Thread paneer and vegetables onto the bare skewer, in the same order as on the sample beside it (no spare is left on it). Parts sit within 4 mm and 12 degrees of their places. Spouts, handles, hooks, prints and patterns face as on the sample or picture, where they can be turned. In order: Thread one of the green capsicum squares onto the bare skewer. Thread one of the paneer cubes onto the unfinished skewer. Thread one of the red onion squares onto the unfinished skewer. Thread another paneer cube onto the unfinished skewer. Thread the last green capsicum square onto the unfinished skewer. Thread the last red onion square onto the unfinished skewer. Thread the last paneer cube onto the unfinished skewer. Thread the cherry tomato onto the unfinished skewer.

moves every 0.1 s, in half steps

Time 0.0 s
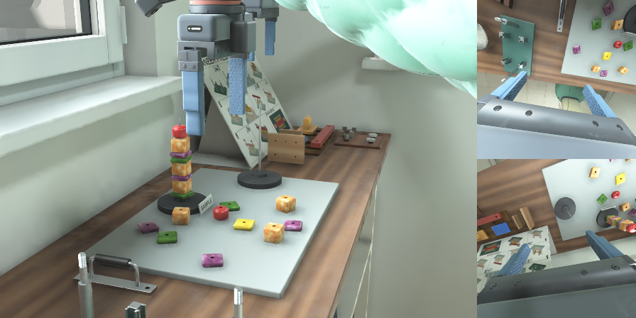C517 R512533542500600500460500408110e615498613 L494539412500600500540500592110e545505298

R503498500 L504496501
hold
R502498497
R500500490 L502496501
R497504478
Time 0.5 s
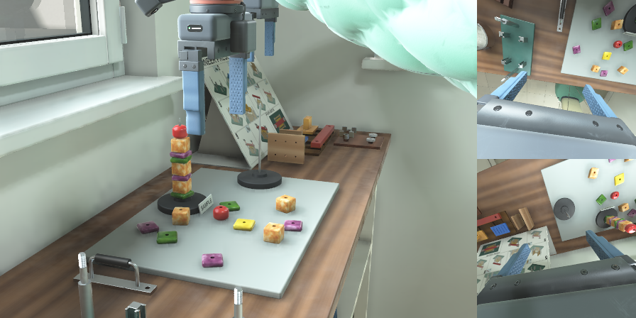C517 R512533540500600500460500408110e615498612 L494539412500600500540500592110e545505298

R496510459500508500500
R496516441500522500495
R495522428500540500500e459486465
R495526422500556500496e458478460
R495524425499562502500e459478458
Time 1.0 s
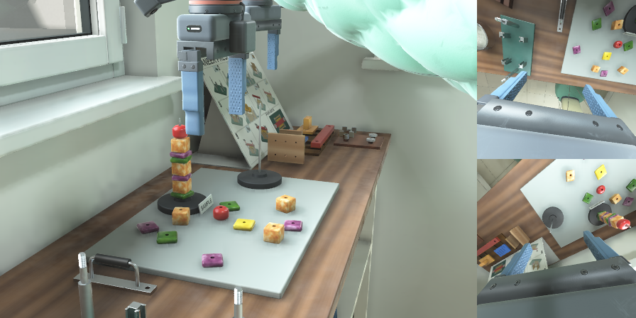C517 R510539523501600500433501426101e607494605 L494539412500600500540500592110e545505298

R493522431499564502497e459480458
R492522435499566502500e460482456
R488522440500566500496e459482455
R487520445500566500500e462482455
R488520447500566500497e463480453
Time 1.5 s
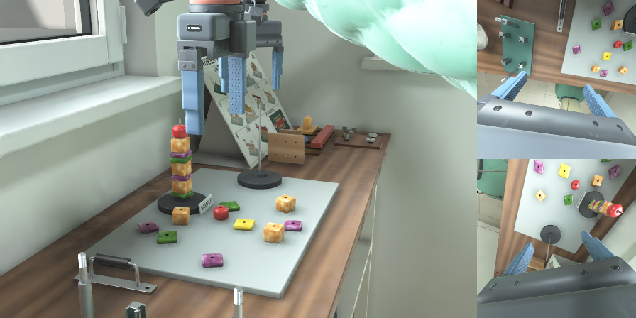C517 R506545507501600500403501476091e599487595 L494539412500600500540500592110e545505298

R488520450499566502500e466484456
R487520452499568502496e466484453
R484520455499568502500e467482451
R483520456500566500497
R484520459500566500500
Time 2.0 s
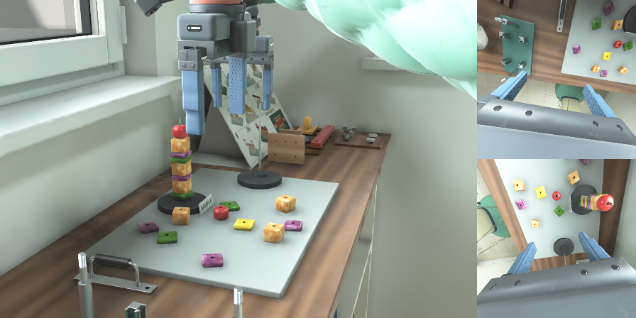C517 R502551496501600500404501529084e593481583 L494539412500600500540500592110e545505298

R484520459502566501496
R484520462502566501500e471484447
R483518464499566502497e471484447
R481520465499568502500e471486447
R481518465500566500496e470488444
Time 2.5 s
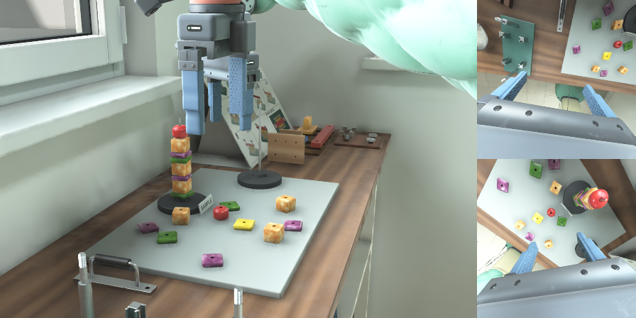C517 R497557486500600500438500579077e587475571 L494539412500600500540500592110e544505299

R480520467500566500500e469490443
R479520468500566500497e470492444
R479520468499566502500e470494441
R480522467500566503496
R479522468502566501500
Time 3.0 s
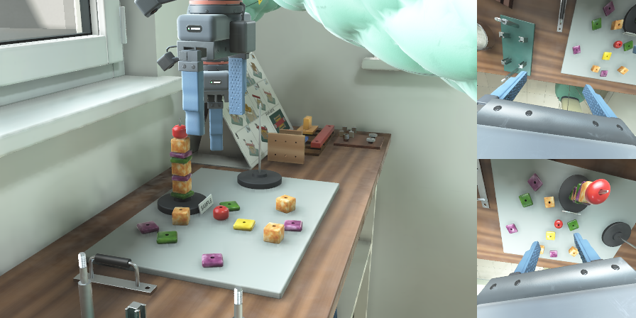C517 R490564476500600500499500600066e582470556 L494539412500600500540500592110e544505299

R479522468500566500497
R478526470500566500500
R477524472500564500496
R476526469499566502500e471502429
R473526469499566502497
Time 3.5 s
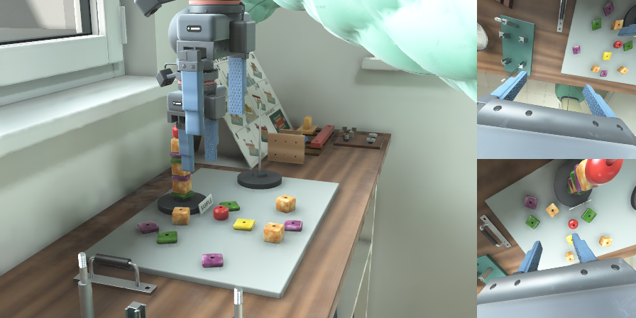C517 R484571469501600500551500586059e577468541 L494539412500600500540500592110e544505299

R473530466502566501500
R471534469500566500496
R469536468500564500500e457538448
R468540470500564500500e446562475
R468544473502558501500e445570483
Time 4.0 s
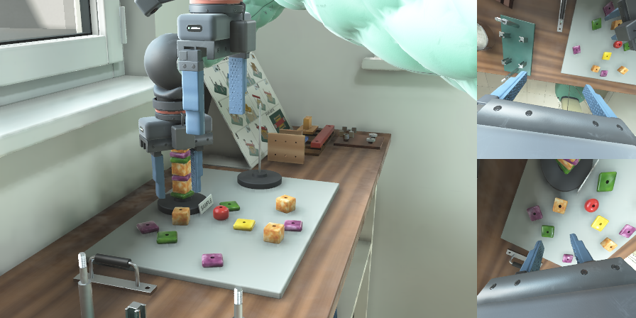C517 R475580460501600500590499543052e570473528 L494539412500600500540500592110e544504299

R473544479500548503497e450570489
R482538484499538502500e458562495
R492528491499526502500e467550500
R498520496500516500500e473544502
R500510500500508500500e478540506
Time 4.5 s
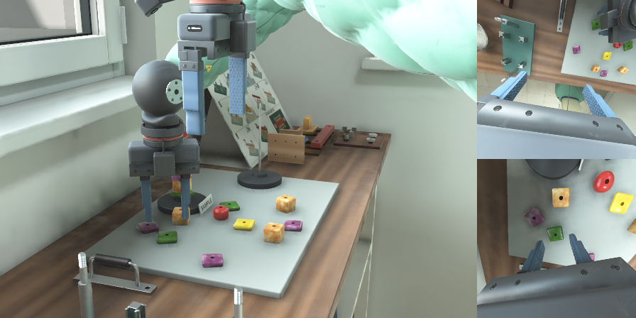C517 R470590456501600500599499512049e563483528 L494539412500600500540500592110e544504299

R502502501e482532504
R502498501
hold
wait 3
R503494502
R506494502
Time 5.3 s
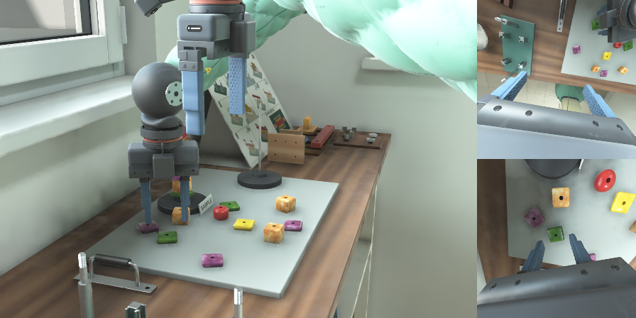C517 R470591456500600500599500512049e562485529 L494539412500600500540500592110e544505299

hold
hold
R502496501
hold
R502498501
R502500501
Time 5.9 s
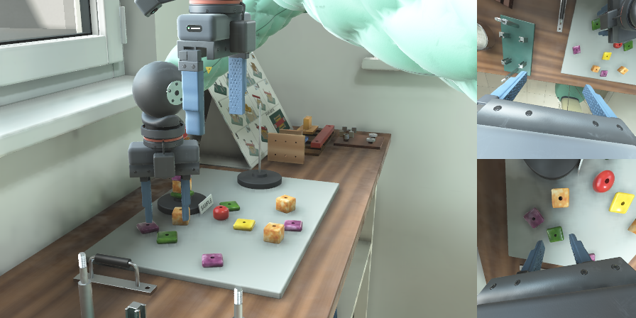C517 R470591456500600500599500512049e562485530 L494539412500600500540500592110e544505299

R502510501500502500491
R500524500500504500500
R500532500
R500534500
R502524501
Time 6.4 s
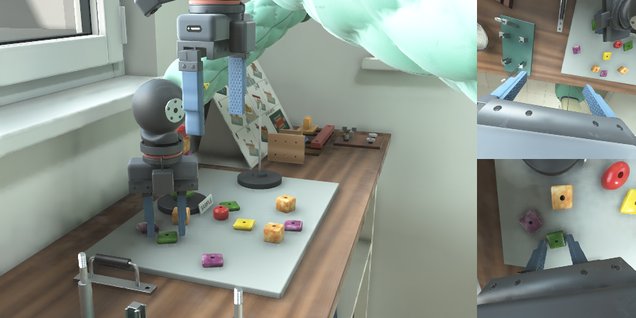C517 R470598456501600500599499510040e560488529 L494539412500600500540500592110e544505299

R503514502
hold
hold
R503496500500500500493
hold
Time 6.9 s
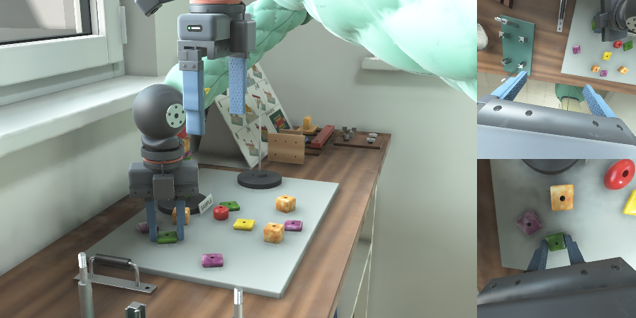C517 R470599456501600500599499510034e559489529 L494539412500600500540500592110e544504299

R502498501
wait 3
R503494500
R504490501
R506478505
R510464510
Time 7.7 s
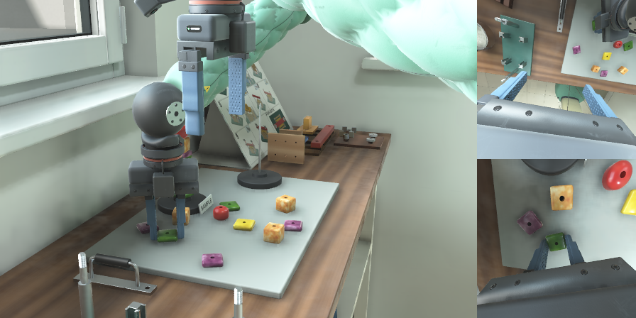C517 R470598456501600500599499510034e560488529 L494539412500600500540500592110e544505299

R521446519500502503500
R534434531499506502500
R546426548500510500500
R552428561500512500500
R555434566500512500500
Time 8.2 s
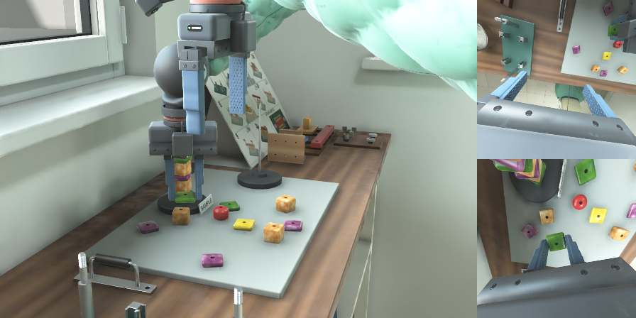C517 R479582466500600500600500504034e570476538 L494539412500600500540500592110e544504299

R557436573500514500500
R557442577501516498500
R557442583501518498500
R556446584500518497500
R553448585498518499500
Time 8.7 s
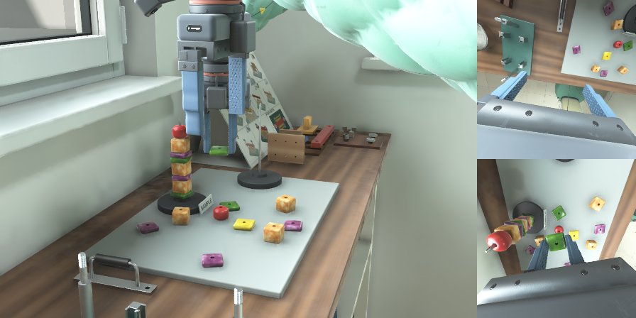C517 R493568486500600500599500490034e589463554 L494539412500600500540500592110e544505299

R549450587500518500500
R550452589500518500500
R547454593501518498500
R544458593501516498500e557484544
R540460592500514500500e550504559
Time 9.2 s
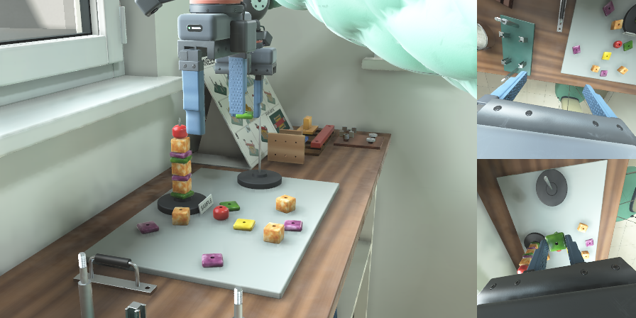C517 R504557506500600500597500475034e608455569 L494539412500600500540500592110e544505299

R537464590500512500500e542524576
R529476583501510498500e534528564
R521484570501508498500e524518541
R514496547500506500500e509518530
R511500529e498524529
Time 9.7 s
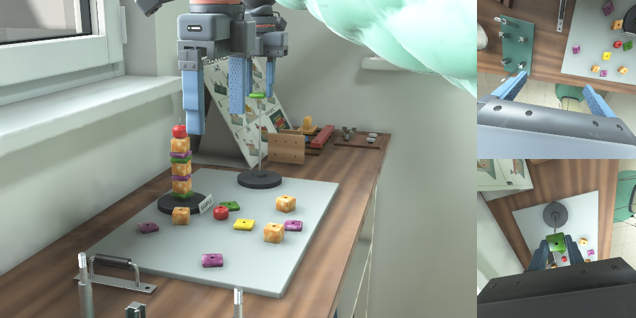C517 R512551528500600500594500466034e620459584 L494539412500600500540500592110e545505298

R508504516e489528524
R504504508e484528518
Re483520509
hold
hold
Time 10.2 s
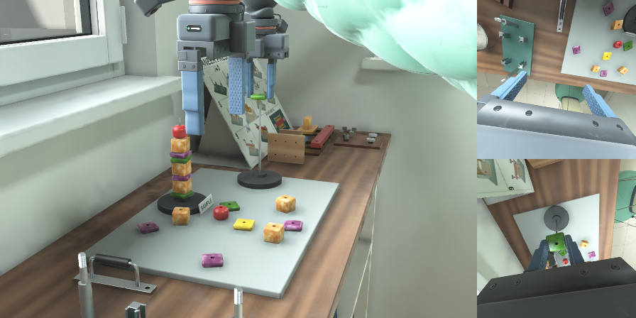C517 R512552530500600499594500465034e620463589 L494539412500600500540500592110e544505298

hold
hold
R503502500
R503506500
R503510500
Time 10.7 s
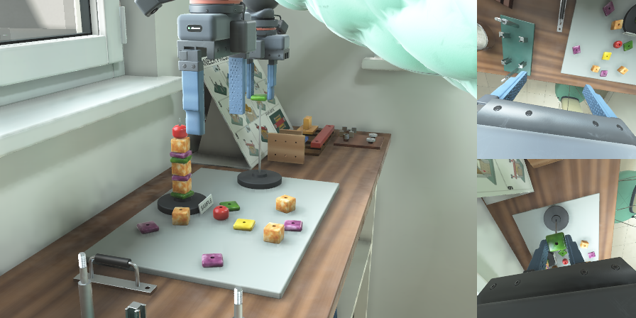C517 R512553530500600500594500466034e620463589 L494539412500600500540500592110e544505298

R503512500
R502512501
R503508502500500500508
R503504502
hold
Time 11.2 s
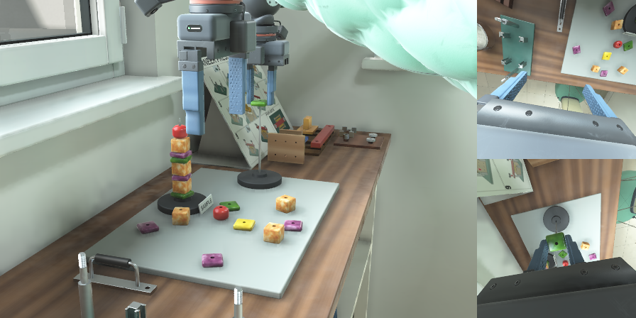C517 R512556530500600500594500466038e619464589 L494539412500600500540500592110e545505298

hold
R503498500
hold
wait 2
R504488505
R505480509
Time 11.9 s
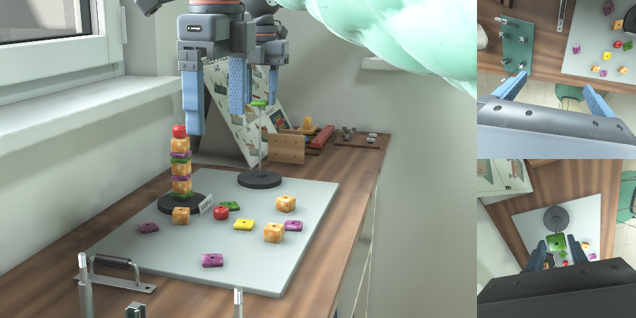C517 R512556530500600500594500466042e619464589 L494539412500600500540500592110e545505298

R505476509
R507478508
R504484505
hold
hold
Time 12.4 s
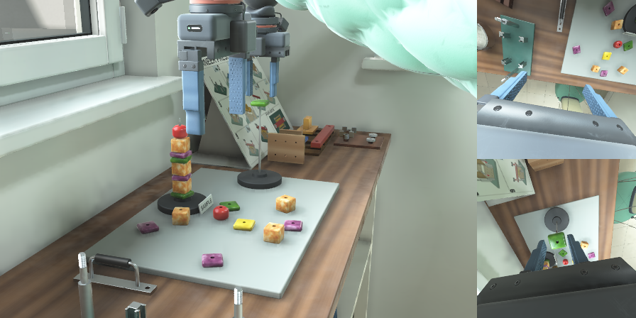C517 R513552531500600500594500466042e621463589 L494539412500600500540500592110e545505298

R504498501500500500471
hold
R503496502
hold
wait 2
R504500501
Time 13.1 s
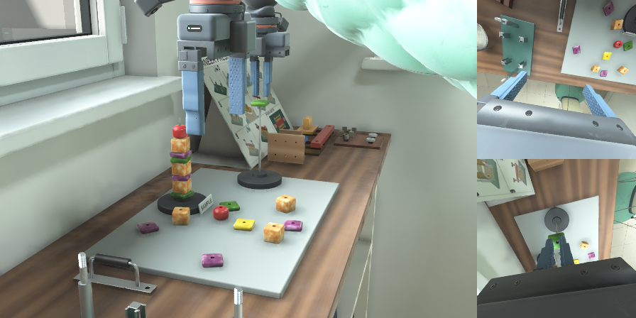C517 R513552531500600500594499466013e621463590 L494539412500600500540500592110e545505298

R504506501
R503514500
R502524501
R502530501502500501500
R503534502503500500500
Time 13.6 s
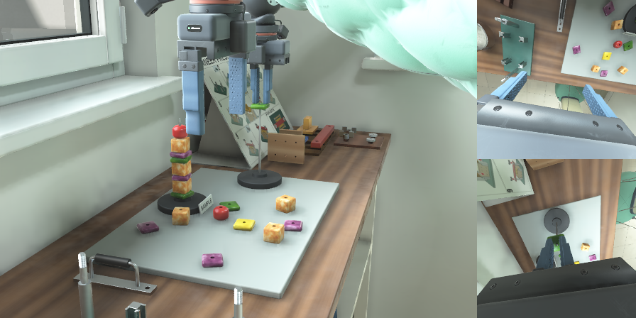C517 R513556531500600500594500466013e620464590 L494539412500600500540500592110e545505298

R503534502511500496500
R503534502521500493500
R503532500530500491500
R503530500534500489500
R503532500535502487500
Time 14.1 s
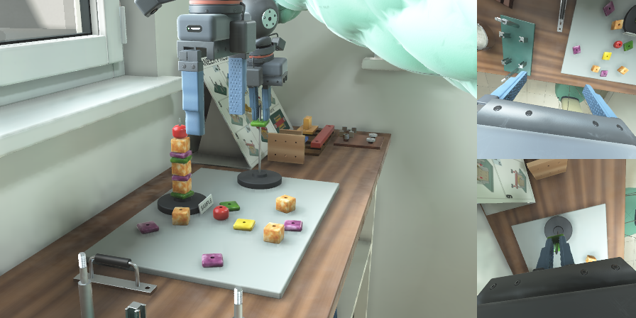C517 R513564531506599516594500466013e610461579 L494539412500600500540500592110e545505298

R502532501535500487500e430504433
R503532502535500487500e427520448
R503532502534500489500e427520443
R503530500534500489500e430512427
R503532500535500487500e430516420
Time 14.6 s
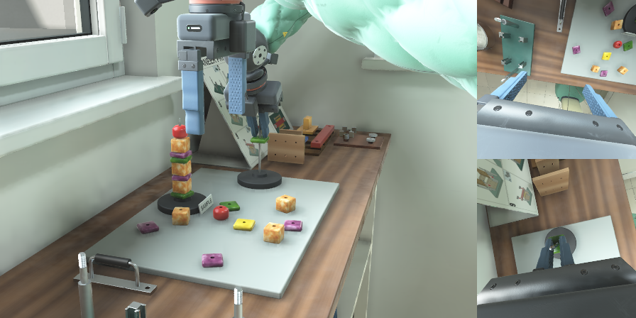C517 R513574531518586548594500465013e596461563 L494539412500600500540500592110e544505299

R501534498534500489500e428532436
R503536500530500491500e431548464
R503544502519500492500e441550482
R503550502508500496500e451544487
R503546502
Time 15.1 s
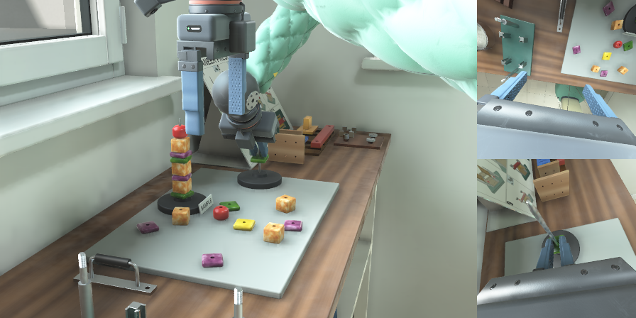C517 R512584531524572565594500465013e583468553 L494539412500600500540500592110e544505299

R503538502
R503526502
R503512502
hold
R503502502500500500500
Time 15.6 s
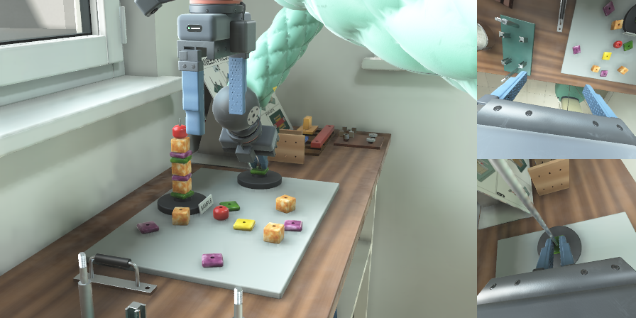C517 R513590531524572565594500465013e580471553 L494539412500600500540500592110e544505299

hold
hold
R502496501500500500529
R502492501
R501490498
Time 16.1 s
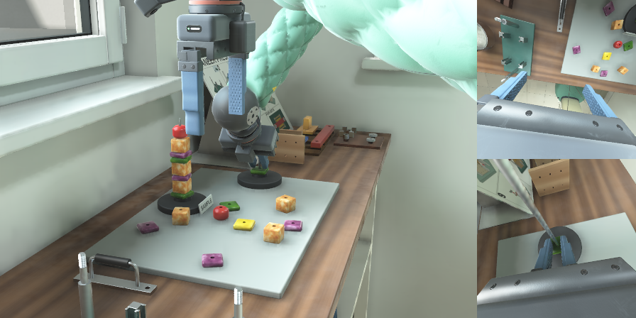C517 R512590531524571566594500465017e580471553 L494539412500600500540500592110e544505299

R502488491
R500486477
R495482461499500502500
R494478437496496502500
R491476417493494502500
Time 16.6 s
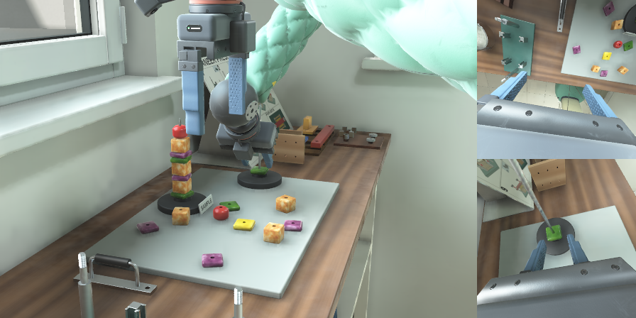C517 R511586520523573564594500467042e579470549 L494539412500600500540500592110e545505299

R488480402490490503500
R483484401489488504500
R475488399486486505500
R464490403485486503500
R450494408485486503500
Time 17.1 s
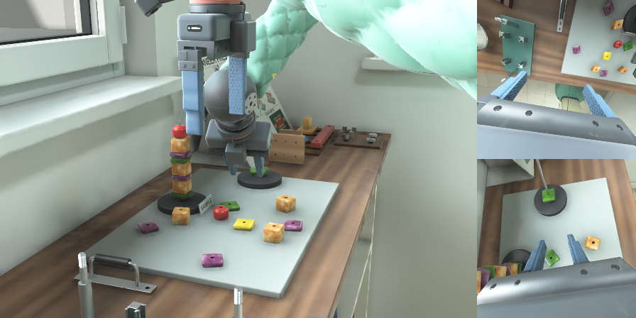C517 R503583494514580558597500478042e574471539 L494539412500600500540500592110e544504299

R437496415485484503500
R424500425485484503500
R416502439485486503500
R416506455488488503500
R422508470490490503500
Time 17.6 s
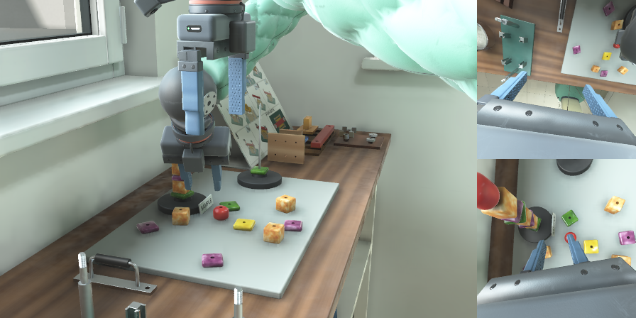C517 R482584477505587549599500490042e565481530 L494539412500600500540500592110e544504299

R441510482493494502500
R458512492496496502500
R478508498
R493504499
hold
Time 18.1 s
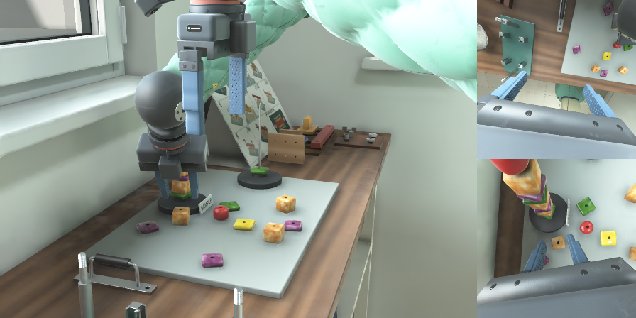C517 R474587475504588547600500492042e560487527 L494539412500600500540500592110e544504299

R502498501
hold
hold
R503500502
R503506502498498499492
R503518502
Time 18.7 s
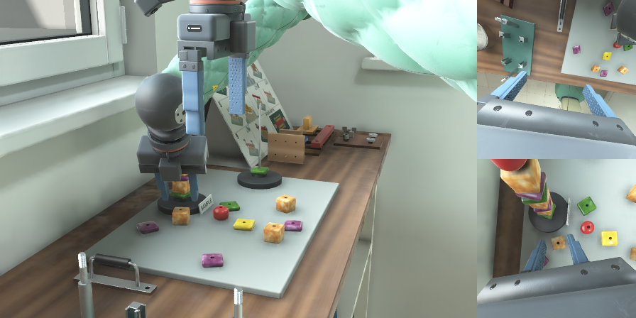C517 R474588475504588547600500493042e560487527 L494539412500600500540500592110e544504299

R502528501500496500500
R503532500
R503530500e484526485
R503520502
R503508502
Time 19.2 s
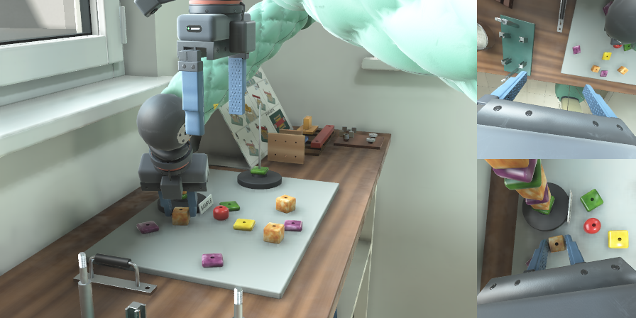C517 R474596475503588547600499495034e558490526 L494539412500600500540500592110e544504299

hold
R502498501
R502498501499500502492
hold
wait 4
R503492500
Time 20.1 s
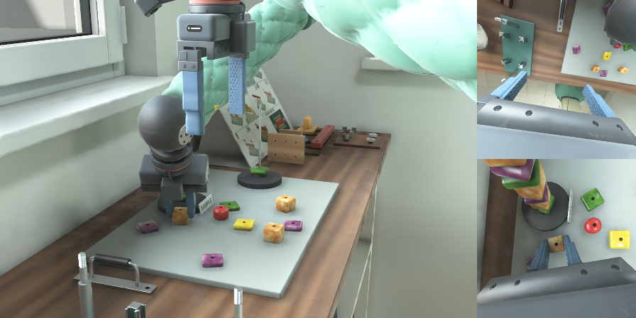C517 R474596475502588547600500495028e558491526 L494539412500600500540500592110e544504299

R504488501
R506476502
R512464504
R528448509500502500500
R543436516500504500500
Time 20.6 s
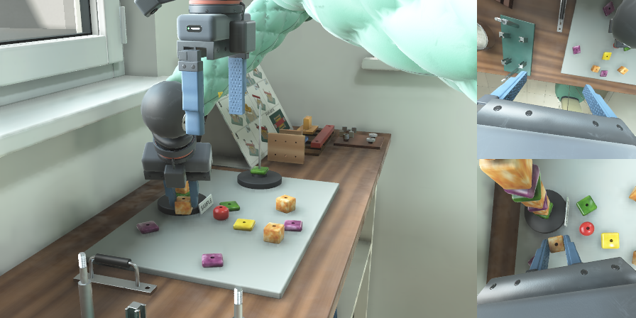C517 R477589476503588547600500494028e561486528 L494539412500600500540500592110e544504299

R557428524500506500500
R569424536500510500500
R574426545500512500500
R573430552500512497500
R570432560501512498500
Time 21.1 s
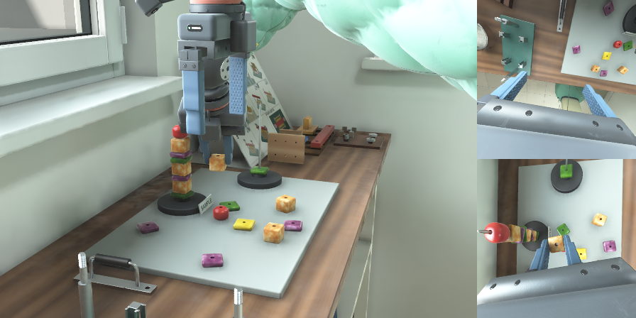C517 R493571485506588546599500486028e574471540 L494539412500600500540500592110e544504299

R567434567500514500500
R562438574500514500500
R556440581500514497500
R546444584500514497500e550478549
R538446591500514500500
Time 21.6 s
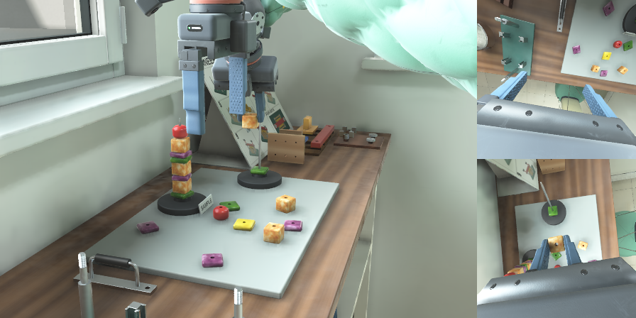C517 R507558502511588545597500476028e592461556 L494539412500600500540500592110e544505299

R531452593500512500500
R525460591500510500500
R513470584501508498500
R507480572501506498500
R502494550500504500500
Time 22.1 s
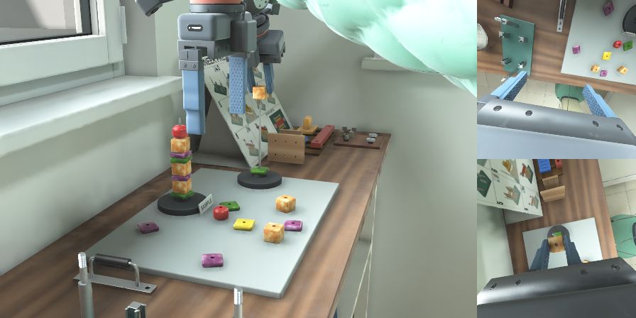C517 R513548526516588544594499467028e604458569 L494539412500600500540500592110e544505299

R500502533
R501504518502502501500
R502502507
hold
hold
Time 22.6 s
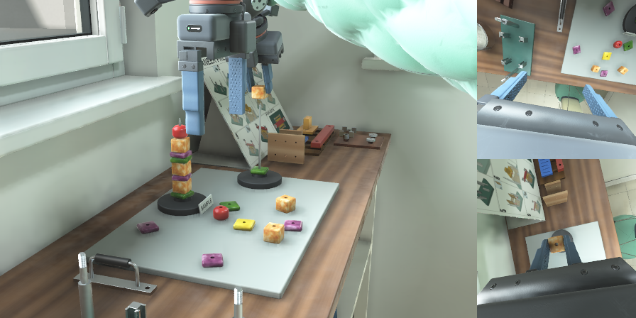C517 R512549531516588544594500465028e605459572 L494539412500600500540500592110e544505298

hold
R503502502
R504506501
R504512501
R504516501
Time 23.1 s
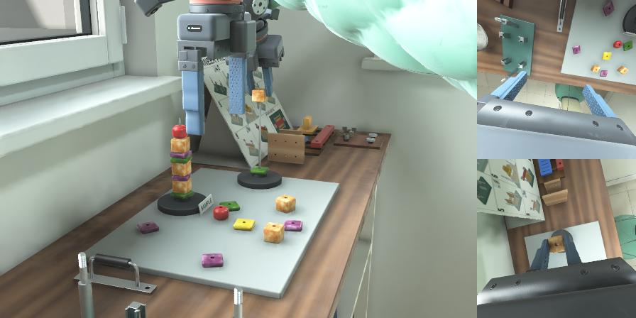C517 R513550531516588544594500465028e605460572 L494539412500600500540500592110e544505299

R503516502
R502514501500500500508
R503508500
hold
hold
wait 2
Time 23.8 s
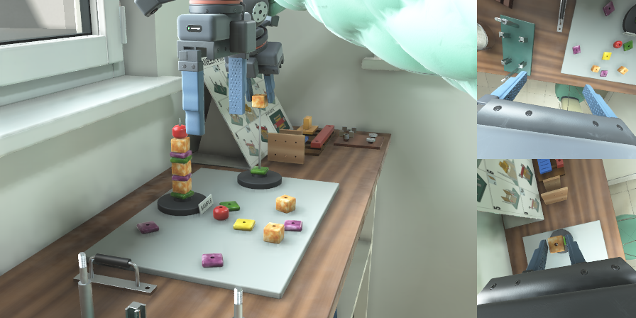C517 R513554531516588544594500465036e604461572 L494539412500600500540500592110e544505299

R503492502486500505500
R503488502474500510500
R504486505467500513500
R504486505467500513500
R503486502469500511500
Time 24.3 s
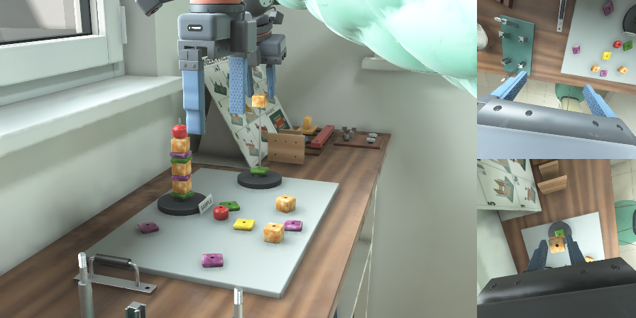C517 R513552531509596525594500465036e611466585 L494539412500600500540500592110e544505299

R503486500469500511500e523532551
R502486501469500511500
R503488502471500511500
R503492502481500508500
hold
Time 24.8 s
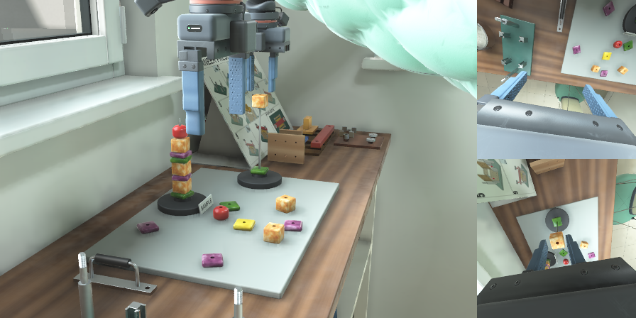C517 R513549531500600502594500465036e619473597 L494539412500600500540500592110e545505298

hold
R503498500500500500477
hold
hold
R503496502
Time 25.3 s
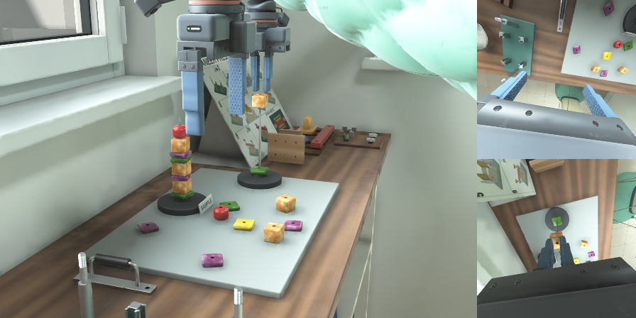C517 R513549531500600500594500465013e619473598 L494539412500600500540500592110e545505298

hold
hold
hold
hold
R502502501
R502506501
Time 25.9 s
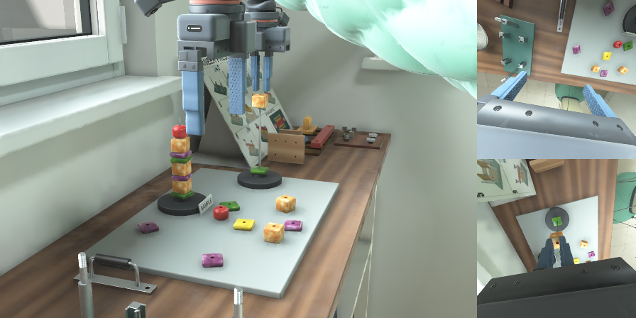C517 R513549531500600500594500465013e619473598 L494539412500600500540500592110e545505298

R504518501
R504528501
R504536501501500498500
R502540501505500496500
R502540501515500494500
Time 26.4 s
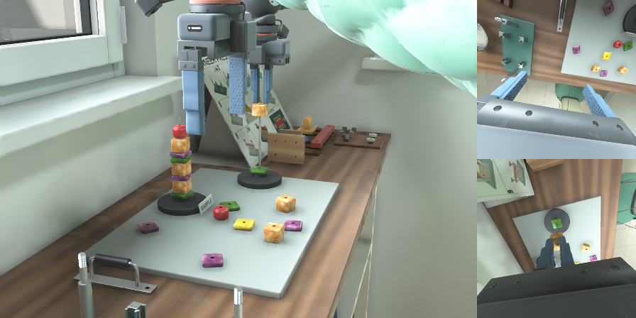C517 R513557531501600502594500465013e617475598 L494539412500600500540500592110e545505298

R502538501525500491500
R503536500531500489500
R503538500534500489500
R503538500535500487500
R504538501535500487500e433486423
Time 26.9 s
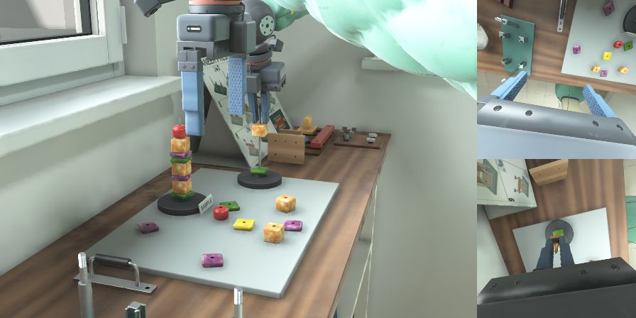C517 R513566531509596525594500465013e605470584 L494539412500600500540500592110e545505298

R503540502534500489500e433490420
R503540500530500491500
R503546500521500493500
R502550501511500496500
R503546502
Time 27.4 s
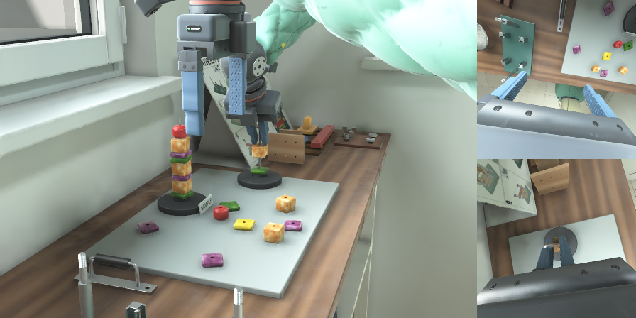C517 R513577531518586548594500465013e593469570 L494539412500600500540500592110e544505299

R503538502
R503524502
R504512501
R503502500
hold
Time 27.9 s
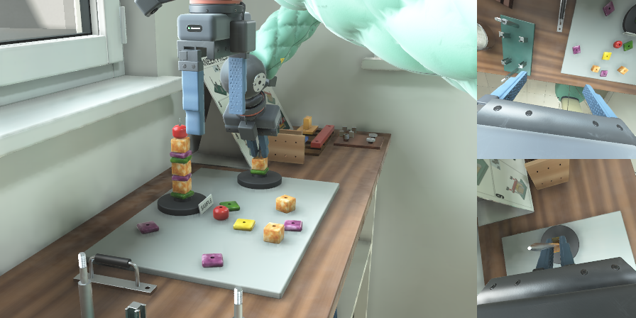C517 R513584531518585549594500465013e590471570 L494539412500600500540500592110e545505298

hold
hold
R502496501498500499529
R502492501
R501490498499500502500
R501488493
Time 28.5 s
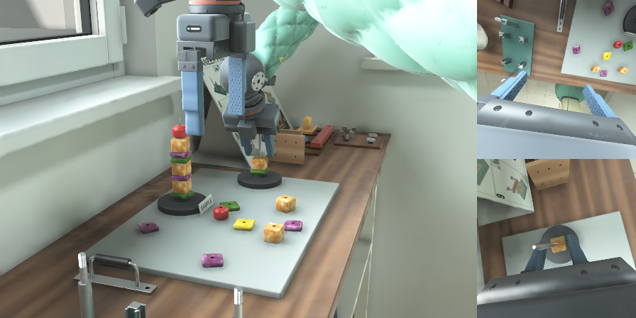C517 R512584531519586548594499465040e590471570 L494539412500600500540500592110e544505299

R497484478
R491478463498498499500
R486470441494494498500
R482464422490488497500
R480464408485482496500
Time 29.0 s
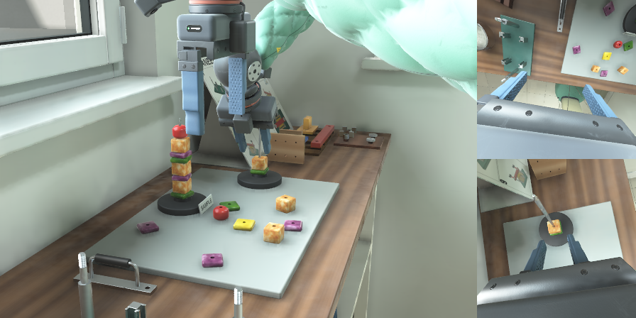C517 R509578519517587546595497469042e587470564 L494539412500600500540500592110e545505298

R477468406481478495500
R471474401478474496500
R465480405475472496503
R460490408475470496500e454538474
R454496413476470499500
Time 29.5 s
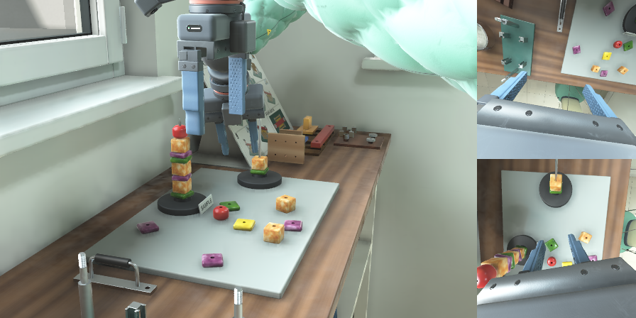C517 R500572494512594532599489494045e580475559 L494539412500600500540500592110e544505299

R444504419476470499500
R438510426477470500500
R429520435476468502500
R423526443476468504500
R417536450479470504500
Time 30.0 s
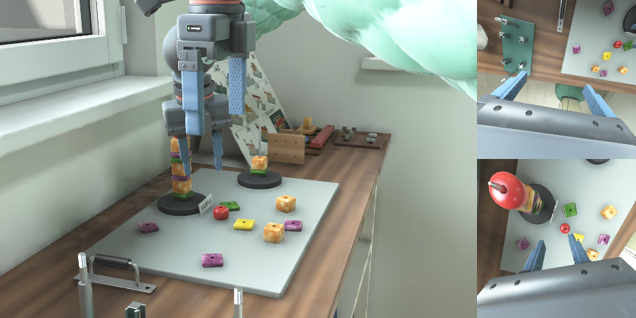C517 R485575476507599516597490521045e567489553 L494539412500600500540500592110e544505299

R416542458481472505500
R419546467484476505500
R428542482488480506503
R447536489491486505500
R465526496494492505500
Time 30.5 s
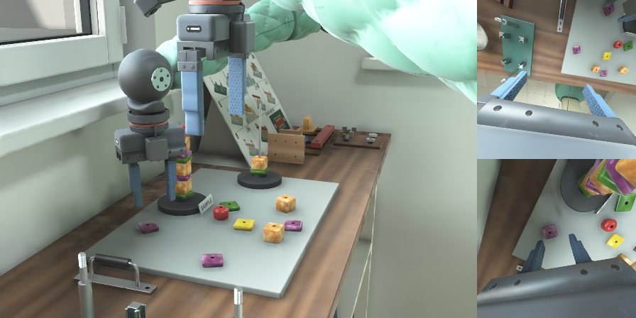C517 R463588467501600501590498543048e557506548 L494539412500600500540500592110e544505299

R483516499
R494508501499498502500
hold
hold
hold
R502500501
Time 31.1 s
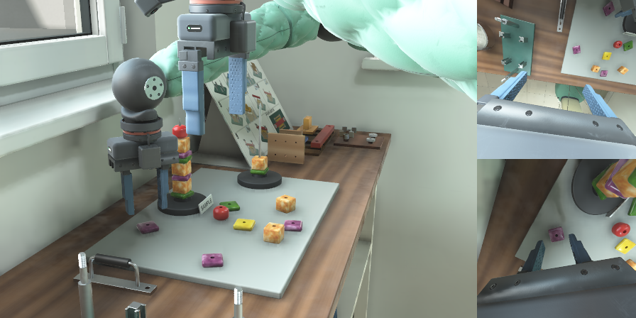C517 R460590467500600500589500545048e555509547 L494539412500600500540500592110e545505299

R502506501500500500490
R503518500
R504528501
R504532501
R502530501
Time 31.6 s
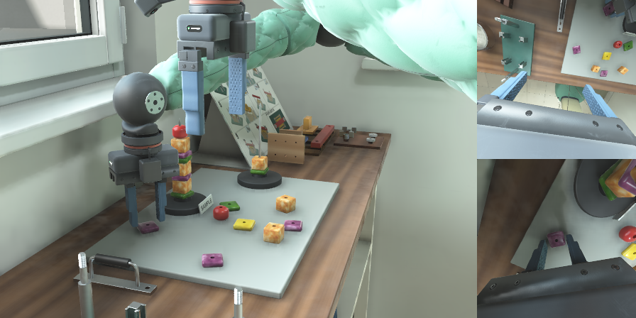C517 R460596467500600500589500545038e554512547 L494539412500600500540500592110e544505299

R502520501
R502508501
hold
hold
R503498502500500500493
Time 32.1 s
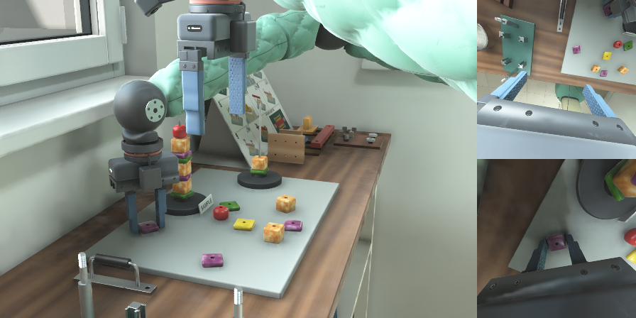C517 R460599467500600500589500545038e554513547 L494539412500600500540500592110e545505299

hold
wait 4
R503494500
R503490500
R504478501
R506464502
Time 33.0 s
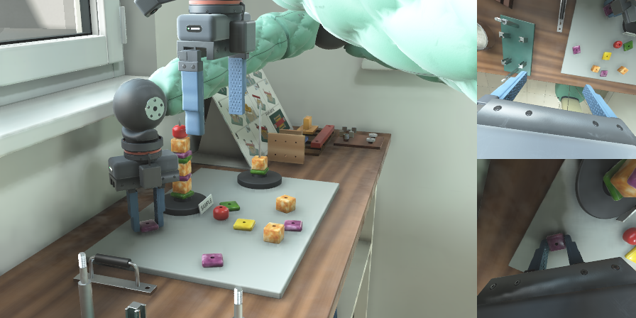C517 R460598467501600500589500545033e554513547 L494539412500600500540500592110e544505299

R513444505500498500500
R525430507500494500500
R539420512500488500500e521462516
R551418522500484500500
R562418531500482500500
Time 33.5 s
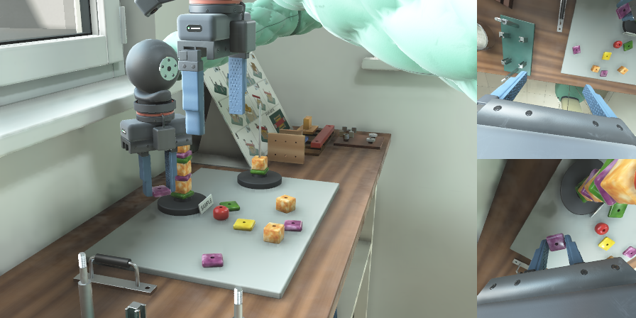C517 R467581469500600500586500552033e560502553 L494539412500600500540500592110e544504299

R569426536500480500500
R572434544500476500500
R573442549500476500500
R573446557498474499500
R573448562498472499500
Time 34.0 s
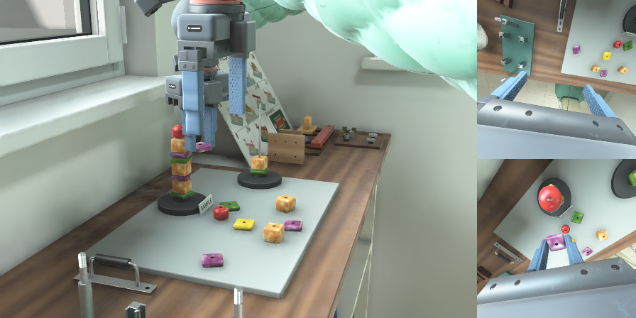C517 R485565481500600500573500568033e574492570 L494539412500600500540500592110e544505299

R570454567501472498500
R566458572501474498500
R561464578501474498500e554500565
R558466586500474500500e558504566
R552468586500476500500e556510564
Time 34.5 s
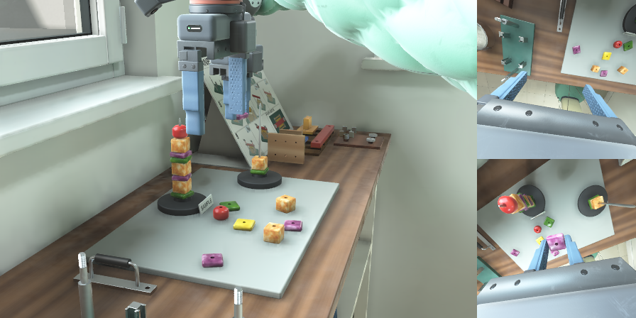C517 R501555499500600500555500584033e591490589 L494539412500600500540500592110e545505298

R548472591498476499500e556518564
R541478593500478497500
R534486590501482498500
R524490580500486500500
R517496566500490500500
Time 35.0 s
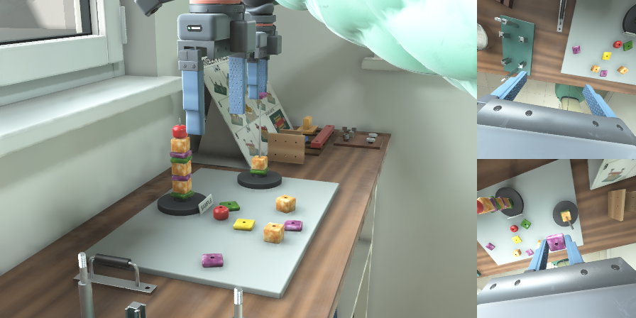C517 R511550522500600500539500592033e607494605 L494539412500600500540500592110e545505298

R512504550500492500500
R507510533
R503508515
R502502507
R503498502502498501500
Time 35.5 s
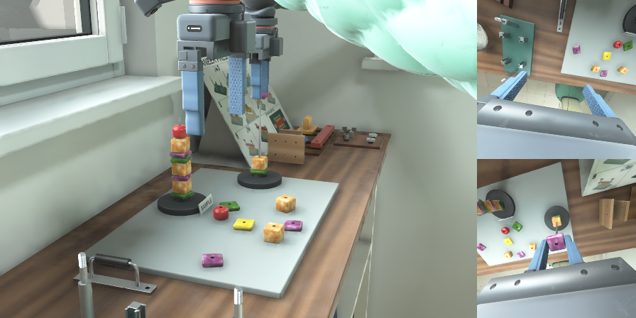C517 R512552530500600500535500594033e611497609 L494539412500600500540500592110e545505298

hold
R502498501500500500500
R502498501
hold
R504500501
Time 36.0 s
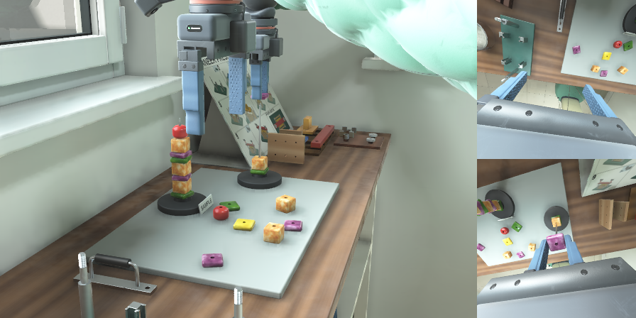C517 R512552530500600500535500594033e611497609 L494539412500600500540500592110e545505298

R503506502e491502495
R503512502
R502512501
R503512500
R502508501500500500507
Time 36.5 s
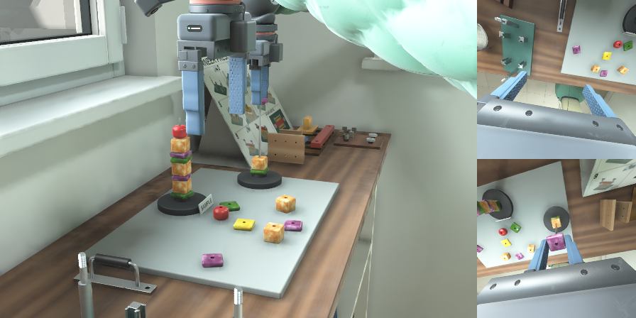C517 R512555530500600500535500594033e611497609 L494539412500600500540500592110e545505298

hold
hold
hold
hold
hold
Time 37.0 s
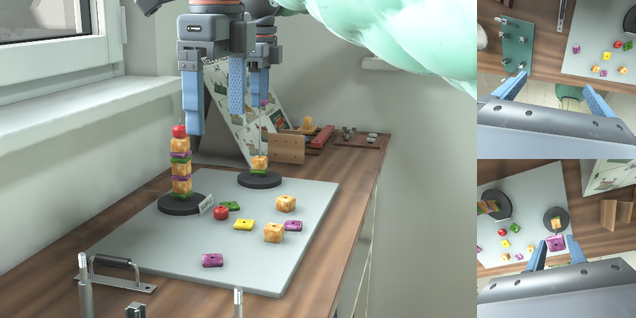C517 R512556530500600500535500594040e610498609 L494539412500600500540500592110e545505298

R500488500
R497480500
R495476504
R496478505
hold
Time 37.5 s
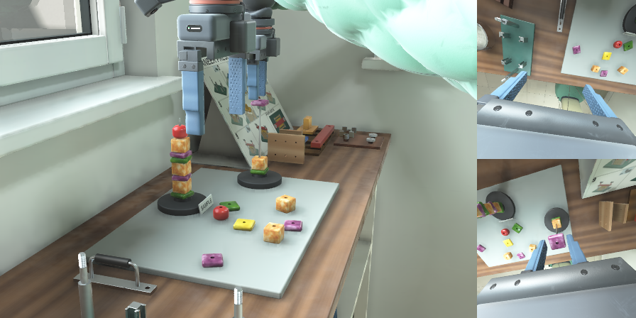C517 R511552530500600500535500594040e610497609 L494539412500600500540500592110e545505298

R502492501
hold
R503496500500500500474
hold
R502496501
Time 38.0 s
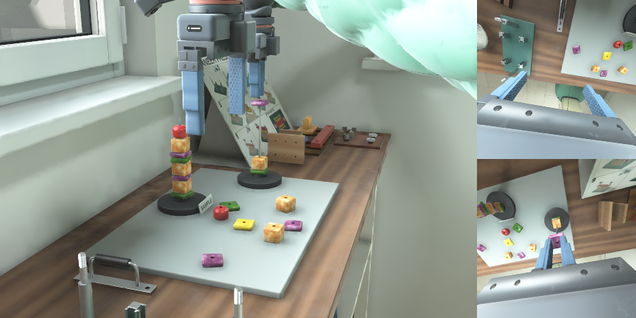C517 R510552530500600500535500594014e610496608 L494539412500600500540500592110e545505298

hold
hold
hold
R504502501
R504506501
R502514501
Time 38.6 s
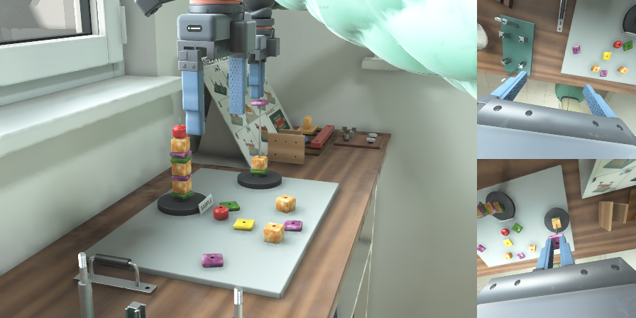C517 R510553530500600500535500594014e610497609 L494539412500600500540500592110e545505298

R502522501
R502530501
R504534501500500503500
R504536501504500511500
R503536502507500521500e507506508
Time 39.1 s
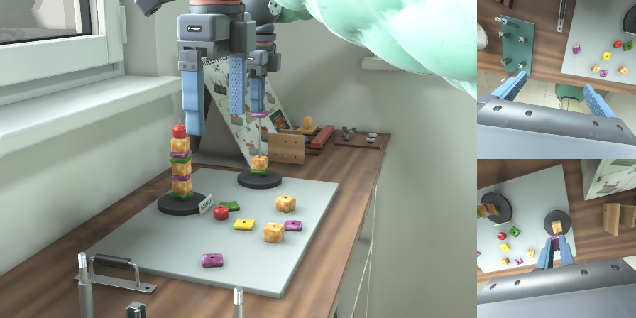C517 R510560530498600501535500594014e610500610 L494539412500600500540500592110e545505298

R503532502511500529500
R503532502511500534500
R503532500513500535500
R503534502513500535500
R503534502513500535500
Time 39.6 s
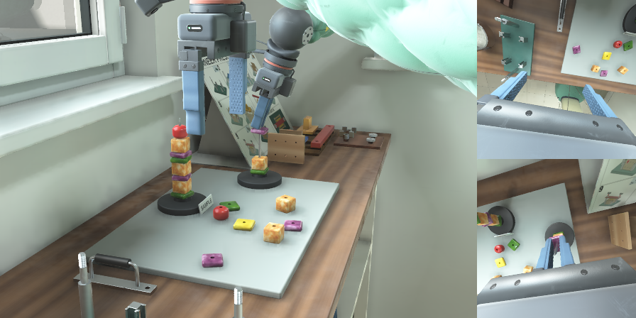C517 R511569530467594513535500594014e615499613 L494539412500600500540500592110e545505298

R504534501511500534500
R503536500509500527500e498514506
R503542500506500518500e489516501
R502542501e484520501
R502538501e483522502
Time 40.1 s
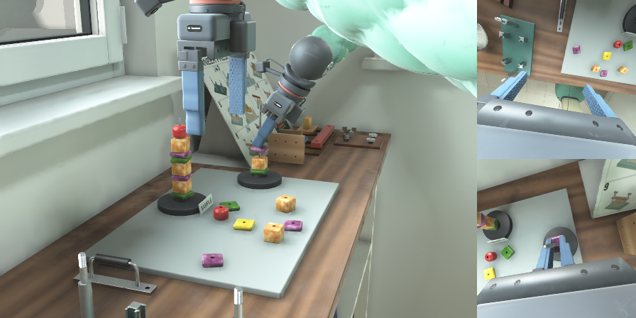C517 R511579530452586518535500594014e616502615 L494539412500600500540500592110e544505298

R502526501e486518502
R503516502e488512499
hold
hold
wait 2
R503496502500500500529
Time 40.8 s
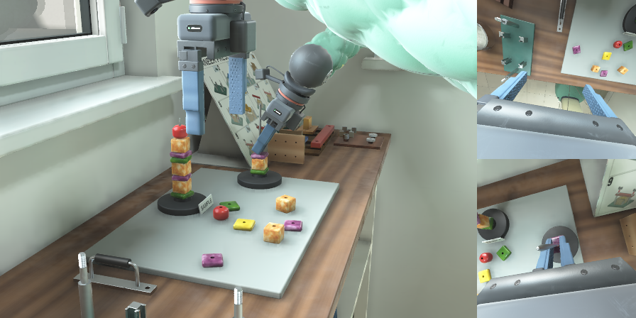C517 R511582530452586518535500594014e615504615 L494539412500600500540500592110e545505298

R504492501
R506490499
R510490497
R521486489
R534482476498502499500
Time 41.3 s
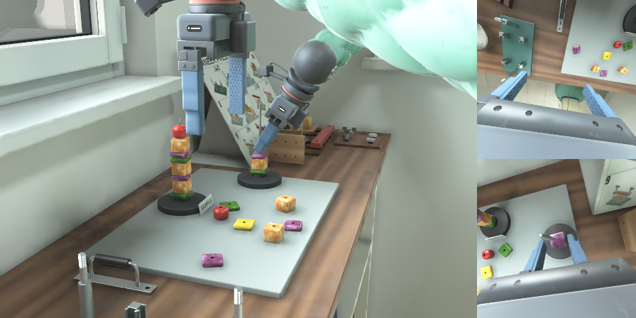C517 R514580529452586518535500594043e616503615 L494539412500600500540500592110e545505298

R543482455493508492500e482486484
R542486436487514485500e467484474
R533494429480520480500e453488466
R524502430480522477500e446500465
R516508434481524475500e440506463
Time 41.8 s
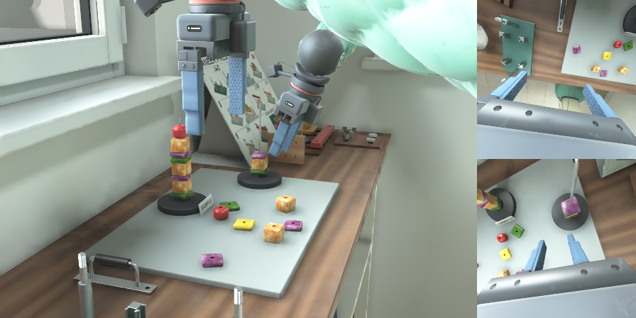C517 R521578514466593513547505588043e609499609 L494539412500600500540500592110e545505298

R512512439482524474500
R511512437482526474500
R509514436484526475500
R506520437487522477500
R504522440489520479500
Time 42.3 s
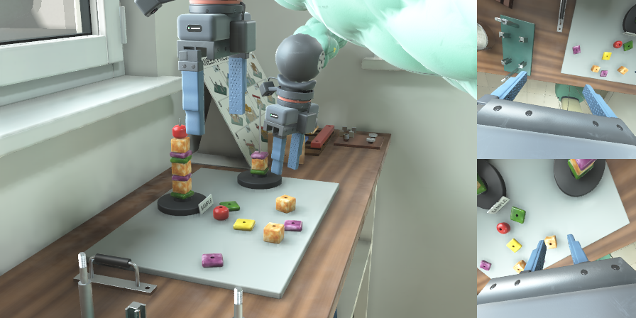C517 R523583495492600503568503573043e594502599 L494539412500600500540500592110e545505298

R504524452492516484500
R503524467494510488500
R504516482498506493500e475512483
R503508492
R503500500
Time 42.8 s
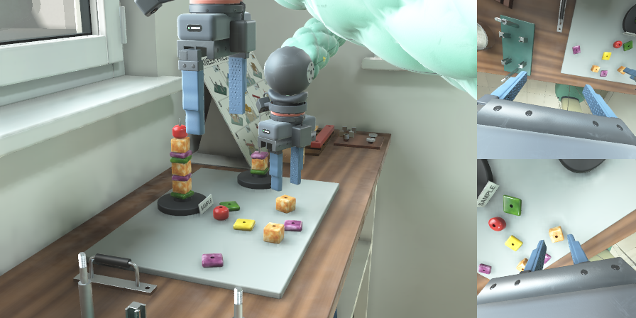C517 R523588489500600501574499568043e587504594 L494539412500600500540500592110e544505299

hold
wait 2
R502500501
R502506501498498499492
R502518501498492499500
R502528501500486500500
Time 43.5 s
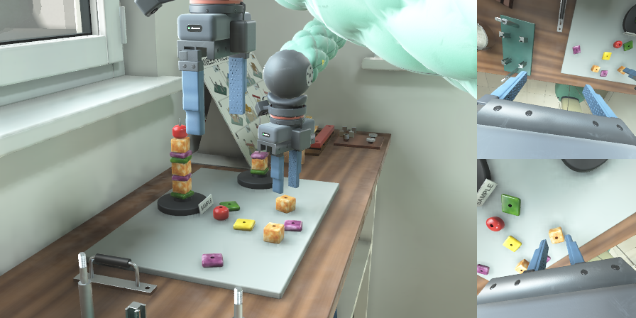C517 R523590489501600500572500570035e586506594 L494539412500600500540500592110e545505298

R503532500
R503530500
R504522501
R503510502
hold
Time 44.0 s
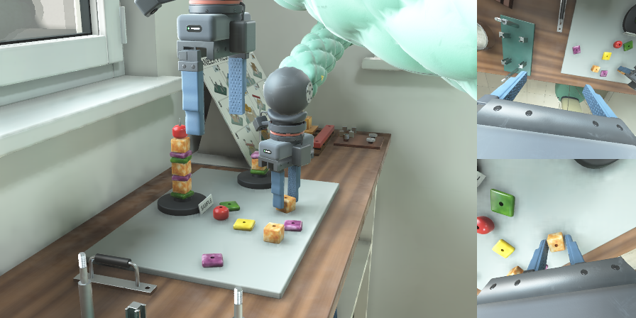C517 R523597489501600500569499573035e584510595 L494539412500600500540500592110e545505298

hold
R503498500499500502492
hold
hold
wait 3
R502494501
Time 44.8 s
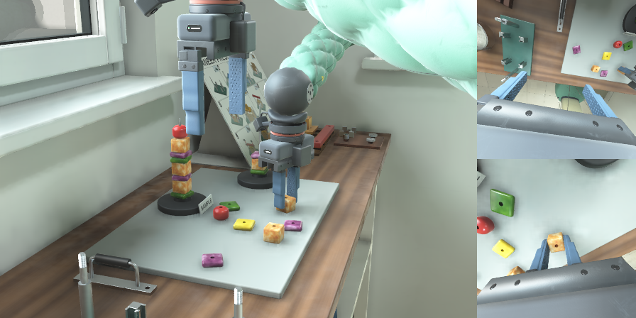C517 R523597489500600500569500573028e584510595 L494539412500600500540500592110e545505298

R502490501
R502480501
R502468504
R500450510500498500500
R498434519500494500500e516476502
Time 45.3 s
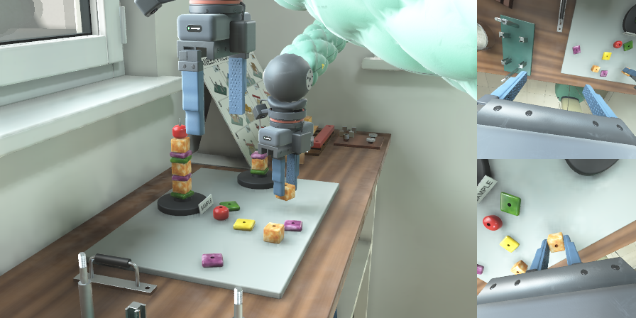C517 R523589490500600500568500573028e586508595 L494539412500600500540500592110e545505298

R495420529500490500500
R493412538500486500500
R489408547500482500500
R487410553500480500500
R486416557500480500500
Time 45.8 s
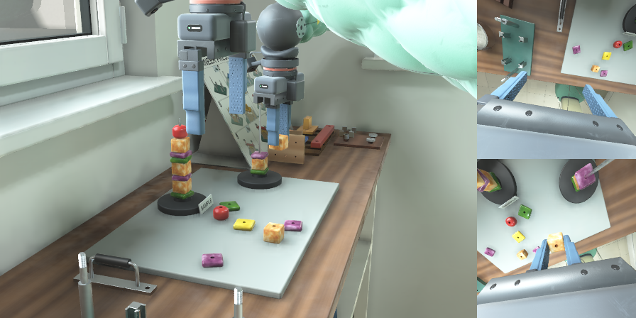C517 R520567501500600500556500583028e596501600 L494539412500600500540500592110e545505298

R486422563500478500500
R483426568500478500500e529490518
R483432570502480501500e525496517
R483440573502482501500e522502517
R483452573500484500500e519508518
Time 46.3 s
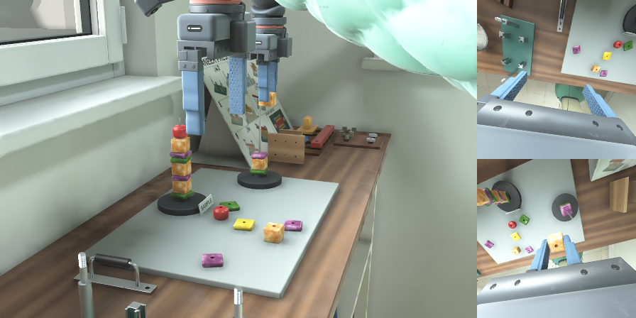C517 R515550519500600500541500591028e605499607 L494539412500600500540500592110e545505298

R485472565500488500500
R489486557500492500500
R493502538502494501500
R497508520
R501508508
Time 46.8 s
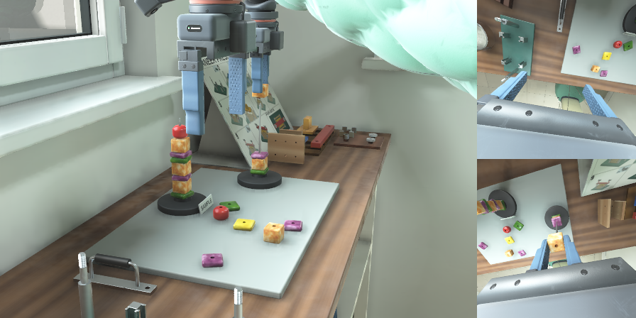C517 R512549530500600500535500594028e609501610 L494539412500600500540500592110e545505298

R503504502
hold
hold
R502498501
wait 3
R504502501
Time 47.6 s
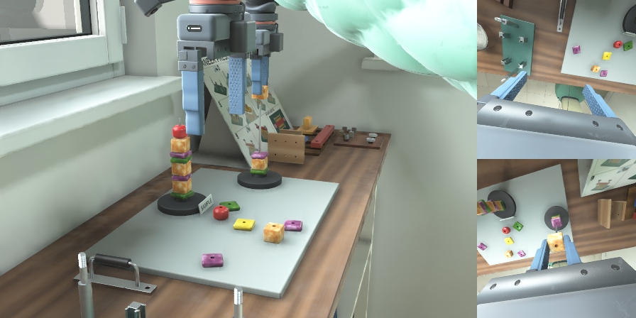C517 R512550530500600500535500594028e609501611 L494539412500600500540500592110e545505298

R503506502
R503512502
R502516501
R503518500
R503514500500500500508
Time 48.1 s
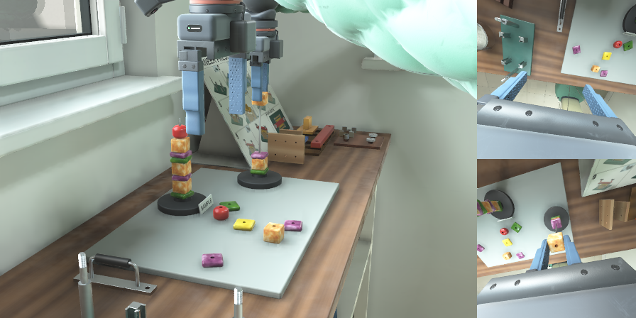C517 R512554530500600500535500594028e609503611 L494539412500600500540500592110e545505298

hold
hold
R503498502
hold
hold
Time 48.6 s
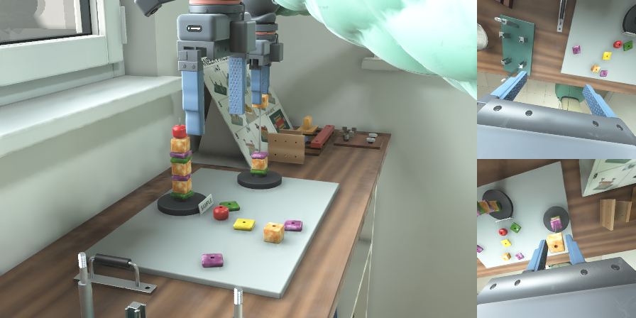C517 R512555530500600500535500594036e609504611 L494539412500600500540500592110e545505298

hold
R499486502
R496476502
R496470502
R498472503500498500477
R498482503
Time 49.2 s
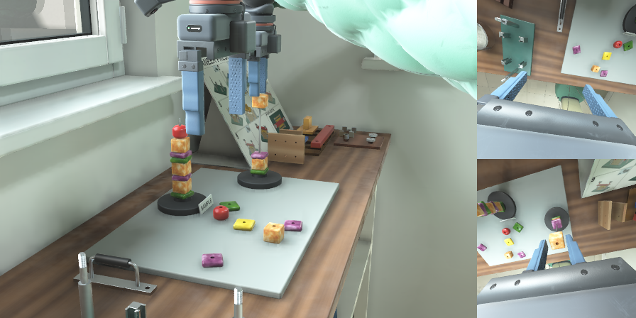C517 R511551530500600500535500594036e609502610 L494539412500600500540500592110e545505298

R500492503
R502496501
hold
hold
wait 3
R503502502
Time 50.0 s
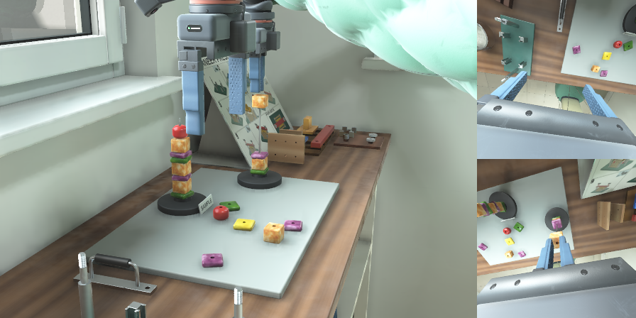C517 R510549530500600500534500594013e608502610 L494539412500600500540500592110e545505298

R503508502
R503520502
R502530501e490514500
R502536501500500503500
R503540500503500510500
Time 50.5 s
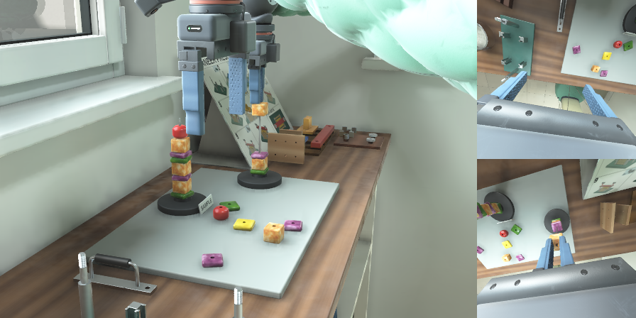C517 R510556530499600501534500594013e608504611 L494539412500600500540500592110e545505298

R504542501507500521500
R504542501511500531500
R504538501513500535500
R503538500513500538500
R503538500512500537500e511510511
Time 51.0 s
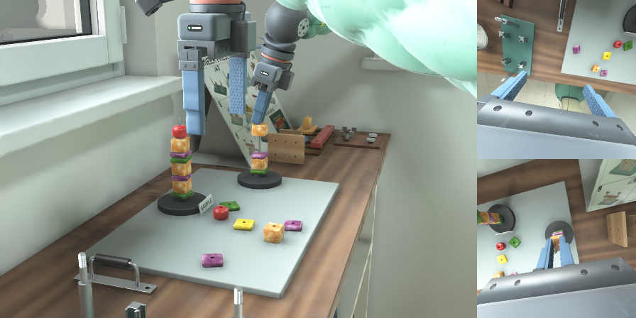C517 R511567530471595511534500594013e613506615 L494539412500600500540500592110e545505298

R503540500513500535500
R503536500511500531500
R503534500509500525500
R503522500505500514500
R503512502
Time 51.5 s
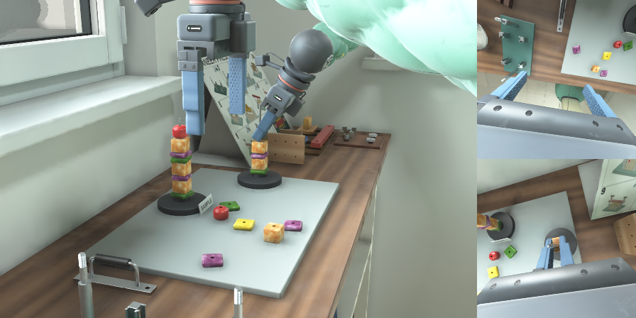C517 R511575530452586518535500594013e615509618 L494539412500600500540500592110e545505298

R503504502
R502500501
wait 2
R502496501500500500529
R503492500
R506490499
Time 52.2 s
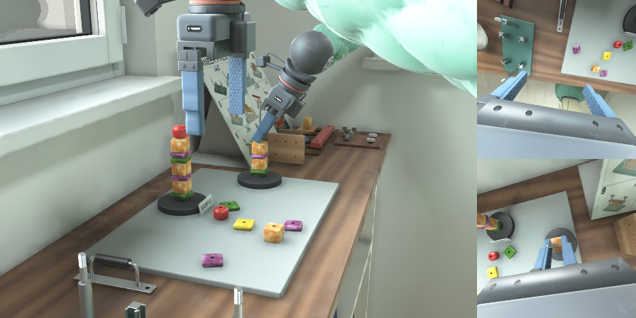C517 R511575530452586518535500594019e616509618 L494539412500600500540500592110e545505298

R510490497
R520488490
R530484478e496486492
R533488455500492500500
R528496435498484499500
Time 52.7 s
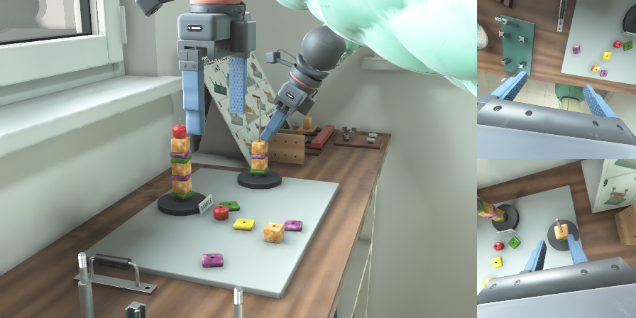C517 R516573525451586517533500594042e616506617 L494539412500600500540500592110e545505298

R509508421500474497500
R488516417500468497504e442510467
R470524418500464497500e436516465
R459528425498462496504e438524469
R453530433498462496500e438532469
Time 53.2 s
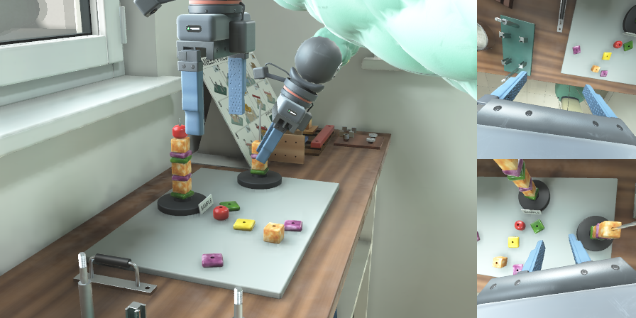C517 R510579503452588501502499600048e602508609 L494539412500600500540500592110e544505298

R447532441498464499500e439536468
R442534447498466499500e442538470
R442534457498470499500
R455528470500478500500
R471524482500488500500
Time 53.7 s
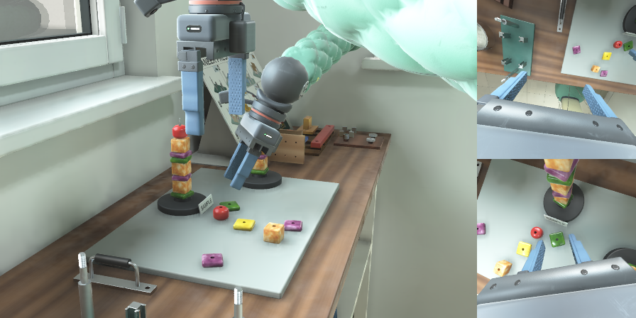C517 R496588491455588489476500597048e589516602 L494539412500600500540500592110e545505298

R485514493500494500500
R496506499
R503500500
R503498500
hold
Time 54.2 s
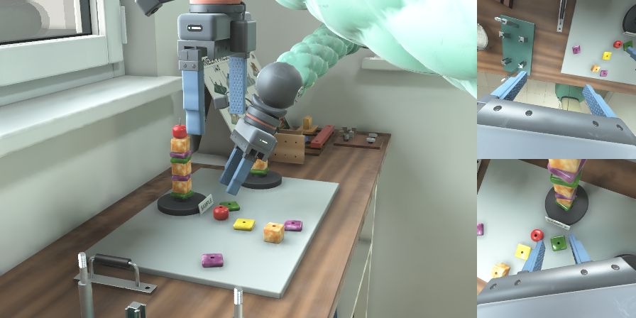C517 R495589490455588488475500597048e588518601 L494539412500600500540500592110e545505298

hold
R502500501
R503504502500500500493
R504516501
R503528500
R503536500e487522495
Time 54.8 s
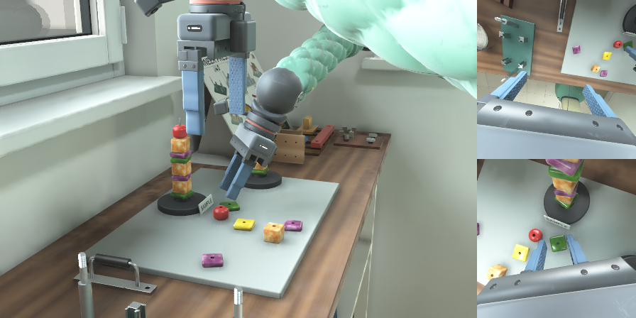C517 R495592490455589488475500597041e587520601 L494539412500600500540500592110e545505298

R502532501
R502518501
R503508500
hold
hold
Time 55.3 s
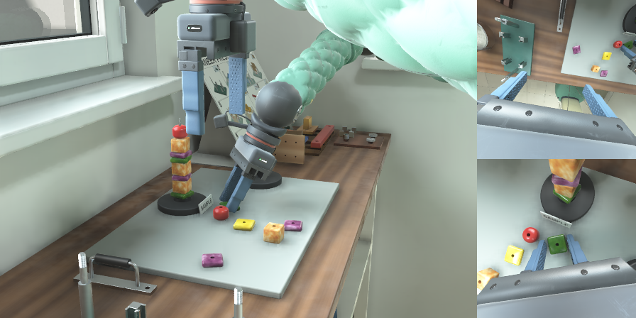C517 R495598490455589488475500597041e586522601 L494539412500600500540500592110e545505298

R503496502500500500493
hold
R502498501
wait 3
R502496501
R502492501
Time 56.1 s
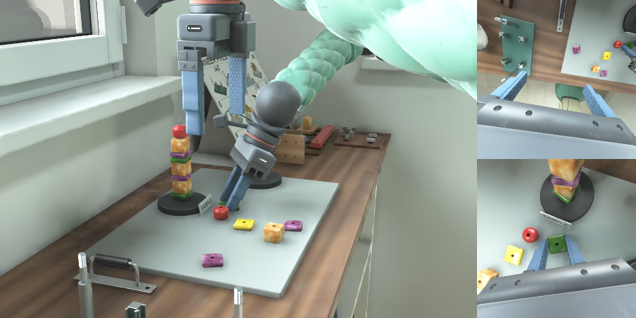C517 R495598491455589488475500597034e586522601 L494539412500600500540500592110e545505298

R503480502
R505468504
R508450509499504502500
R508434516499508502500e516470505
R512418527500514500500e522458504
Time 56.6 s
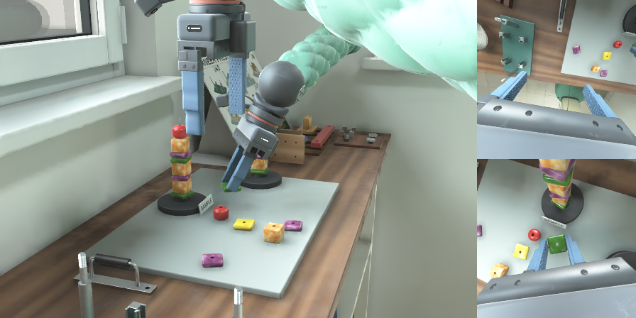C517 R495589492454588489477500597034e589517602 L494539412500600500540500592110e545505298

R515412537500520500500e528454507
R520412546500526500500
R523412551500530500500
R526414558500534500500
R528418562500534500500e541458509
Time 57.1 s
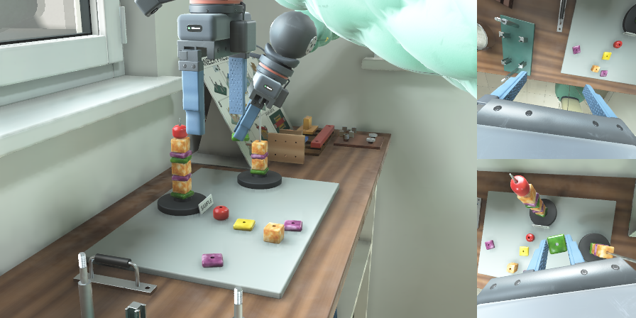C517 R501565506453588502504501600034e600505606 L494539412500600500540500592110e545505298

R528424568501534498500
R530430569501532498500
R530440572500528500500
R530454569502524501500e544486522
R528470565500520500500e540492521
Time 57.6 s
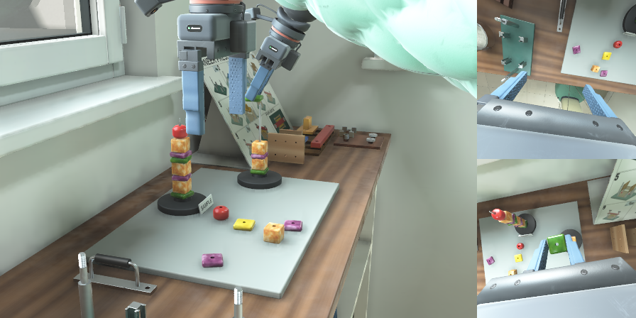C517 R508550523455588514529500596034e614497611 L494539412500600500540500592110e545505298

R525486552500512500500
R517502536500508500500
R510510520
R504510508501502498500
hold
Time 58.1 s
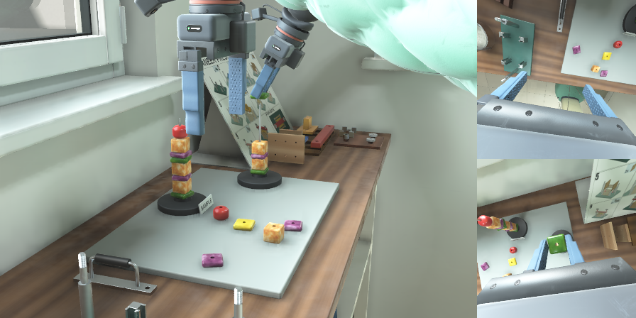C517 R511551530456589516534500594034e620498615 L494539412500600500540500592110e545505298

R503500502500502500500
R504498501
hold
hold
R502502501
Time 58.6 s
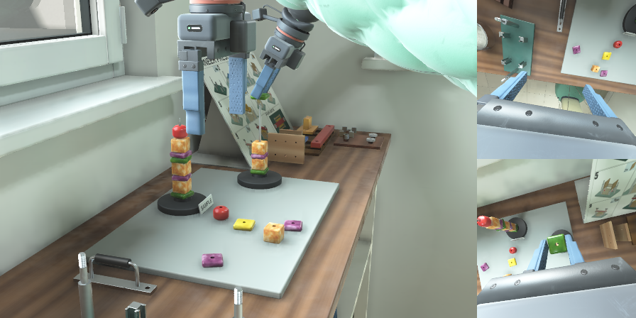C517 R511551530456588516535500594034e620498615 L494539412500600500540500592110e545505298

R504506501
R504510501
R504512501
R503512500
R503508500500500500507
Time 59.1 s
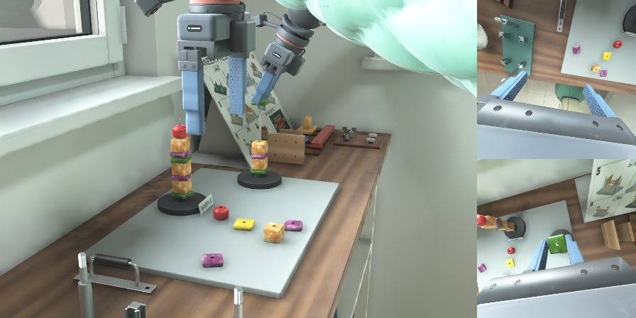C517 R511555530456588516535500594034e619499615 L494539412500600500540500592110e545505298

R503504500
hold
hold
hold
hold
R503494502496500489500
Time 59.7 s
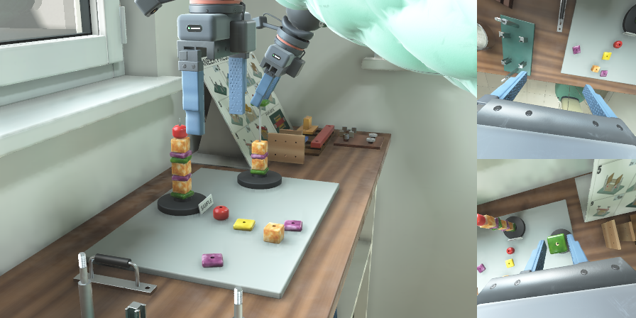C517 R511555530457589516535500594041e619500615 L494539412500600500540500592110e545505298

R504490501491500475500
R504488501489500469500e474500485
R504490501489500469500e474500485
R504488501486500469500
R506488499486500469500
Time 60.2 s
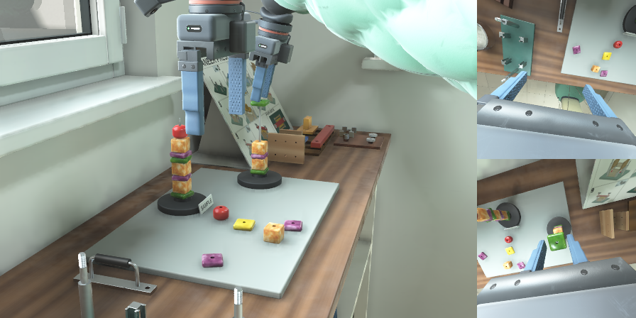C517 R512553530483598506535500594041e615499613 L494539412500600500540500592110e545505298

R506490499489500469500
R506490499491500470500
R506492499494500482500
R504496501498500493500
hold
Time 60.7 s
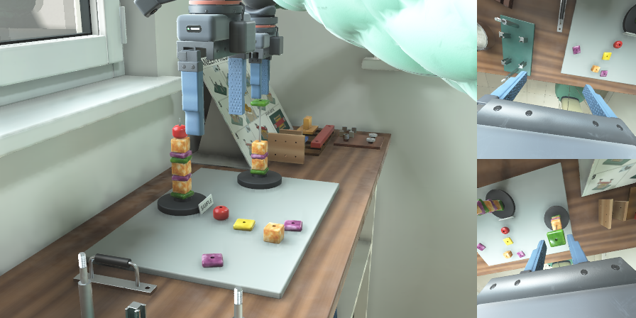C517 R512552530500600500535500594041e610501610 L494539412500600500540500592110e545505298

R502498501500500500472
R502498501
hold
hold
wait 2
R504500501
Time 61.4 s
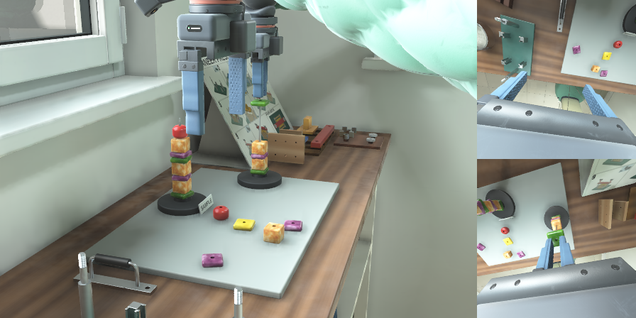C517 R512552530500600500535500594013e609501610 L494539412500600500540500592110e545505298

R504506501
R502518501
R502532501
R502550501
R503564502e485528503
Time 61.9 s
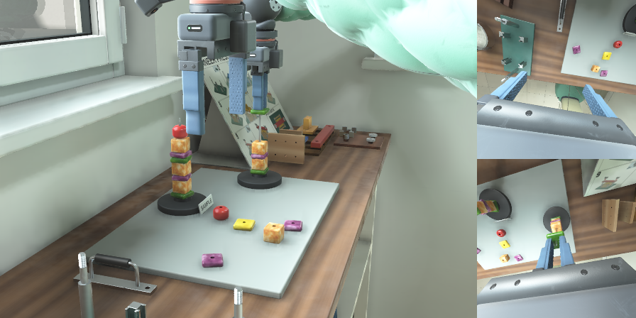C517 R512560530500600500535500594013e609504611 L494539412500600500540500592110e545505298

R503568500
R503566500
R503556500
R503538502
R504522501
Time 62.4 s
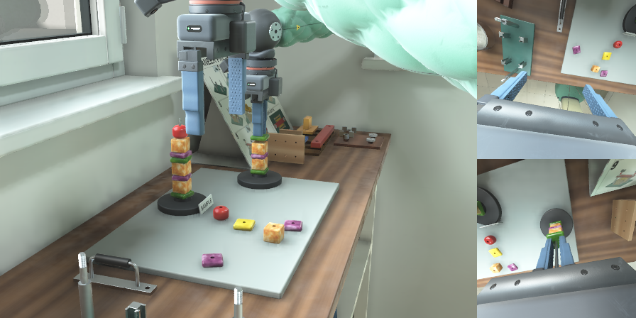C517 R512573530500600500535500594013e607510613 L494539412500600500540500592110e545505298

R503512500
hold
hold
R503496500500500500529
R504492501
R506490499
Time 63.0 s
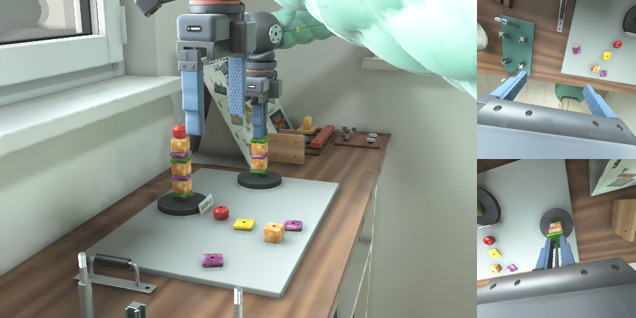C517 R512574530500600500535500594015e607510613 L494539412500600500540500592110e545505298

R510490497
R519488489
R530486478
R537488455500498500500e488486486
R540494432500496500500
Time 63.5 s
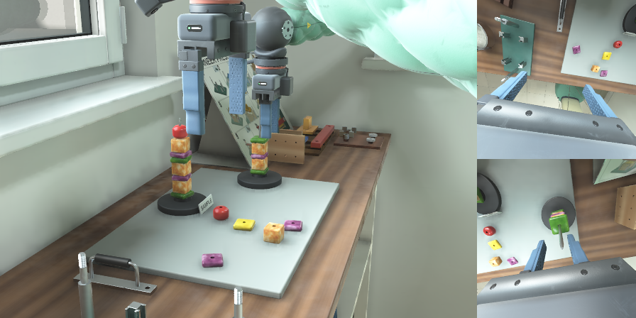C517 R517572525500600500534500594042e608508612 L494539412500600500540500592110e545505298

R534504415500494500500
R528512405500492500503
R521520402500490500500
R516524401499488502500
R512528403497488500500e432506444
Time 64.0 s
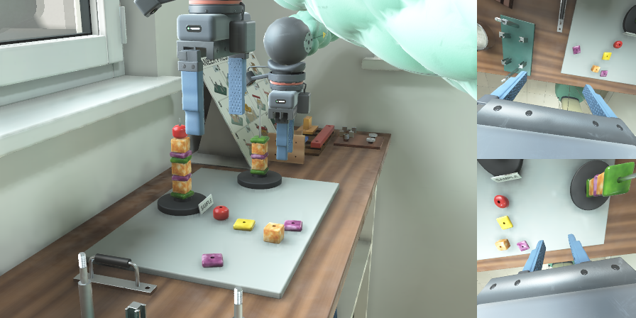C517 R523577498500600501526500597045e595506602 L494539412500600500540500592110e545505298

R510530406498490499500e433504440
R508532405500490500500
R506534408500490500500
R505532415499492502500
R504532430499494502500
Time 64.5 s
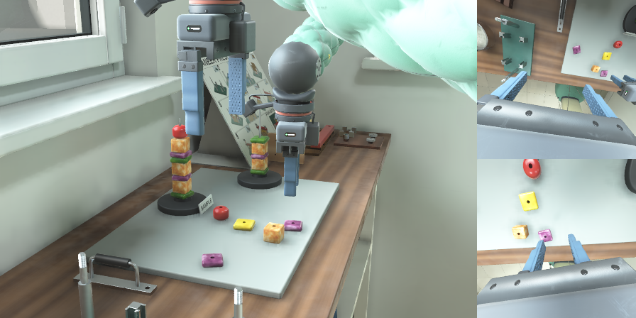C517 R524586474500600501518499598045e579506587 L494539412500600500540500592110e544505299

R505528451
R505524468498498499500
R502514484
R501506496
hold
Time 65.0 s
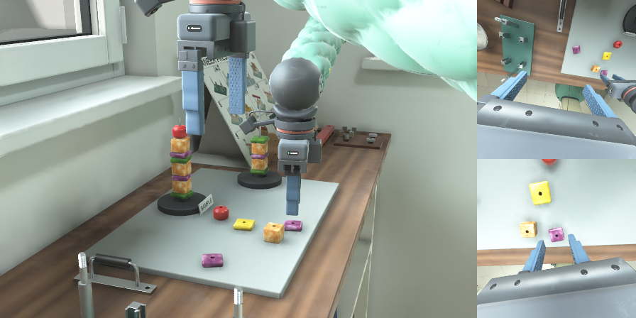C517 R524591468501600500517500599045e573509581 L494539412500600500540500592110e544505299

hold
hold
R502500501
R502506501500500500493
R504518501
R504528501
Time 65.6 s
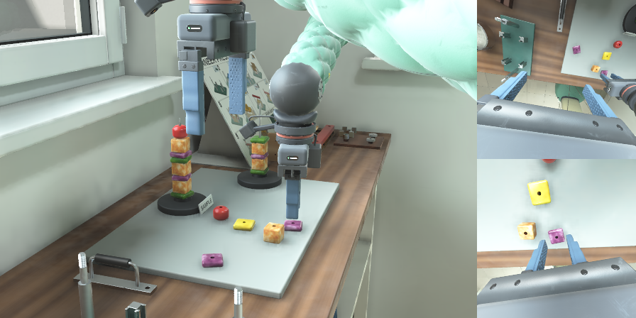C517 R524593468501600500517500599038e573510581 L494539412500600500540500592110e545505299

R503534500
R503530500
R502520501
R502508501
hold
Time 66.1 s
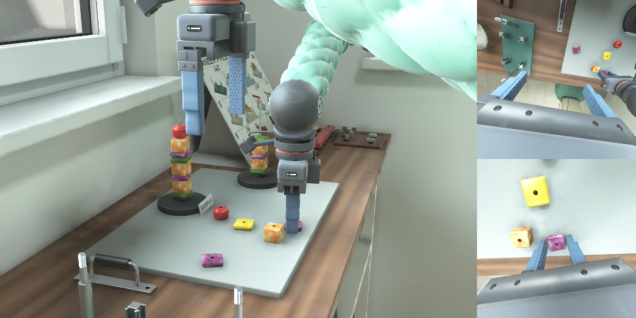C517 R524599468501600500516500599038e571514581 L494539412500600500540500592110e544505299

R504498501
R504498501499500502493
R502498501e496500495
Re495500494
hold
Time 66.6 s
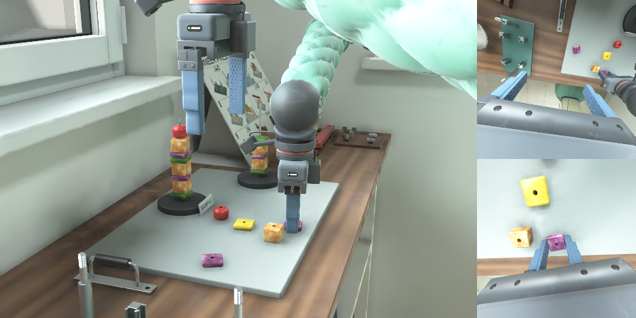C517 R524600468500600500516500599033e572513581 L494539412500600500540500592110e544505299

hold
hold
R504494501
R503490502
R502480504
R501466506
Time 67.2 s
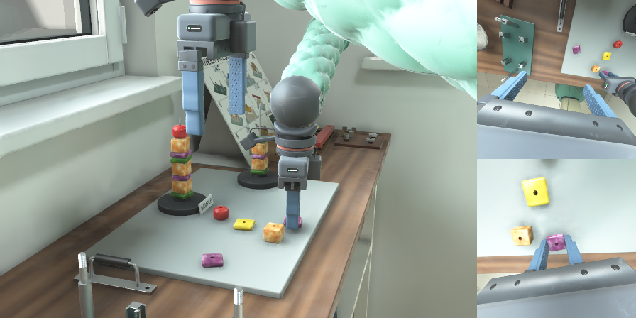C517 R525597468500600500516500599033e572512581 L494539412500600500540500592110e544505299

R499448514
R496434528
R494422541500504500500
R491418554500506500500
R489418563500508500500
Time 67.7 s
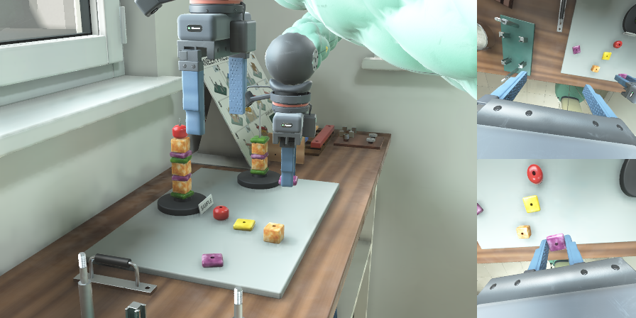C517 R523579478500600500519500598033e580506587 L494539412500600500540500592110e544505299

R489422570501508498500
R487424576501508498500e544478534
R488430577500508500500
R484434582502508501500
R484438586502508501500
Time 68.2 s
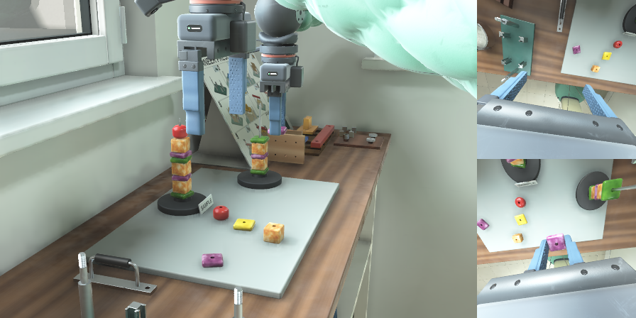C517 R518561498500600500526500596033e593500598 L494539412500600500540500592110e545505298

R484444589500508500500
R484450592500510500500
R485458590500508500500
R485468587500506500500e532504525
R486480580502506501500
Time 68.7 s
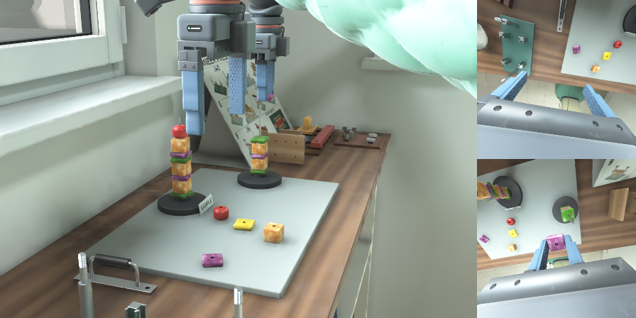C517 R514551521500600499533500594033e605499607 L494539412500600500540500592110e545505298

R488492567
R493502545
R496510528500502500500
R500510513
R501504506
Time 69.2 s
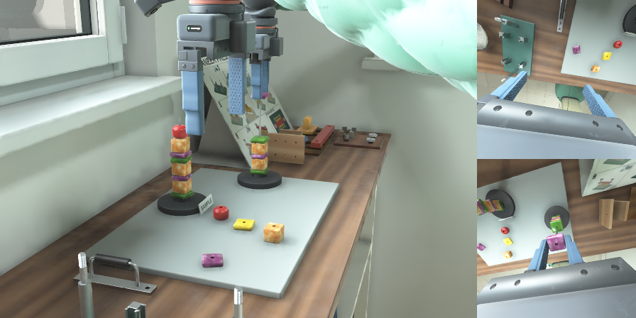C517 R512552530500600500535500594033e609502611 L494539412500600500540500592110e545505298

R503500502
hold
hold
hold
R502502501
R502506501
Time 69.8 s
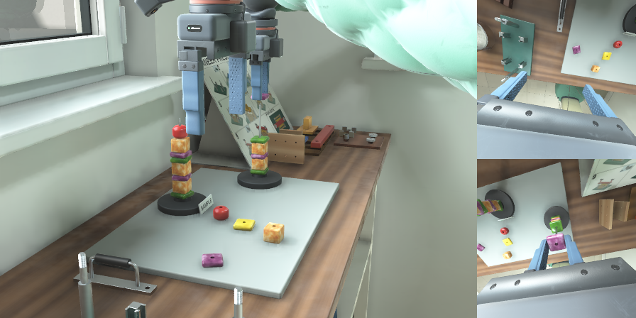C517 R512553530500600500535500594033e609502611 L494539412500600500540500592110e545505298

R502510501
R503512502
R504512501
R503508500500500500507
hold
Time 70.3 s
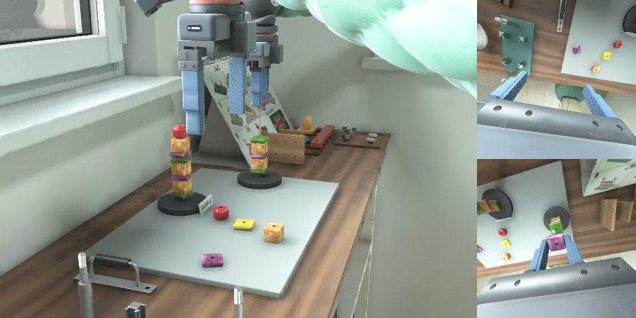C517 R512556530500600500535500594033e609503611 L494539412500600500540500592110e545505298

hold
hold
R503498502
hold
hold
hold
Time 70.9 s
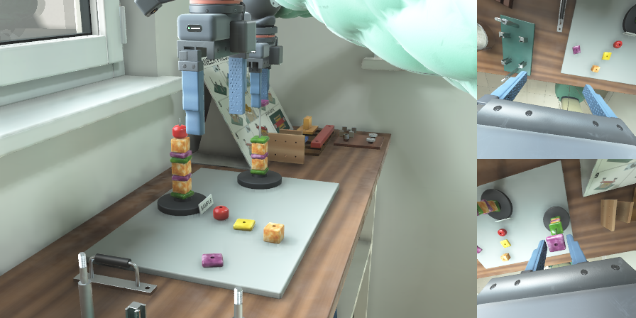C517 R512557530500600500535500594040e609504611 L494539412500600500540500592110e545505298

R503488500
R503480500
R503474500
R502478501
R503486502
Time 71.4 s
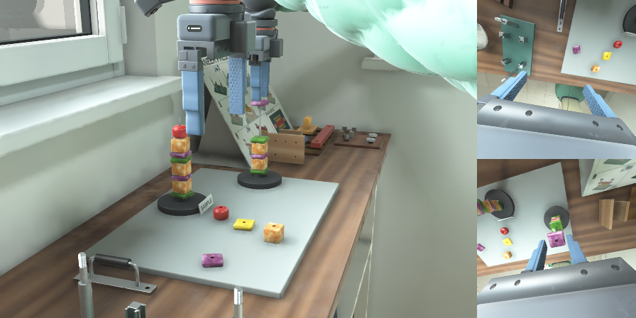C517 R512553530500600500535500594040e609502611 L494539412500600500540500592110e545505298

R503494502
hold
R503498500500500500474
hold
R503496500
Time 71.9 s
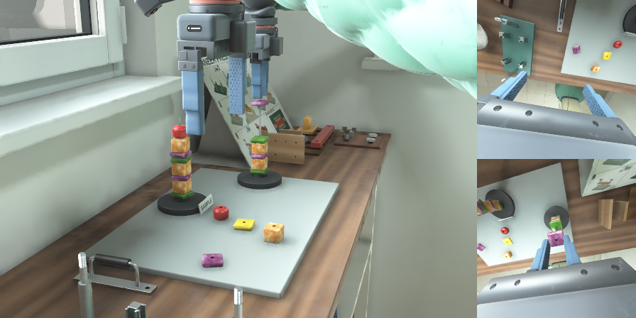C517 R512552530500600500535500594027e609502611 L494539412500600500540500592110e545505298

hold
hold
hold
R503502502
R503508502
R502526501
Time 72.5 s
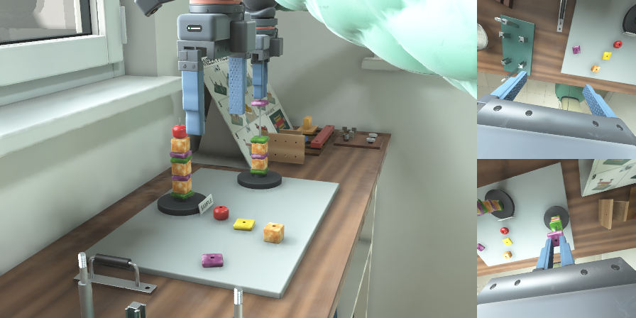C517 R512553530500600500535500594014e609502611 L494539412500600500540500592110e545505298

R503544500e487518500
R503562500
R502572501
R502564501
R504548501
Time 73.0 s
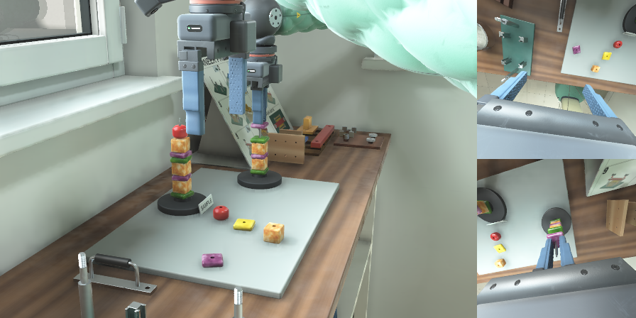C517 R512567530500600500535500594014e608508612 L494539412500600500540500592110e545505298

R503530500
R503516500
hold
hold
hold
R502496501500500500529
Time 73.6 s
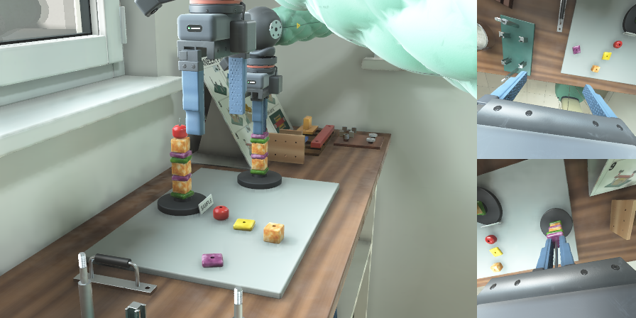C517 R512572530500600500535500594014e607510613 L494539412500600500540500592110e545505298

R503492500
R506490499
R510490497
R519488489
R527486475
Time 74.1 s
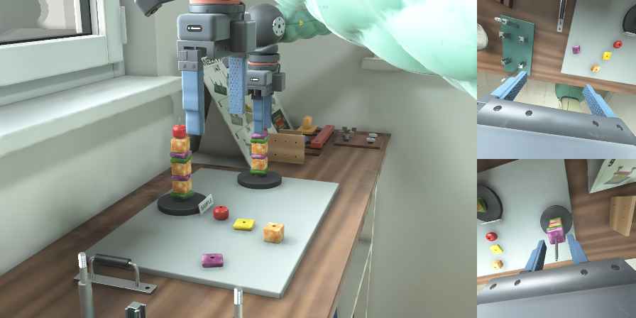C517 R514570528500600500535500594043e608509613 L494539412500600500540500592110e545505298

R531488451e484488485
R530494429e470484474
R523502412e454486462
R515508403500502500500e442492454
R508516399e434498448
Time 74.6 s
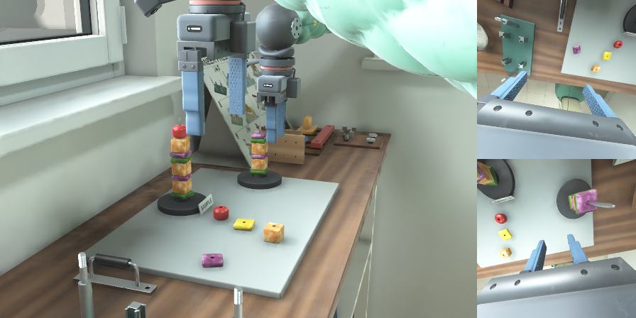C517 R519570507500600501535499593043e600505606 L494539412500600500540500592110e545505298

R503518401497504500500e433498443
R501520402
R498520402500502500500
R495524399500502500500
R493528401
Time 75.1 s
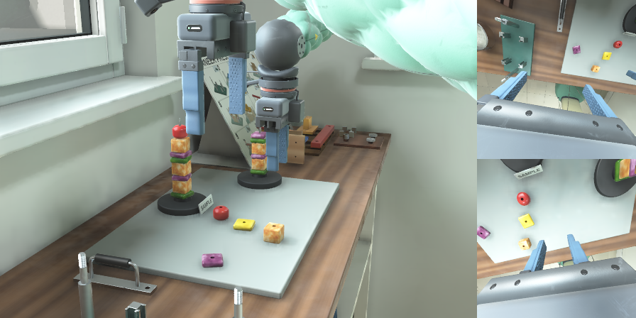C517 R518577481501600500538499593043e584503590 L494539412500600500540500592110e545505298

R492530403499502502500
R494530407499502502500
R494528414499502502500e443512427
R494528429e452512437
R495524448
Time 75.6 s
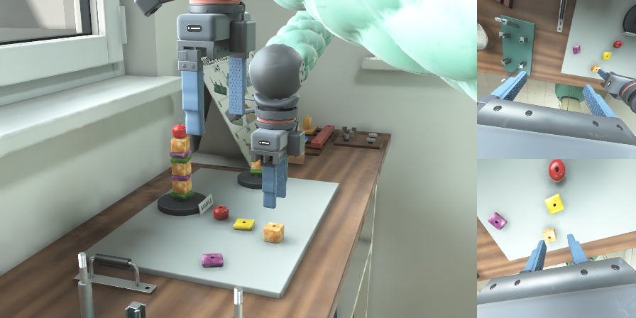C517 R516585459500600500539500592043e569505572 L494539412500600500540500592110e544505299

R497520468
R501514486500502500500
R504506495
R503500500
hold
hold
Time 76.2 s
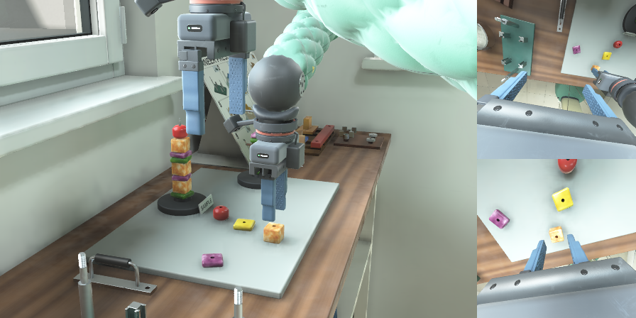C517 R515588456500600500540500592043e566506568 L494539412500600500540500592110e544505299

R502500501
R502504501500498500492
R502518501500496500500
R503528500499494502500
R503534500499494502500
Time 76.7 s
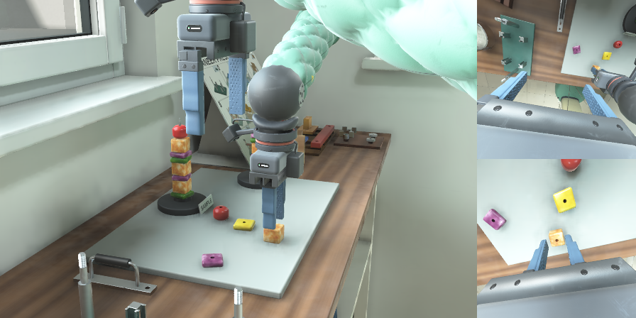C517 R515592456500600500537500593035e565508568 L494539412500600500540500592110e544505299

R503530500
R502520501500500500500
R503508502
hold
hold
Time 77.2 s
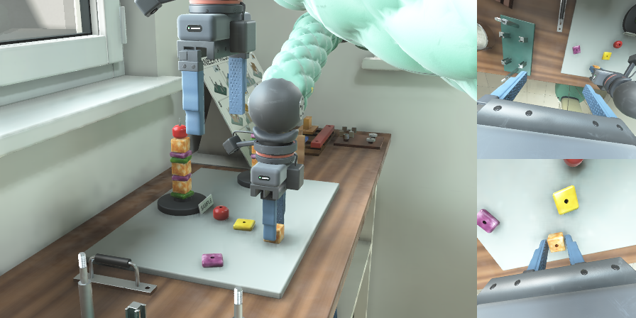C517 R515597456500600500536500593035e564511568 L494539412500600500540500592110e544505299

R502498501500500500492
hold
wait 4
R502494501
R502490501
R502476504
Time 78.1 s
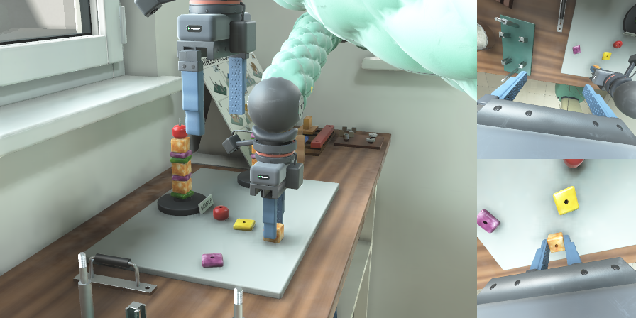C517 R515597456500600500536500593028e564511568 L494539412500600500540500592110e544505299

R503462510
R502444527
R501432541
R499424560
R499426573
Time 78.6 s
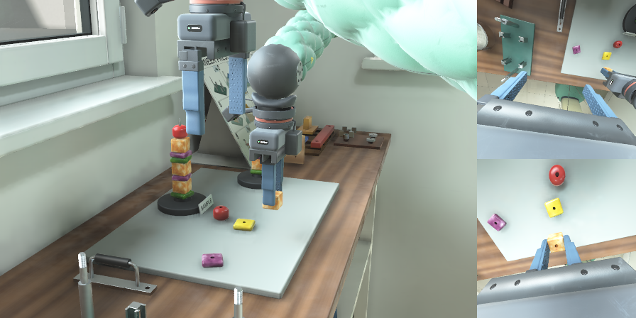C517 R515583464500600500536500593028e571505575 L494539412500600500540500592110e544505299

R499428583e548480553
R498432590
R497434594500498500500
R496440596
R498442597
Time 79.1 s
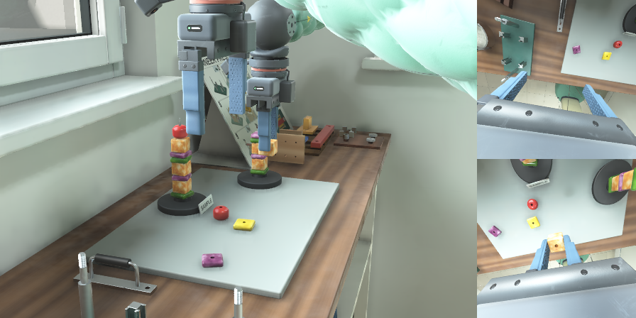C517 R514566487500600500535500594028e586501591 L494539412500600500540500592110e545505298

R498444597
R499446598e550496544
R499450598
R497452599
R497460594
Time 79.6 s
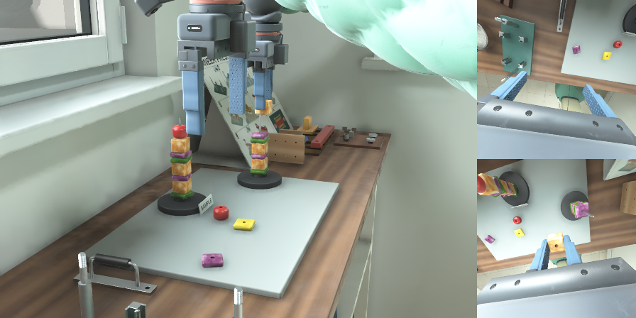C517 R513553513500600500535500594028e601499604 L494539412500600500540500592110e545505298

R499470586
R499480573
R499492550502498501500
R501502531
R502506514
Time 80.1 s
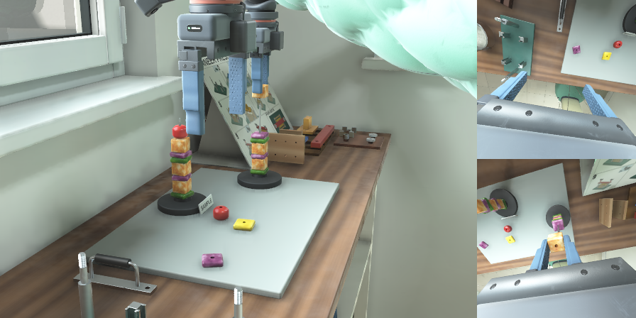C517 R512549528500600500535500594028e609502610 L494539412500600500540500592110e545505298

R502504507
hold
hold
hold
R504500501
R503506502
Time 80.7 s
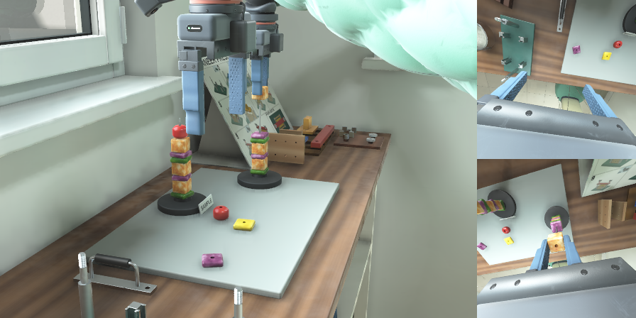C517 R512550530500600500535500594028e609502611 L494539412500600500540500592110e545505298

R503512502e490506497
R503516502e490506497
R503516500
R503514500500500500508
hold
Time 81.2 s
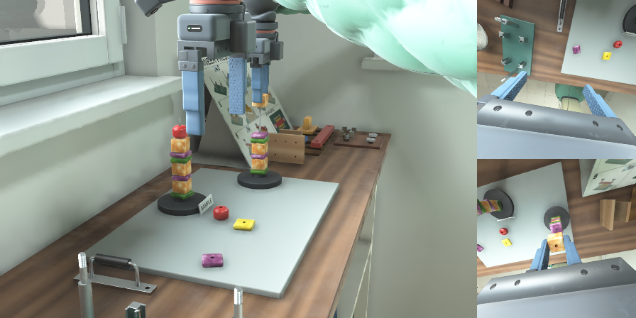C517 R512555530500600500535500594028e609503611 L494539412500600500540500592110e545505298

R502502501
hold
hold
hold
R504486501
R504476501
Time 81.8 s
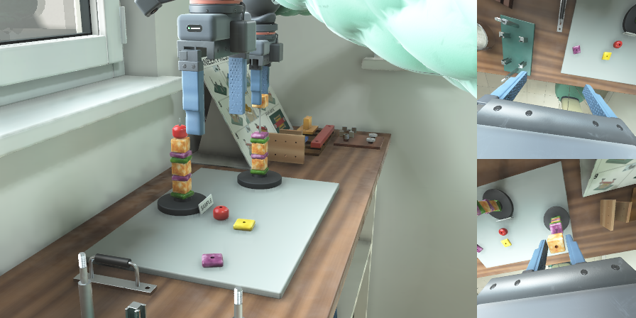C517 R512555530500600500535500594036e609503611 L494539412500600500540500592110e545505298

R502470501
R502472501500500500477
R502480501
hold
hold
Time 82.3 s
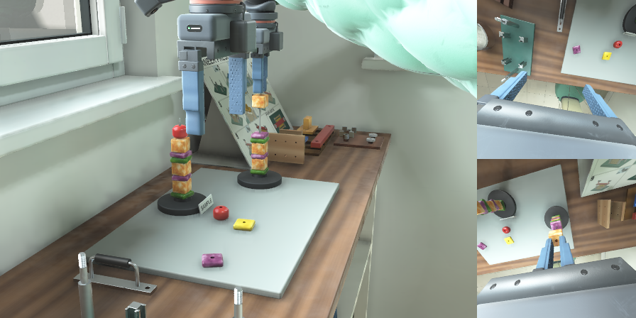C517 R512549530500600500535500594013e609501611 L494539412500600500540500592110e545505298

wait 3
R503500500
R503506500
R504520501
R503534502
R503548502
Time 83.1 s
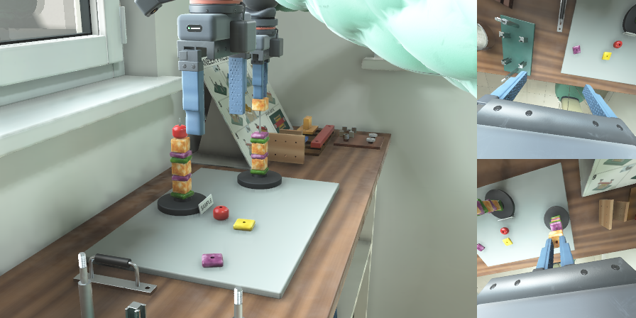C517 R512554530500600500535500594013e609503611 L494539412500600500540500592110e545505298

R502556501
R503552500e486526502
R504540501e488518499
R504522501e491512498
R502510501
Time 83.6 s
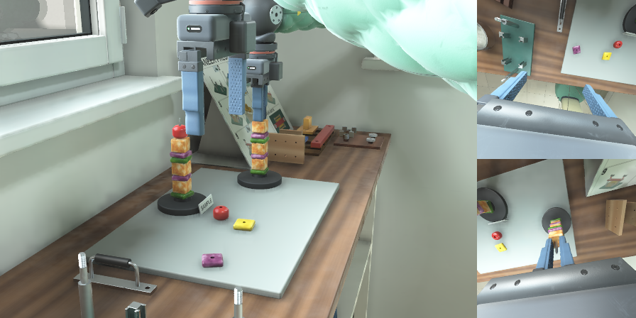C517 R512565530500600500535500594013e608508612 L494539412500600500540500592110e545505298

hold
hold
hold
R504496501500500500529
R504492501
R506490499
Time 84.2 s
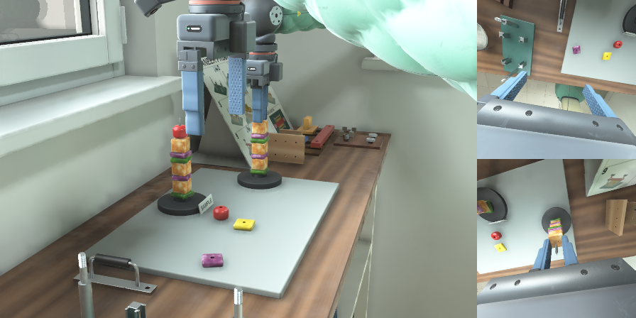C517 R512565530500600500534500594021e608508612 L494539412500600500540500592110e545505298

R510490497
R520488488
R530488475
R531494451500492500500
R523506429500484500500
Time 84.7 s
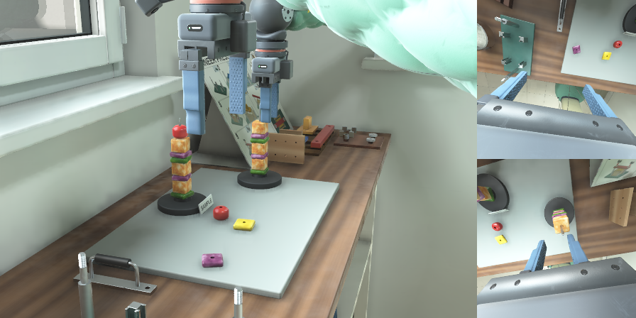C517 R517563522500600500531500595042e608506612 L494539412500600500540500592110e545505298

R506520414500476500500e441504462
R490532409498470499500e429510452
R476538410498464499500
R467540419500462500500
R461540424499462502500
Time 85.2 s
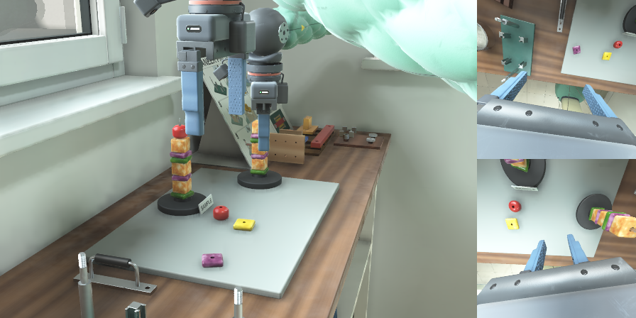C517 R512573499501600501502499600042e591508600 L494539412500600500540500592110e544505298

R457540428499462502500
R450542433499462502500
R445544437499464502503e430538437
R444544441499468502500e434536436
R448542452500474500500
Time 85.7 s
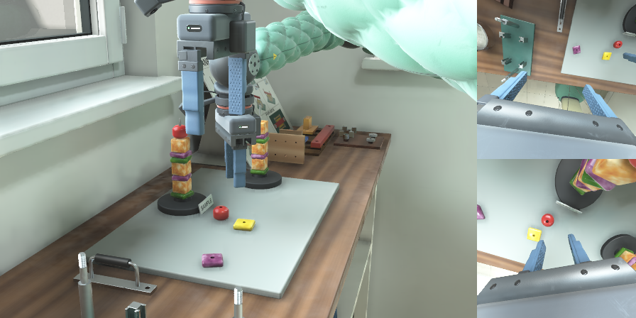C517 R498585482501600500471500596045e573516585 L494539412500600500540500592110e545505298

R460534466499482502500
R473528479499488502500
R487516490
R497506498
hold
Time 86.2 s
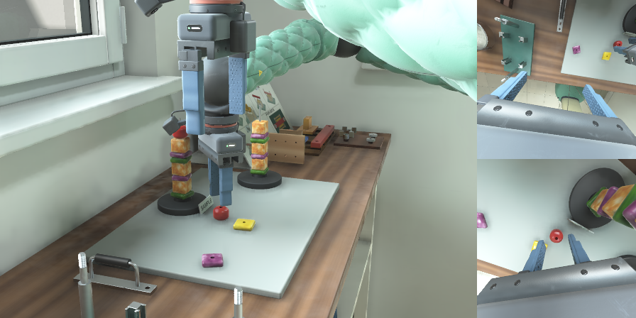C517 R492590478500600500463500593045e568521579 L494539412500600500540500592110e545505299

hold
R502498501500498500500
hold
hold
R504500501
R504504501500500500491
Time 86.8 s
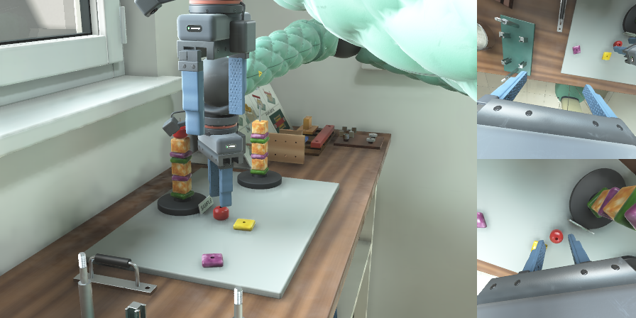C517 R492591478500600500463500593045e567521579 L494539412500600500540500592110e545505298

R503516500
R502528501
R502534501
R502530501
R503520500
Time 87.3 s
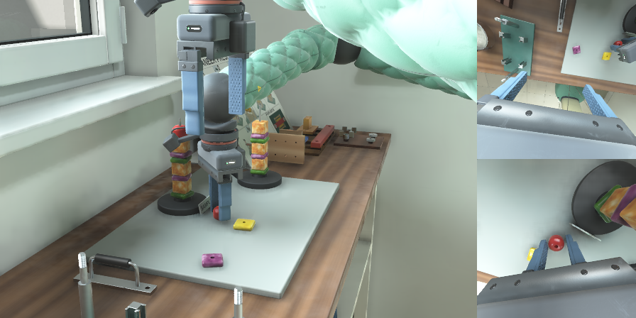C517 R492599478501600500463500593036e566525579 L494539412500600500540500592110e545505299

R503510500
hold
hold
R503496502499500502491
hold
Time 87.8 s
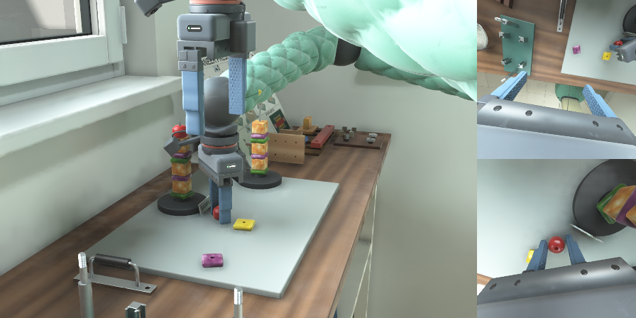C517 R492600478500600500463500593036e566526579 L494539412500600500540500592110e545505298

hold
R503496500
hold
hold
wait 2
R502494501
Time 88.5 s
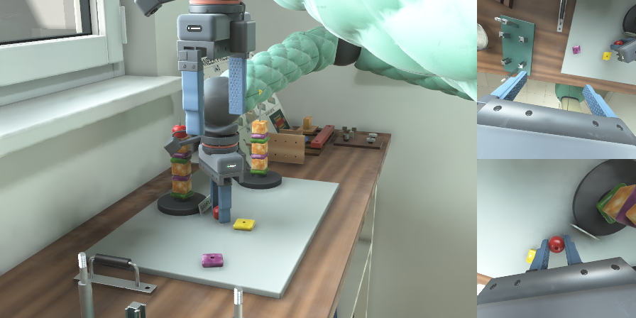C517 R492600478500600500463500593029e566526579 L494539412500600500540500592110e545505298

R502490501
R503478502
R505462506
R508442516
R512426527
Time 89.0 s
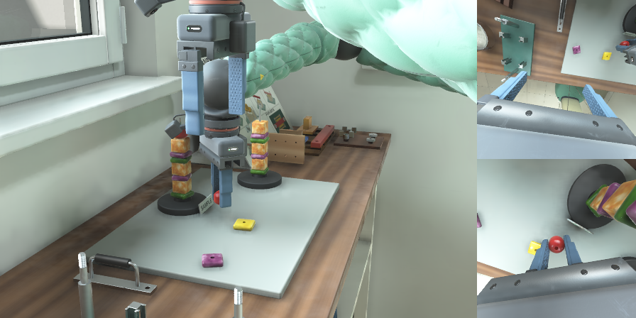C517 R493593480500600500463500593029e568523581 L494539412500600500540500592110e545505298

R518416542e527462521
R522410550500498500500
R525410562
R527416567501498498500
R529418573501498498500
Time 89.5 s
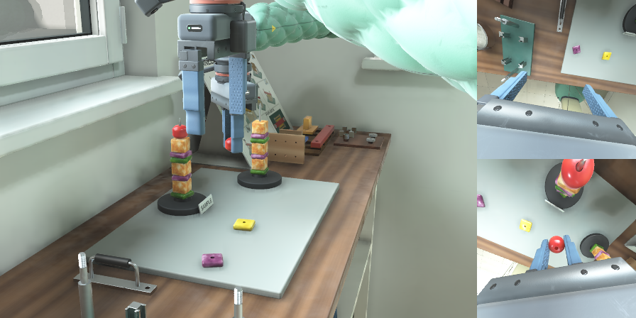C517 R498571493500600500462500592029e579512590 L494539412500600500540500592110e545505298

R531424577500496500500
R534430583
R535436585500498500500e554486545
R534446587e554488542
R535456585501498498500e554496542
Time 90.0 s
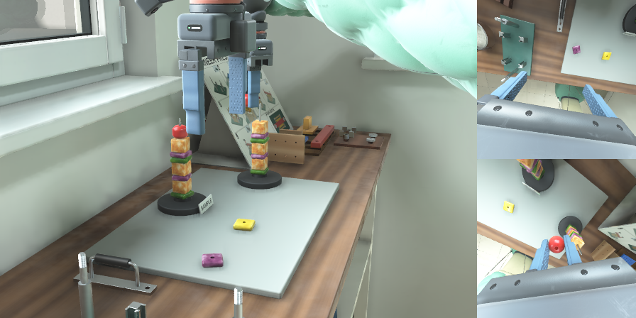C517 R507553517500600500460500591029e596507604 L494539412500600500540500592110e545505298

R531472577e546506538
R527484567500498500500e538510532
R520500546
R513510528
R507510513
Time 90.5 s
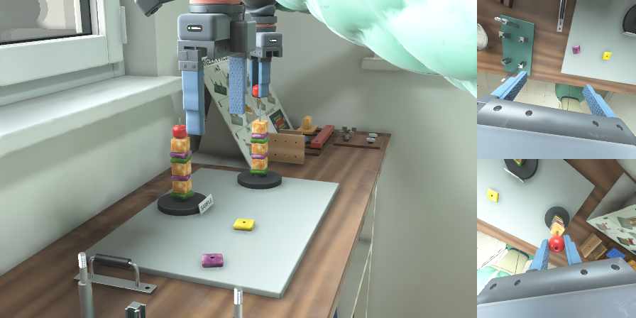C517 R512552530500600500458500591029e607508612 L494539412500600500540500592110e545505298

R504506505
hold
hold
hold
R504502501
R504506501
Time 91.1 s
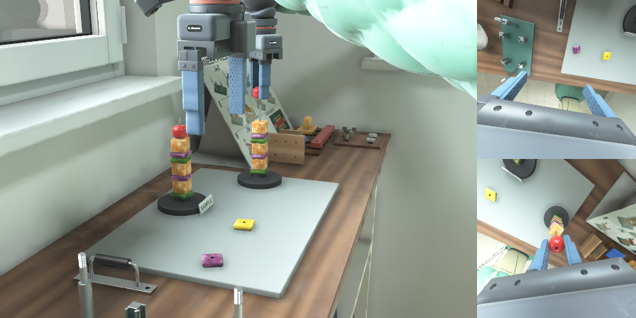C517 R512553530500600500458500591029e607509613 L494539412500600500540500592110e545505298

R504512501
R504514501
R503516502
R502512501500500500509
R502508501
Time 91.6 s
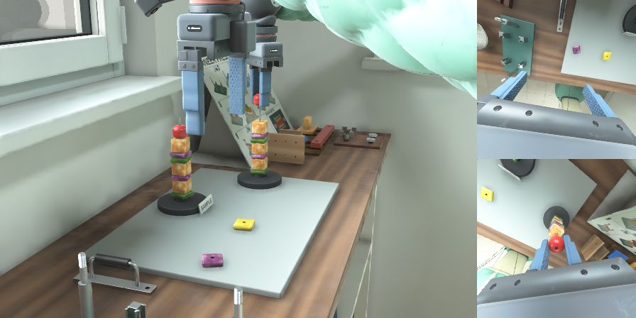C517 R512556530500600500458500591029e607511613 L494539412500600500540500592110e545505298

hold
hold
hold
hold
R504488501
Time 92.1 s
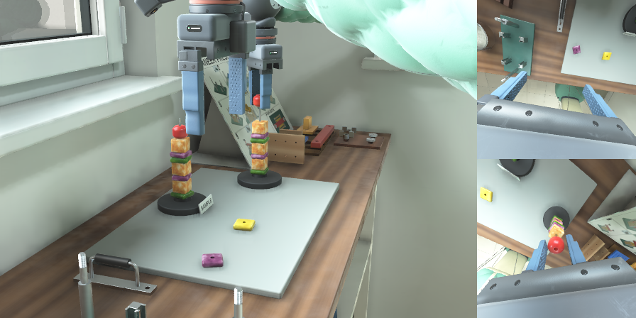C517 R512557530500600500458500591038e607511613 L494539412500600500540500592110e545505298

R503478500
R503472500
R502470501
R502472501
R503478500
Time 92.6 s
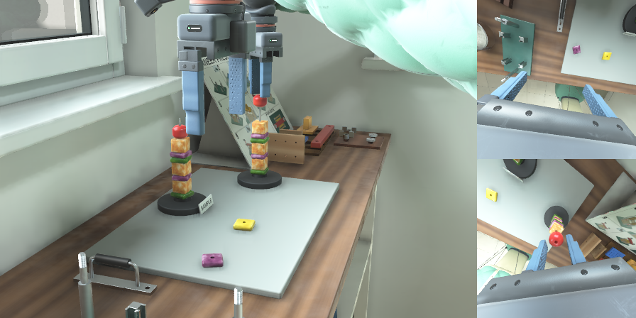C517 R512551530500600500458500591038e607509612 L494539412500600500540500592110e545505298

R503486500
hold
hold
R503498502500500500475
hold
R504496501
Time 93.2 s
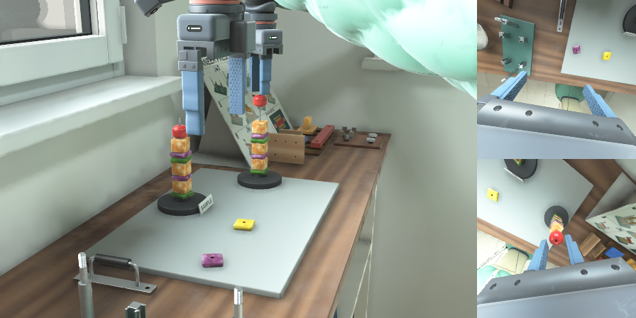C517 R512550530500600500458500591023e607508612 L494539412500600500540500592110e545505298

hold
hold
hold
R502500501
R502506501
R502520501
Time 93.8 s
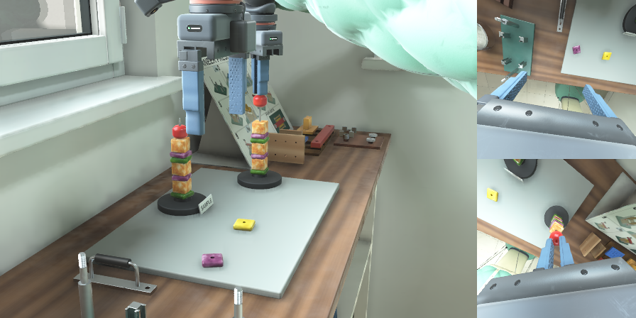C517 R512550530500600500458500591013e607509612 L494539412500600500540500592110e545505298

R503534502
R504538501e492516501
R503538500
R502526501
R502516501
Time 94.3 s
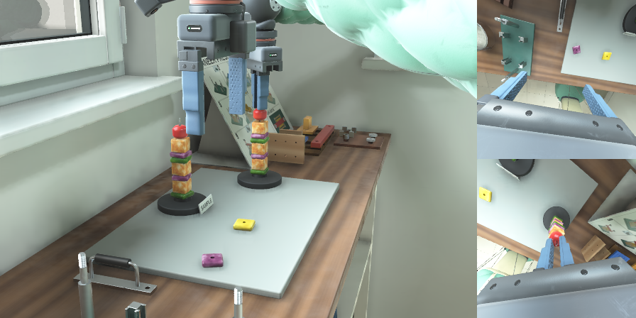C517 R512559530500600500458500591013e607511613 L494539412500600500540500592110e545505298

hold
hold
hold
R503496502502500501529
R503492502
R506490502
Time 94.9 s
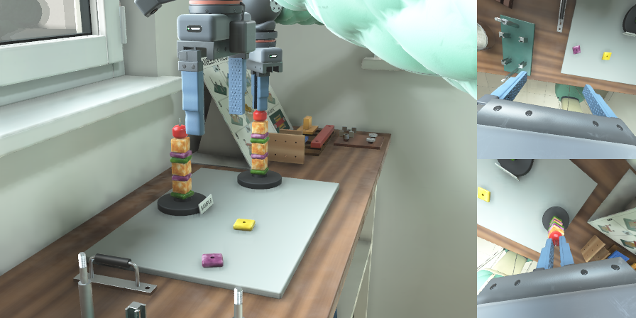C517 R512559530500600501458499591013e607511613 L494539412500600500540500592110e545505298

R510488503
R521478509
R532464515
R545448520
R554436525
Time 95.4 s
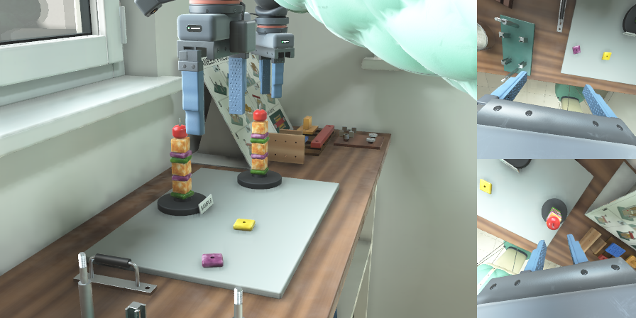C517 R519550533500600501458499591042e612509616 L494539412500600500540500592110e545505298

R556432526
R550434524e539480512
R541444519
R530458513
R518476509
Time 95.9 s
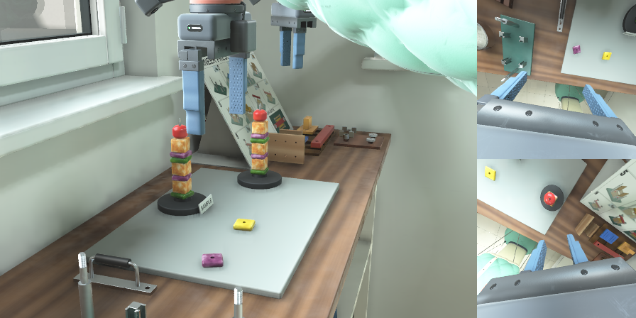C517 R530537538500600501458499591042e623504619 L494539412500600500540500592110e545505298

R511486506
hold
hold
hold
hold
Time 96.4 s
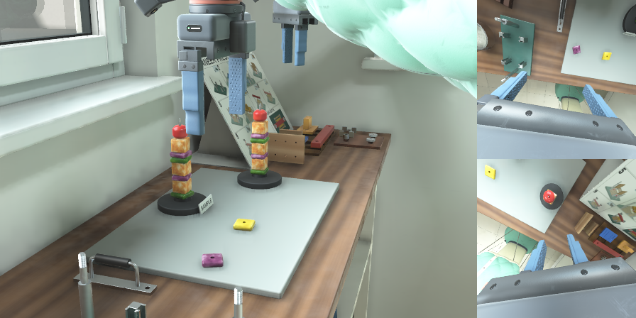C517 R530536538500600501458500591042e624504619 L494539412500600500540500592110e545505298

hold
hold
hold
hold
hold
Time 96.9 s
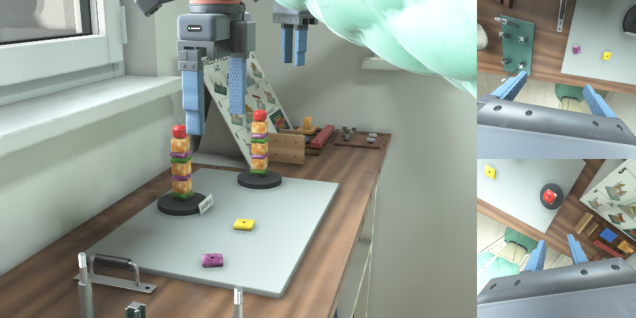C517 R530536538500600501458500591042e624504619 L494539412500600500540500592110e545505298

done
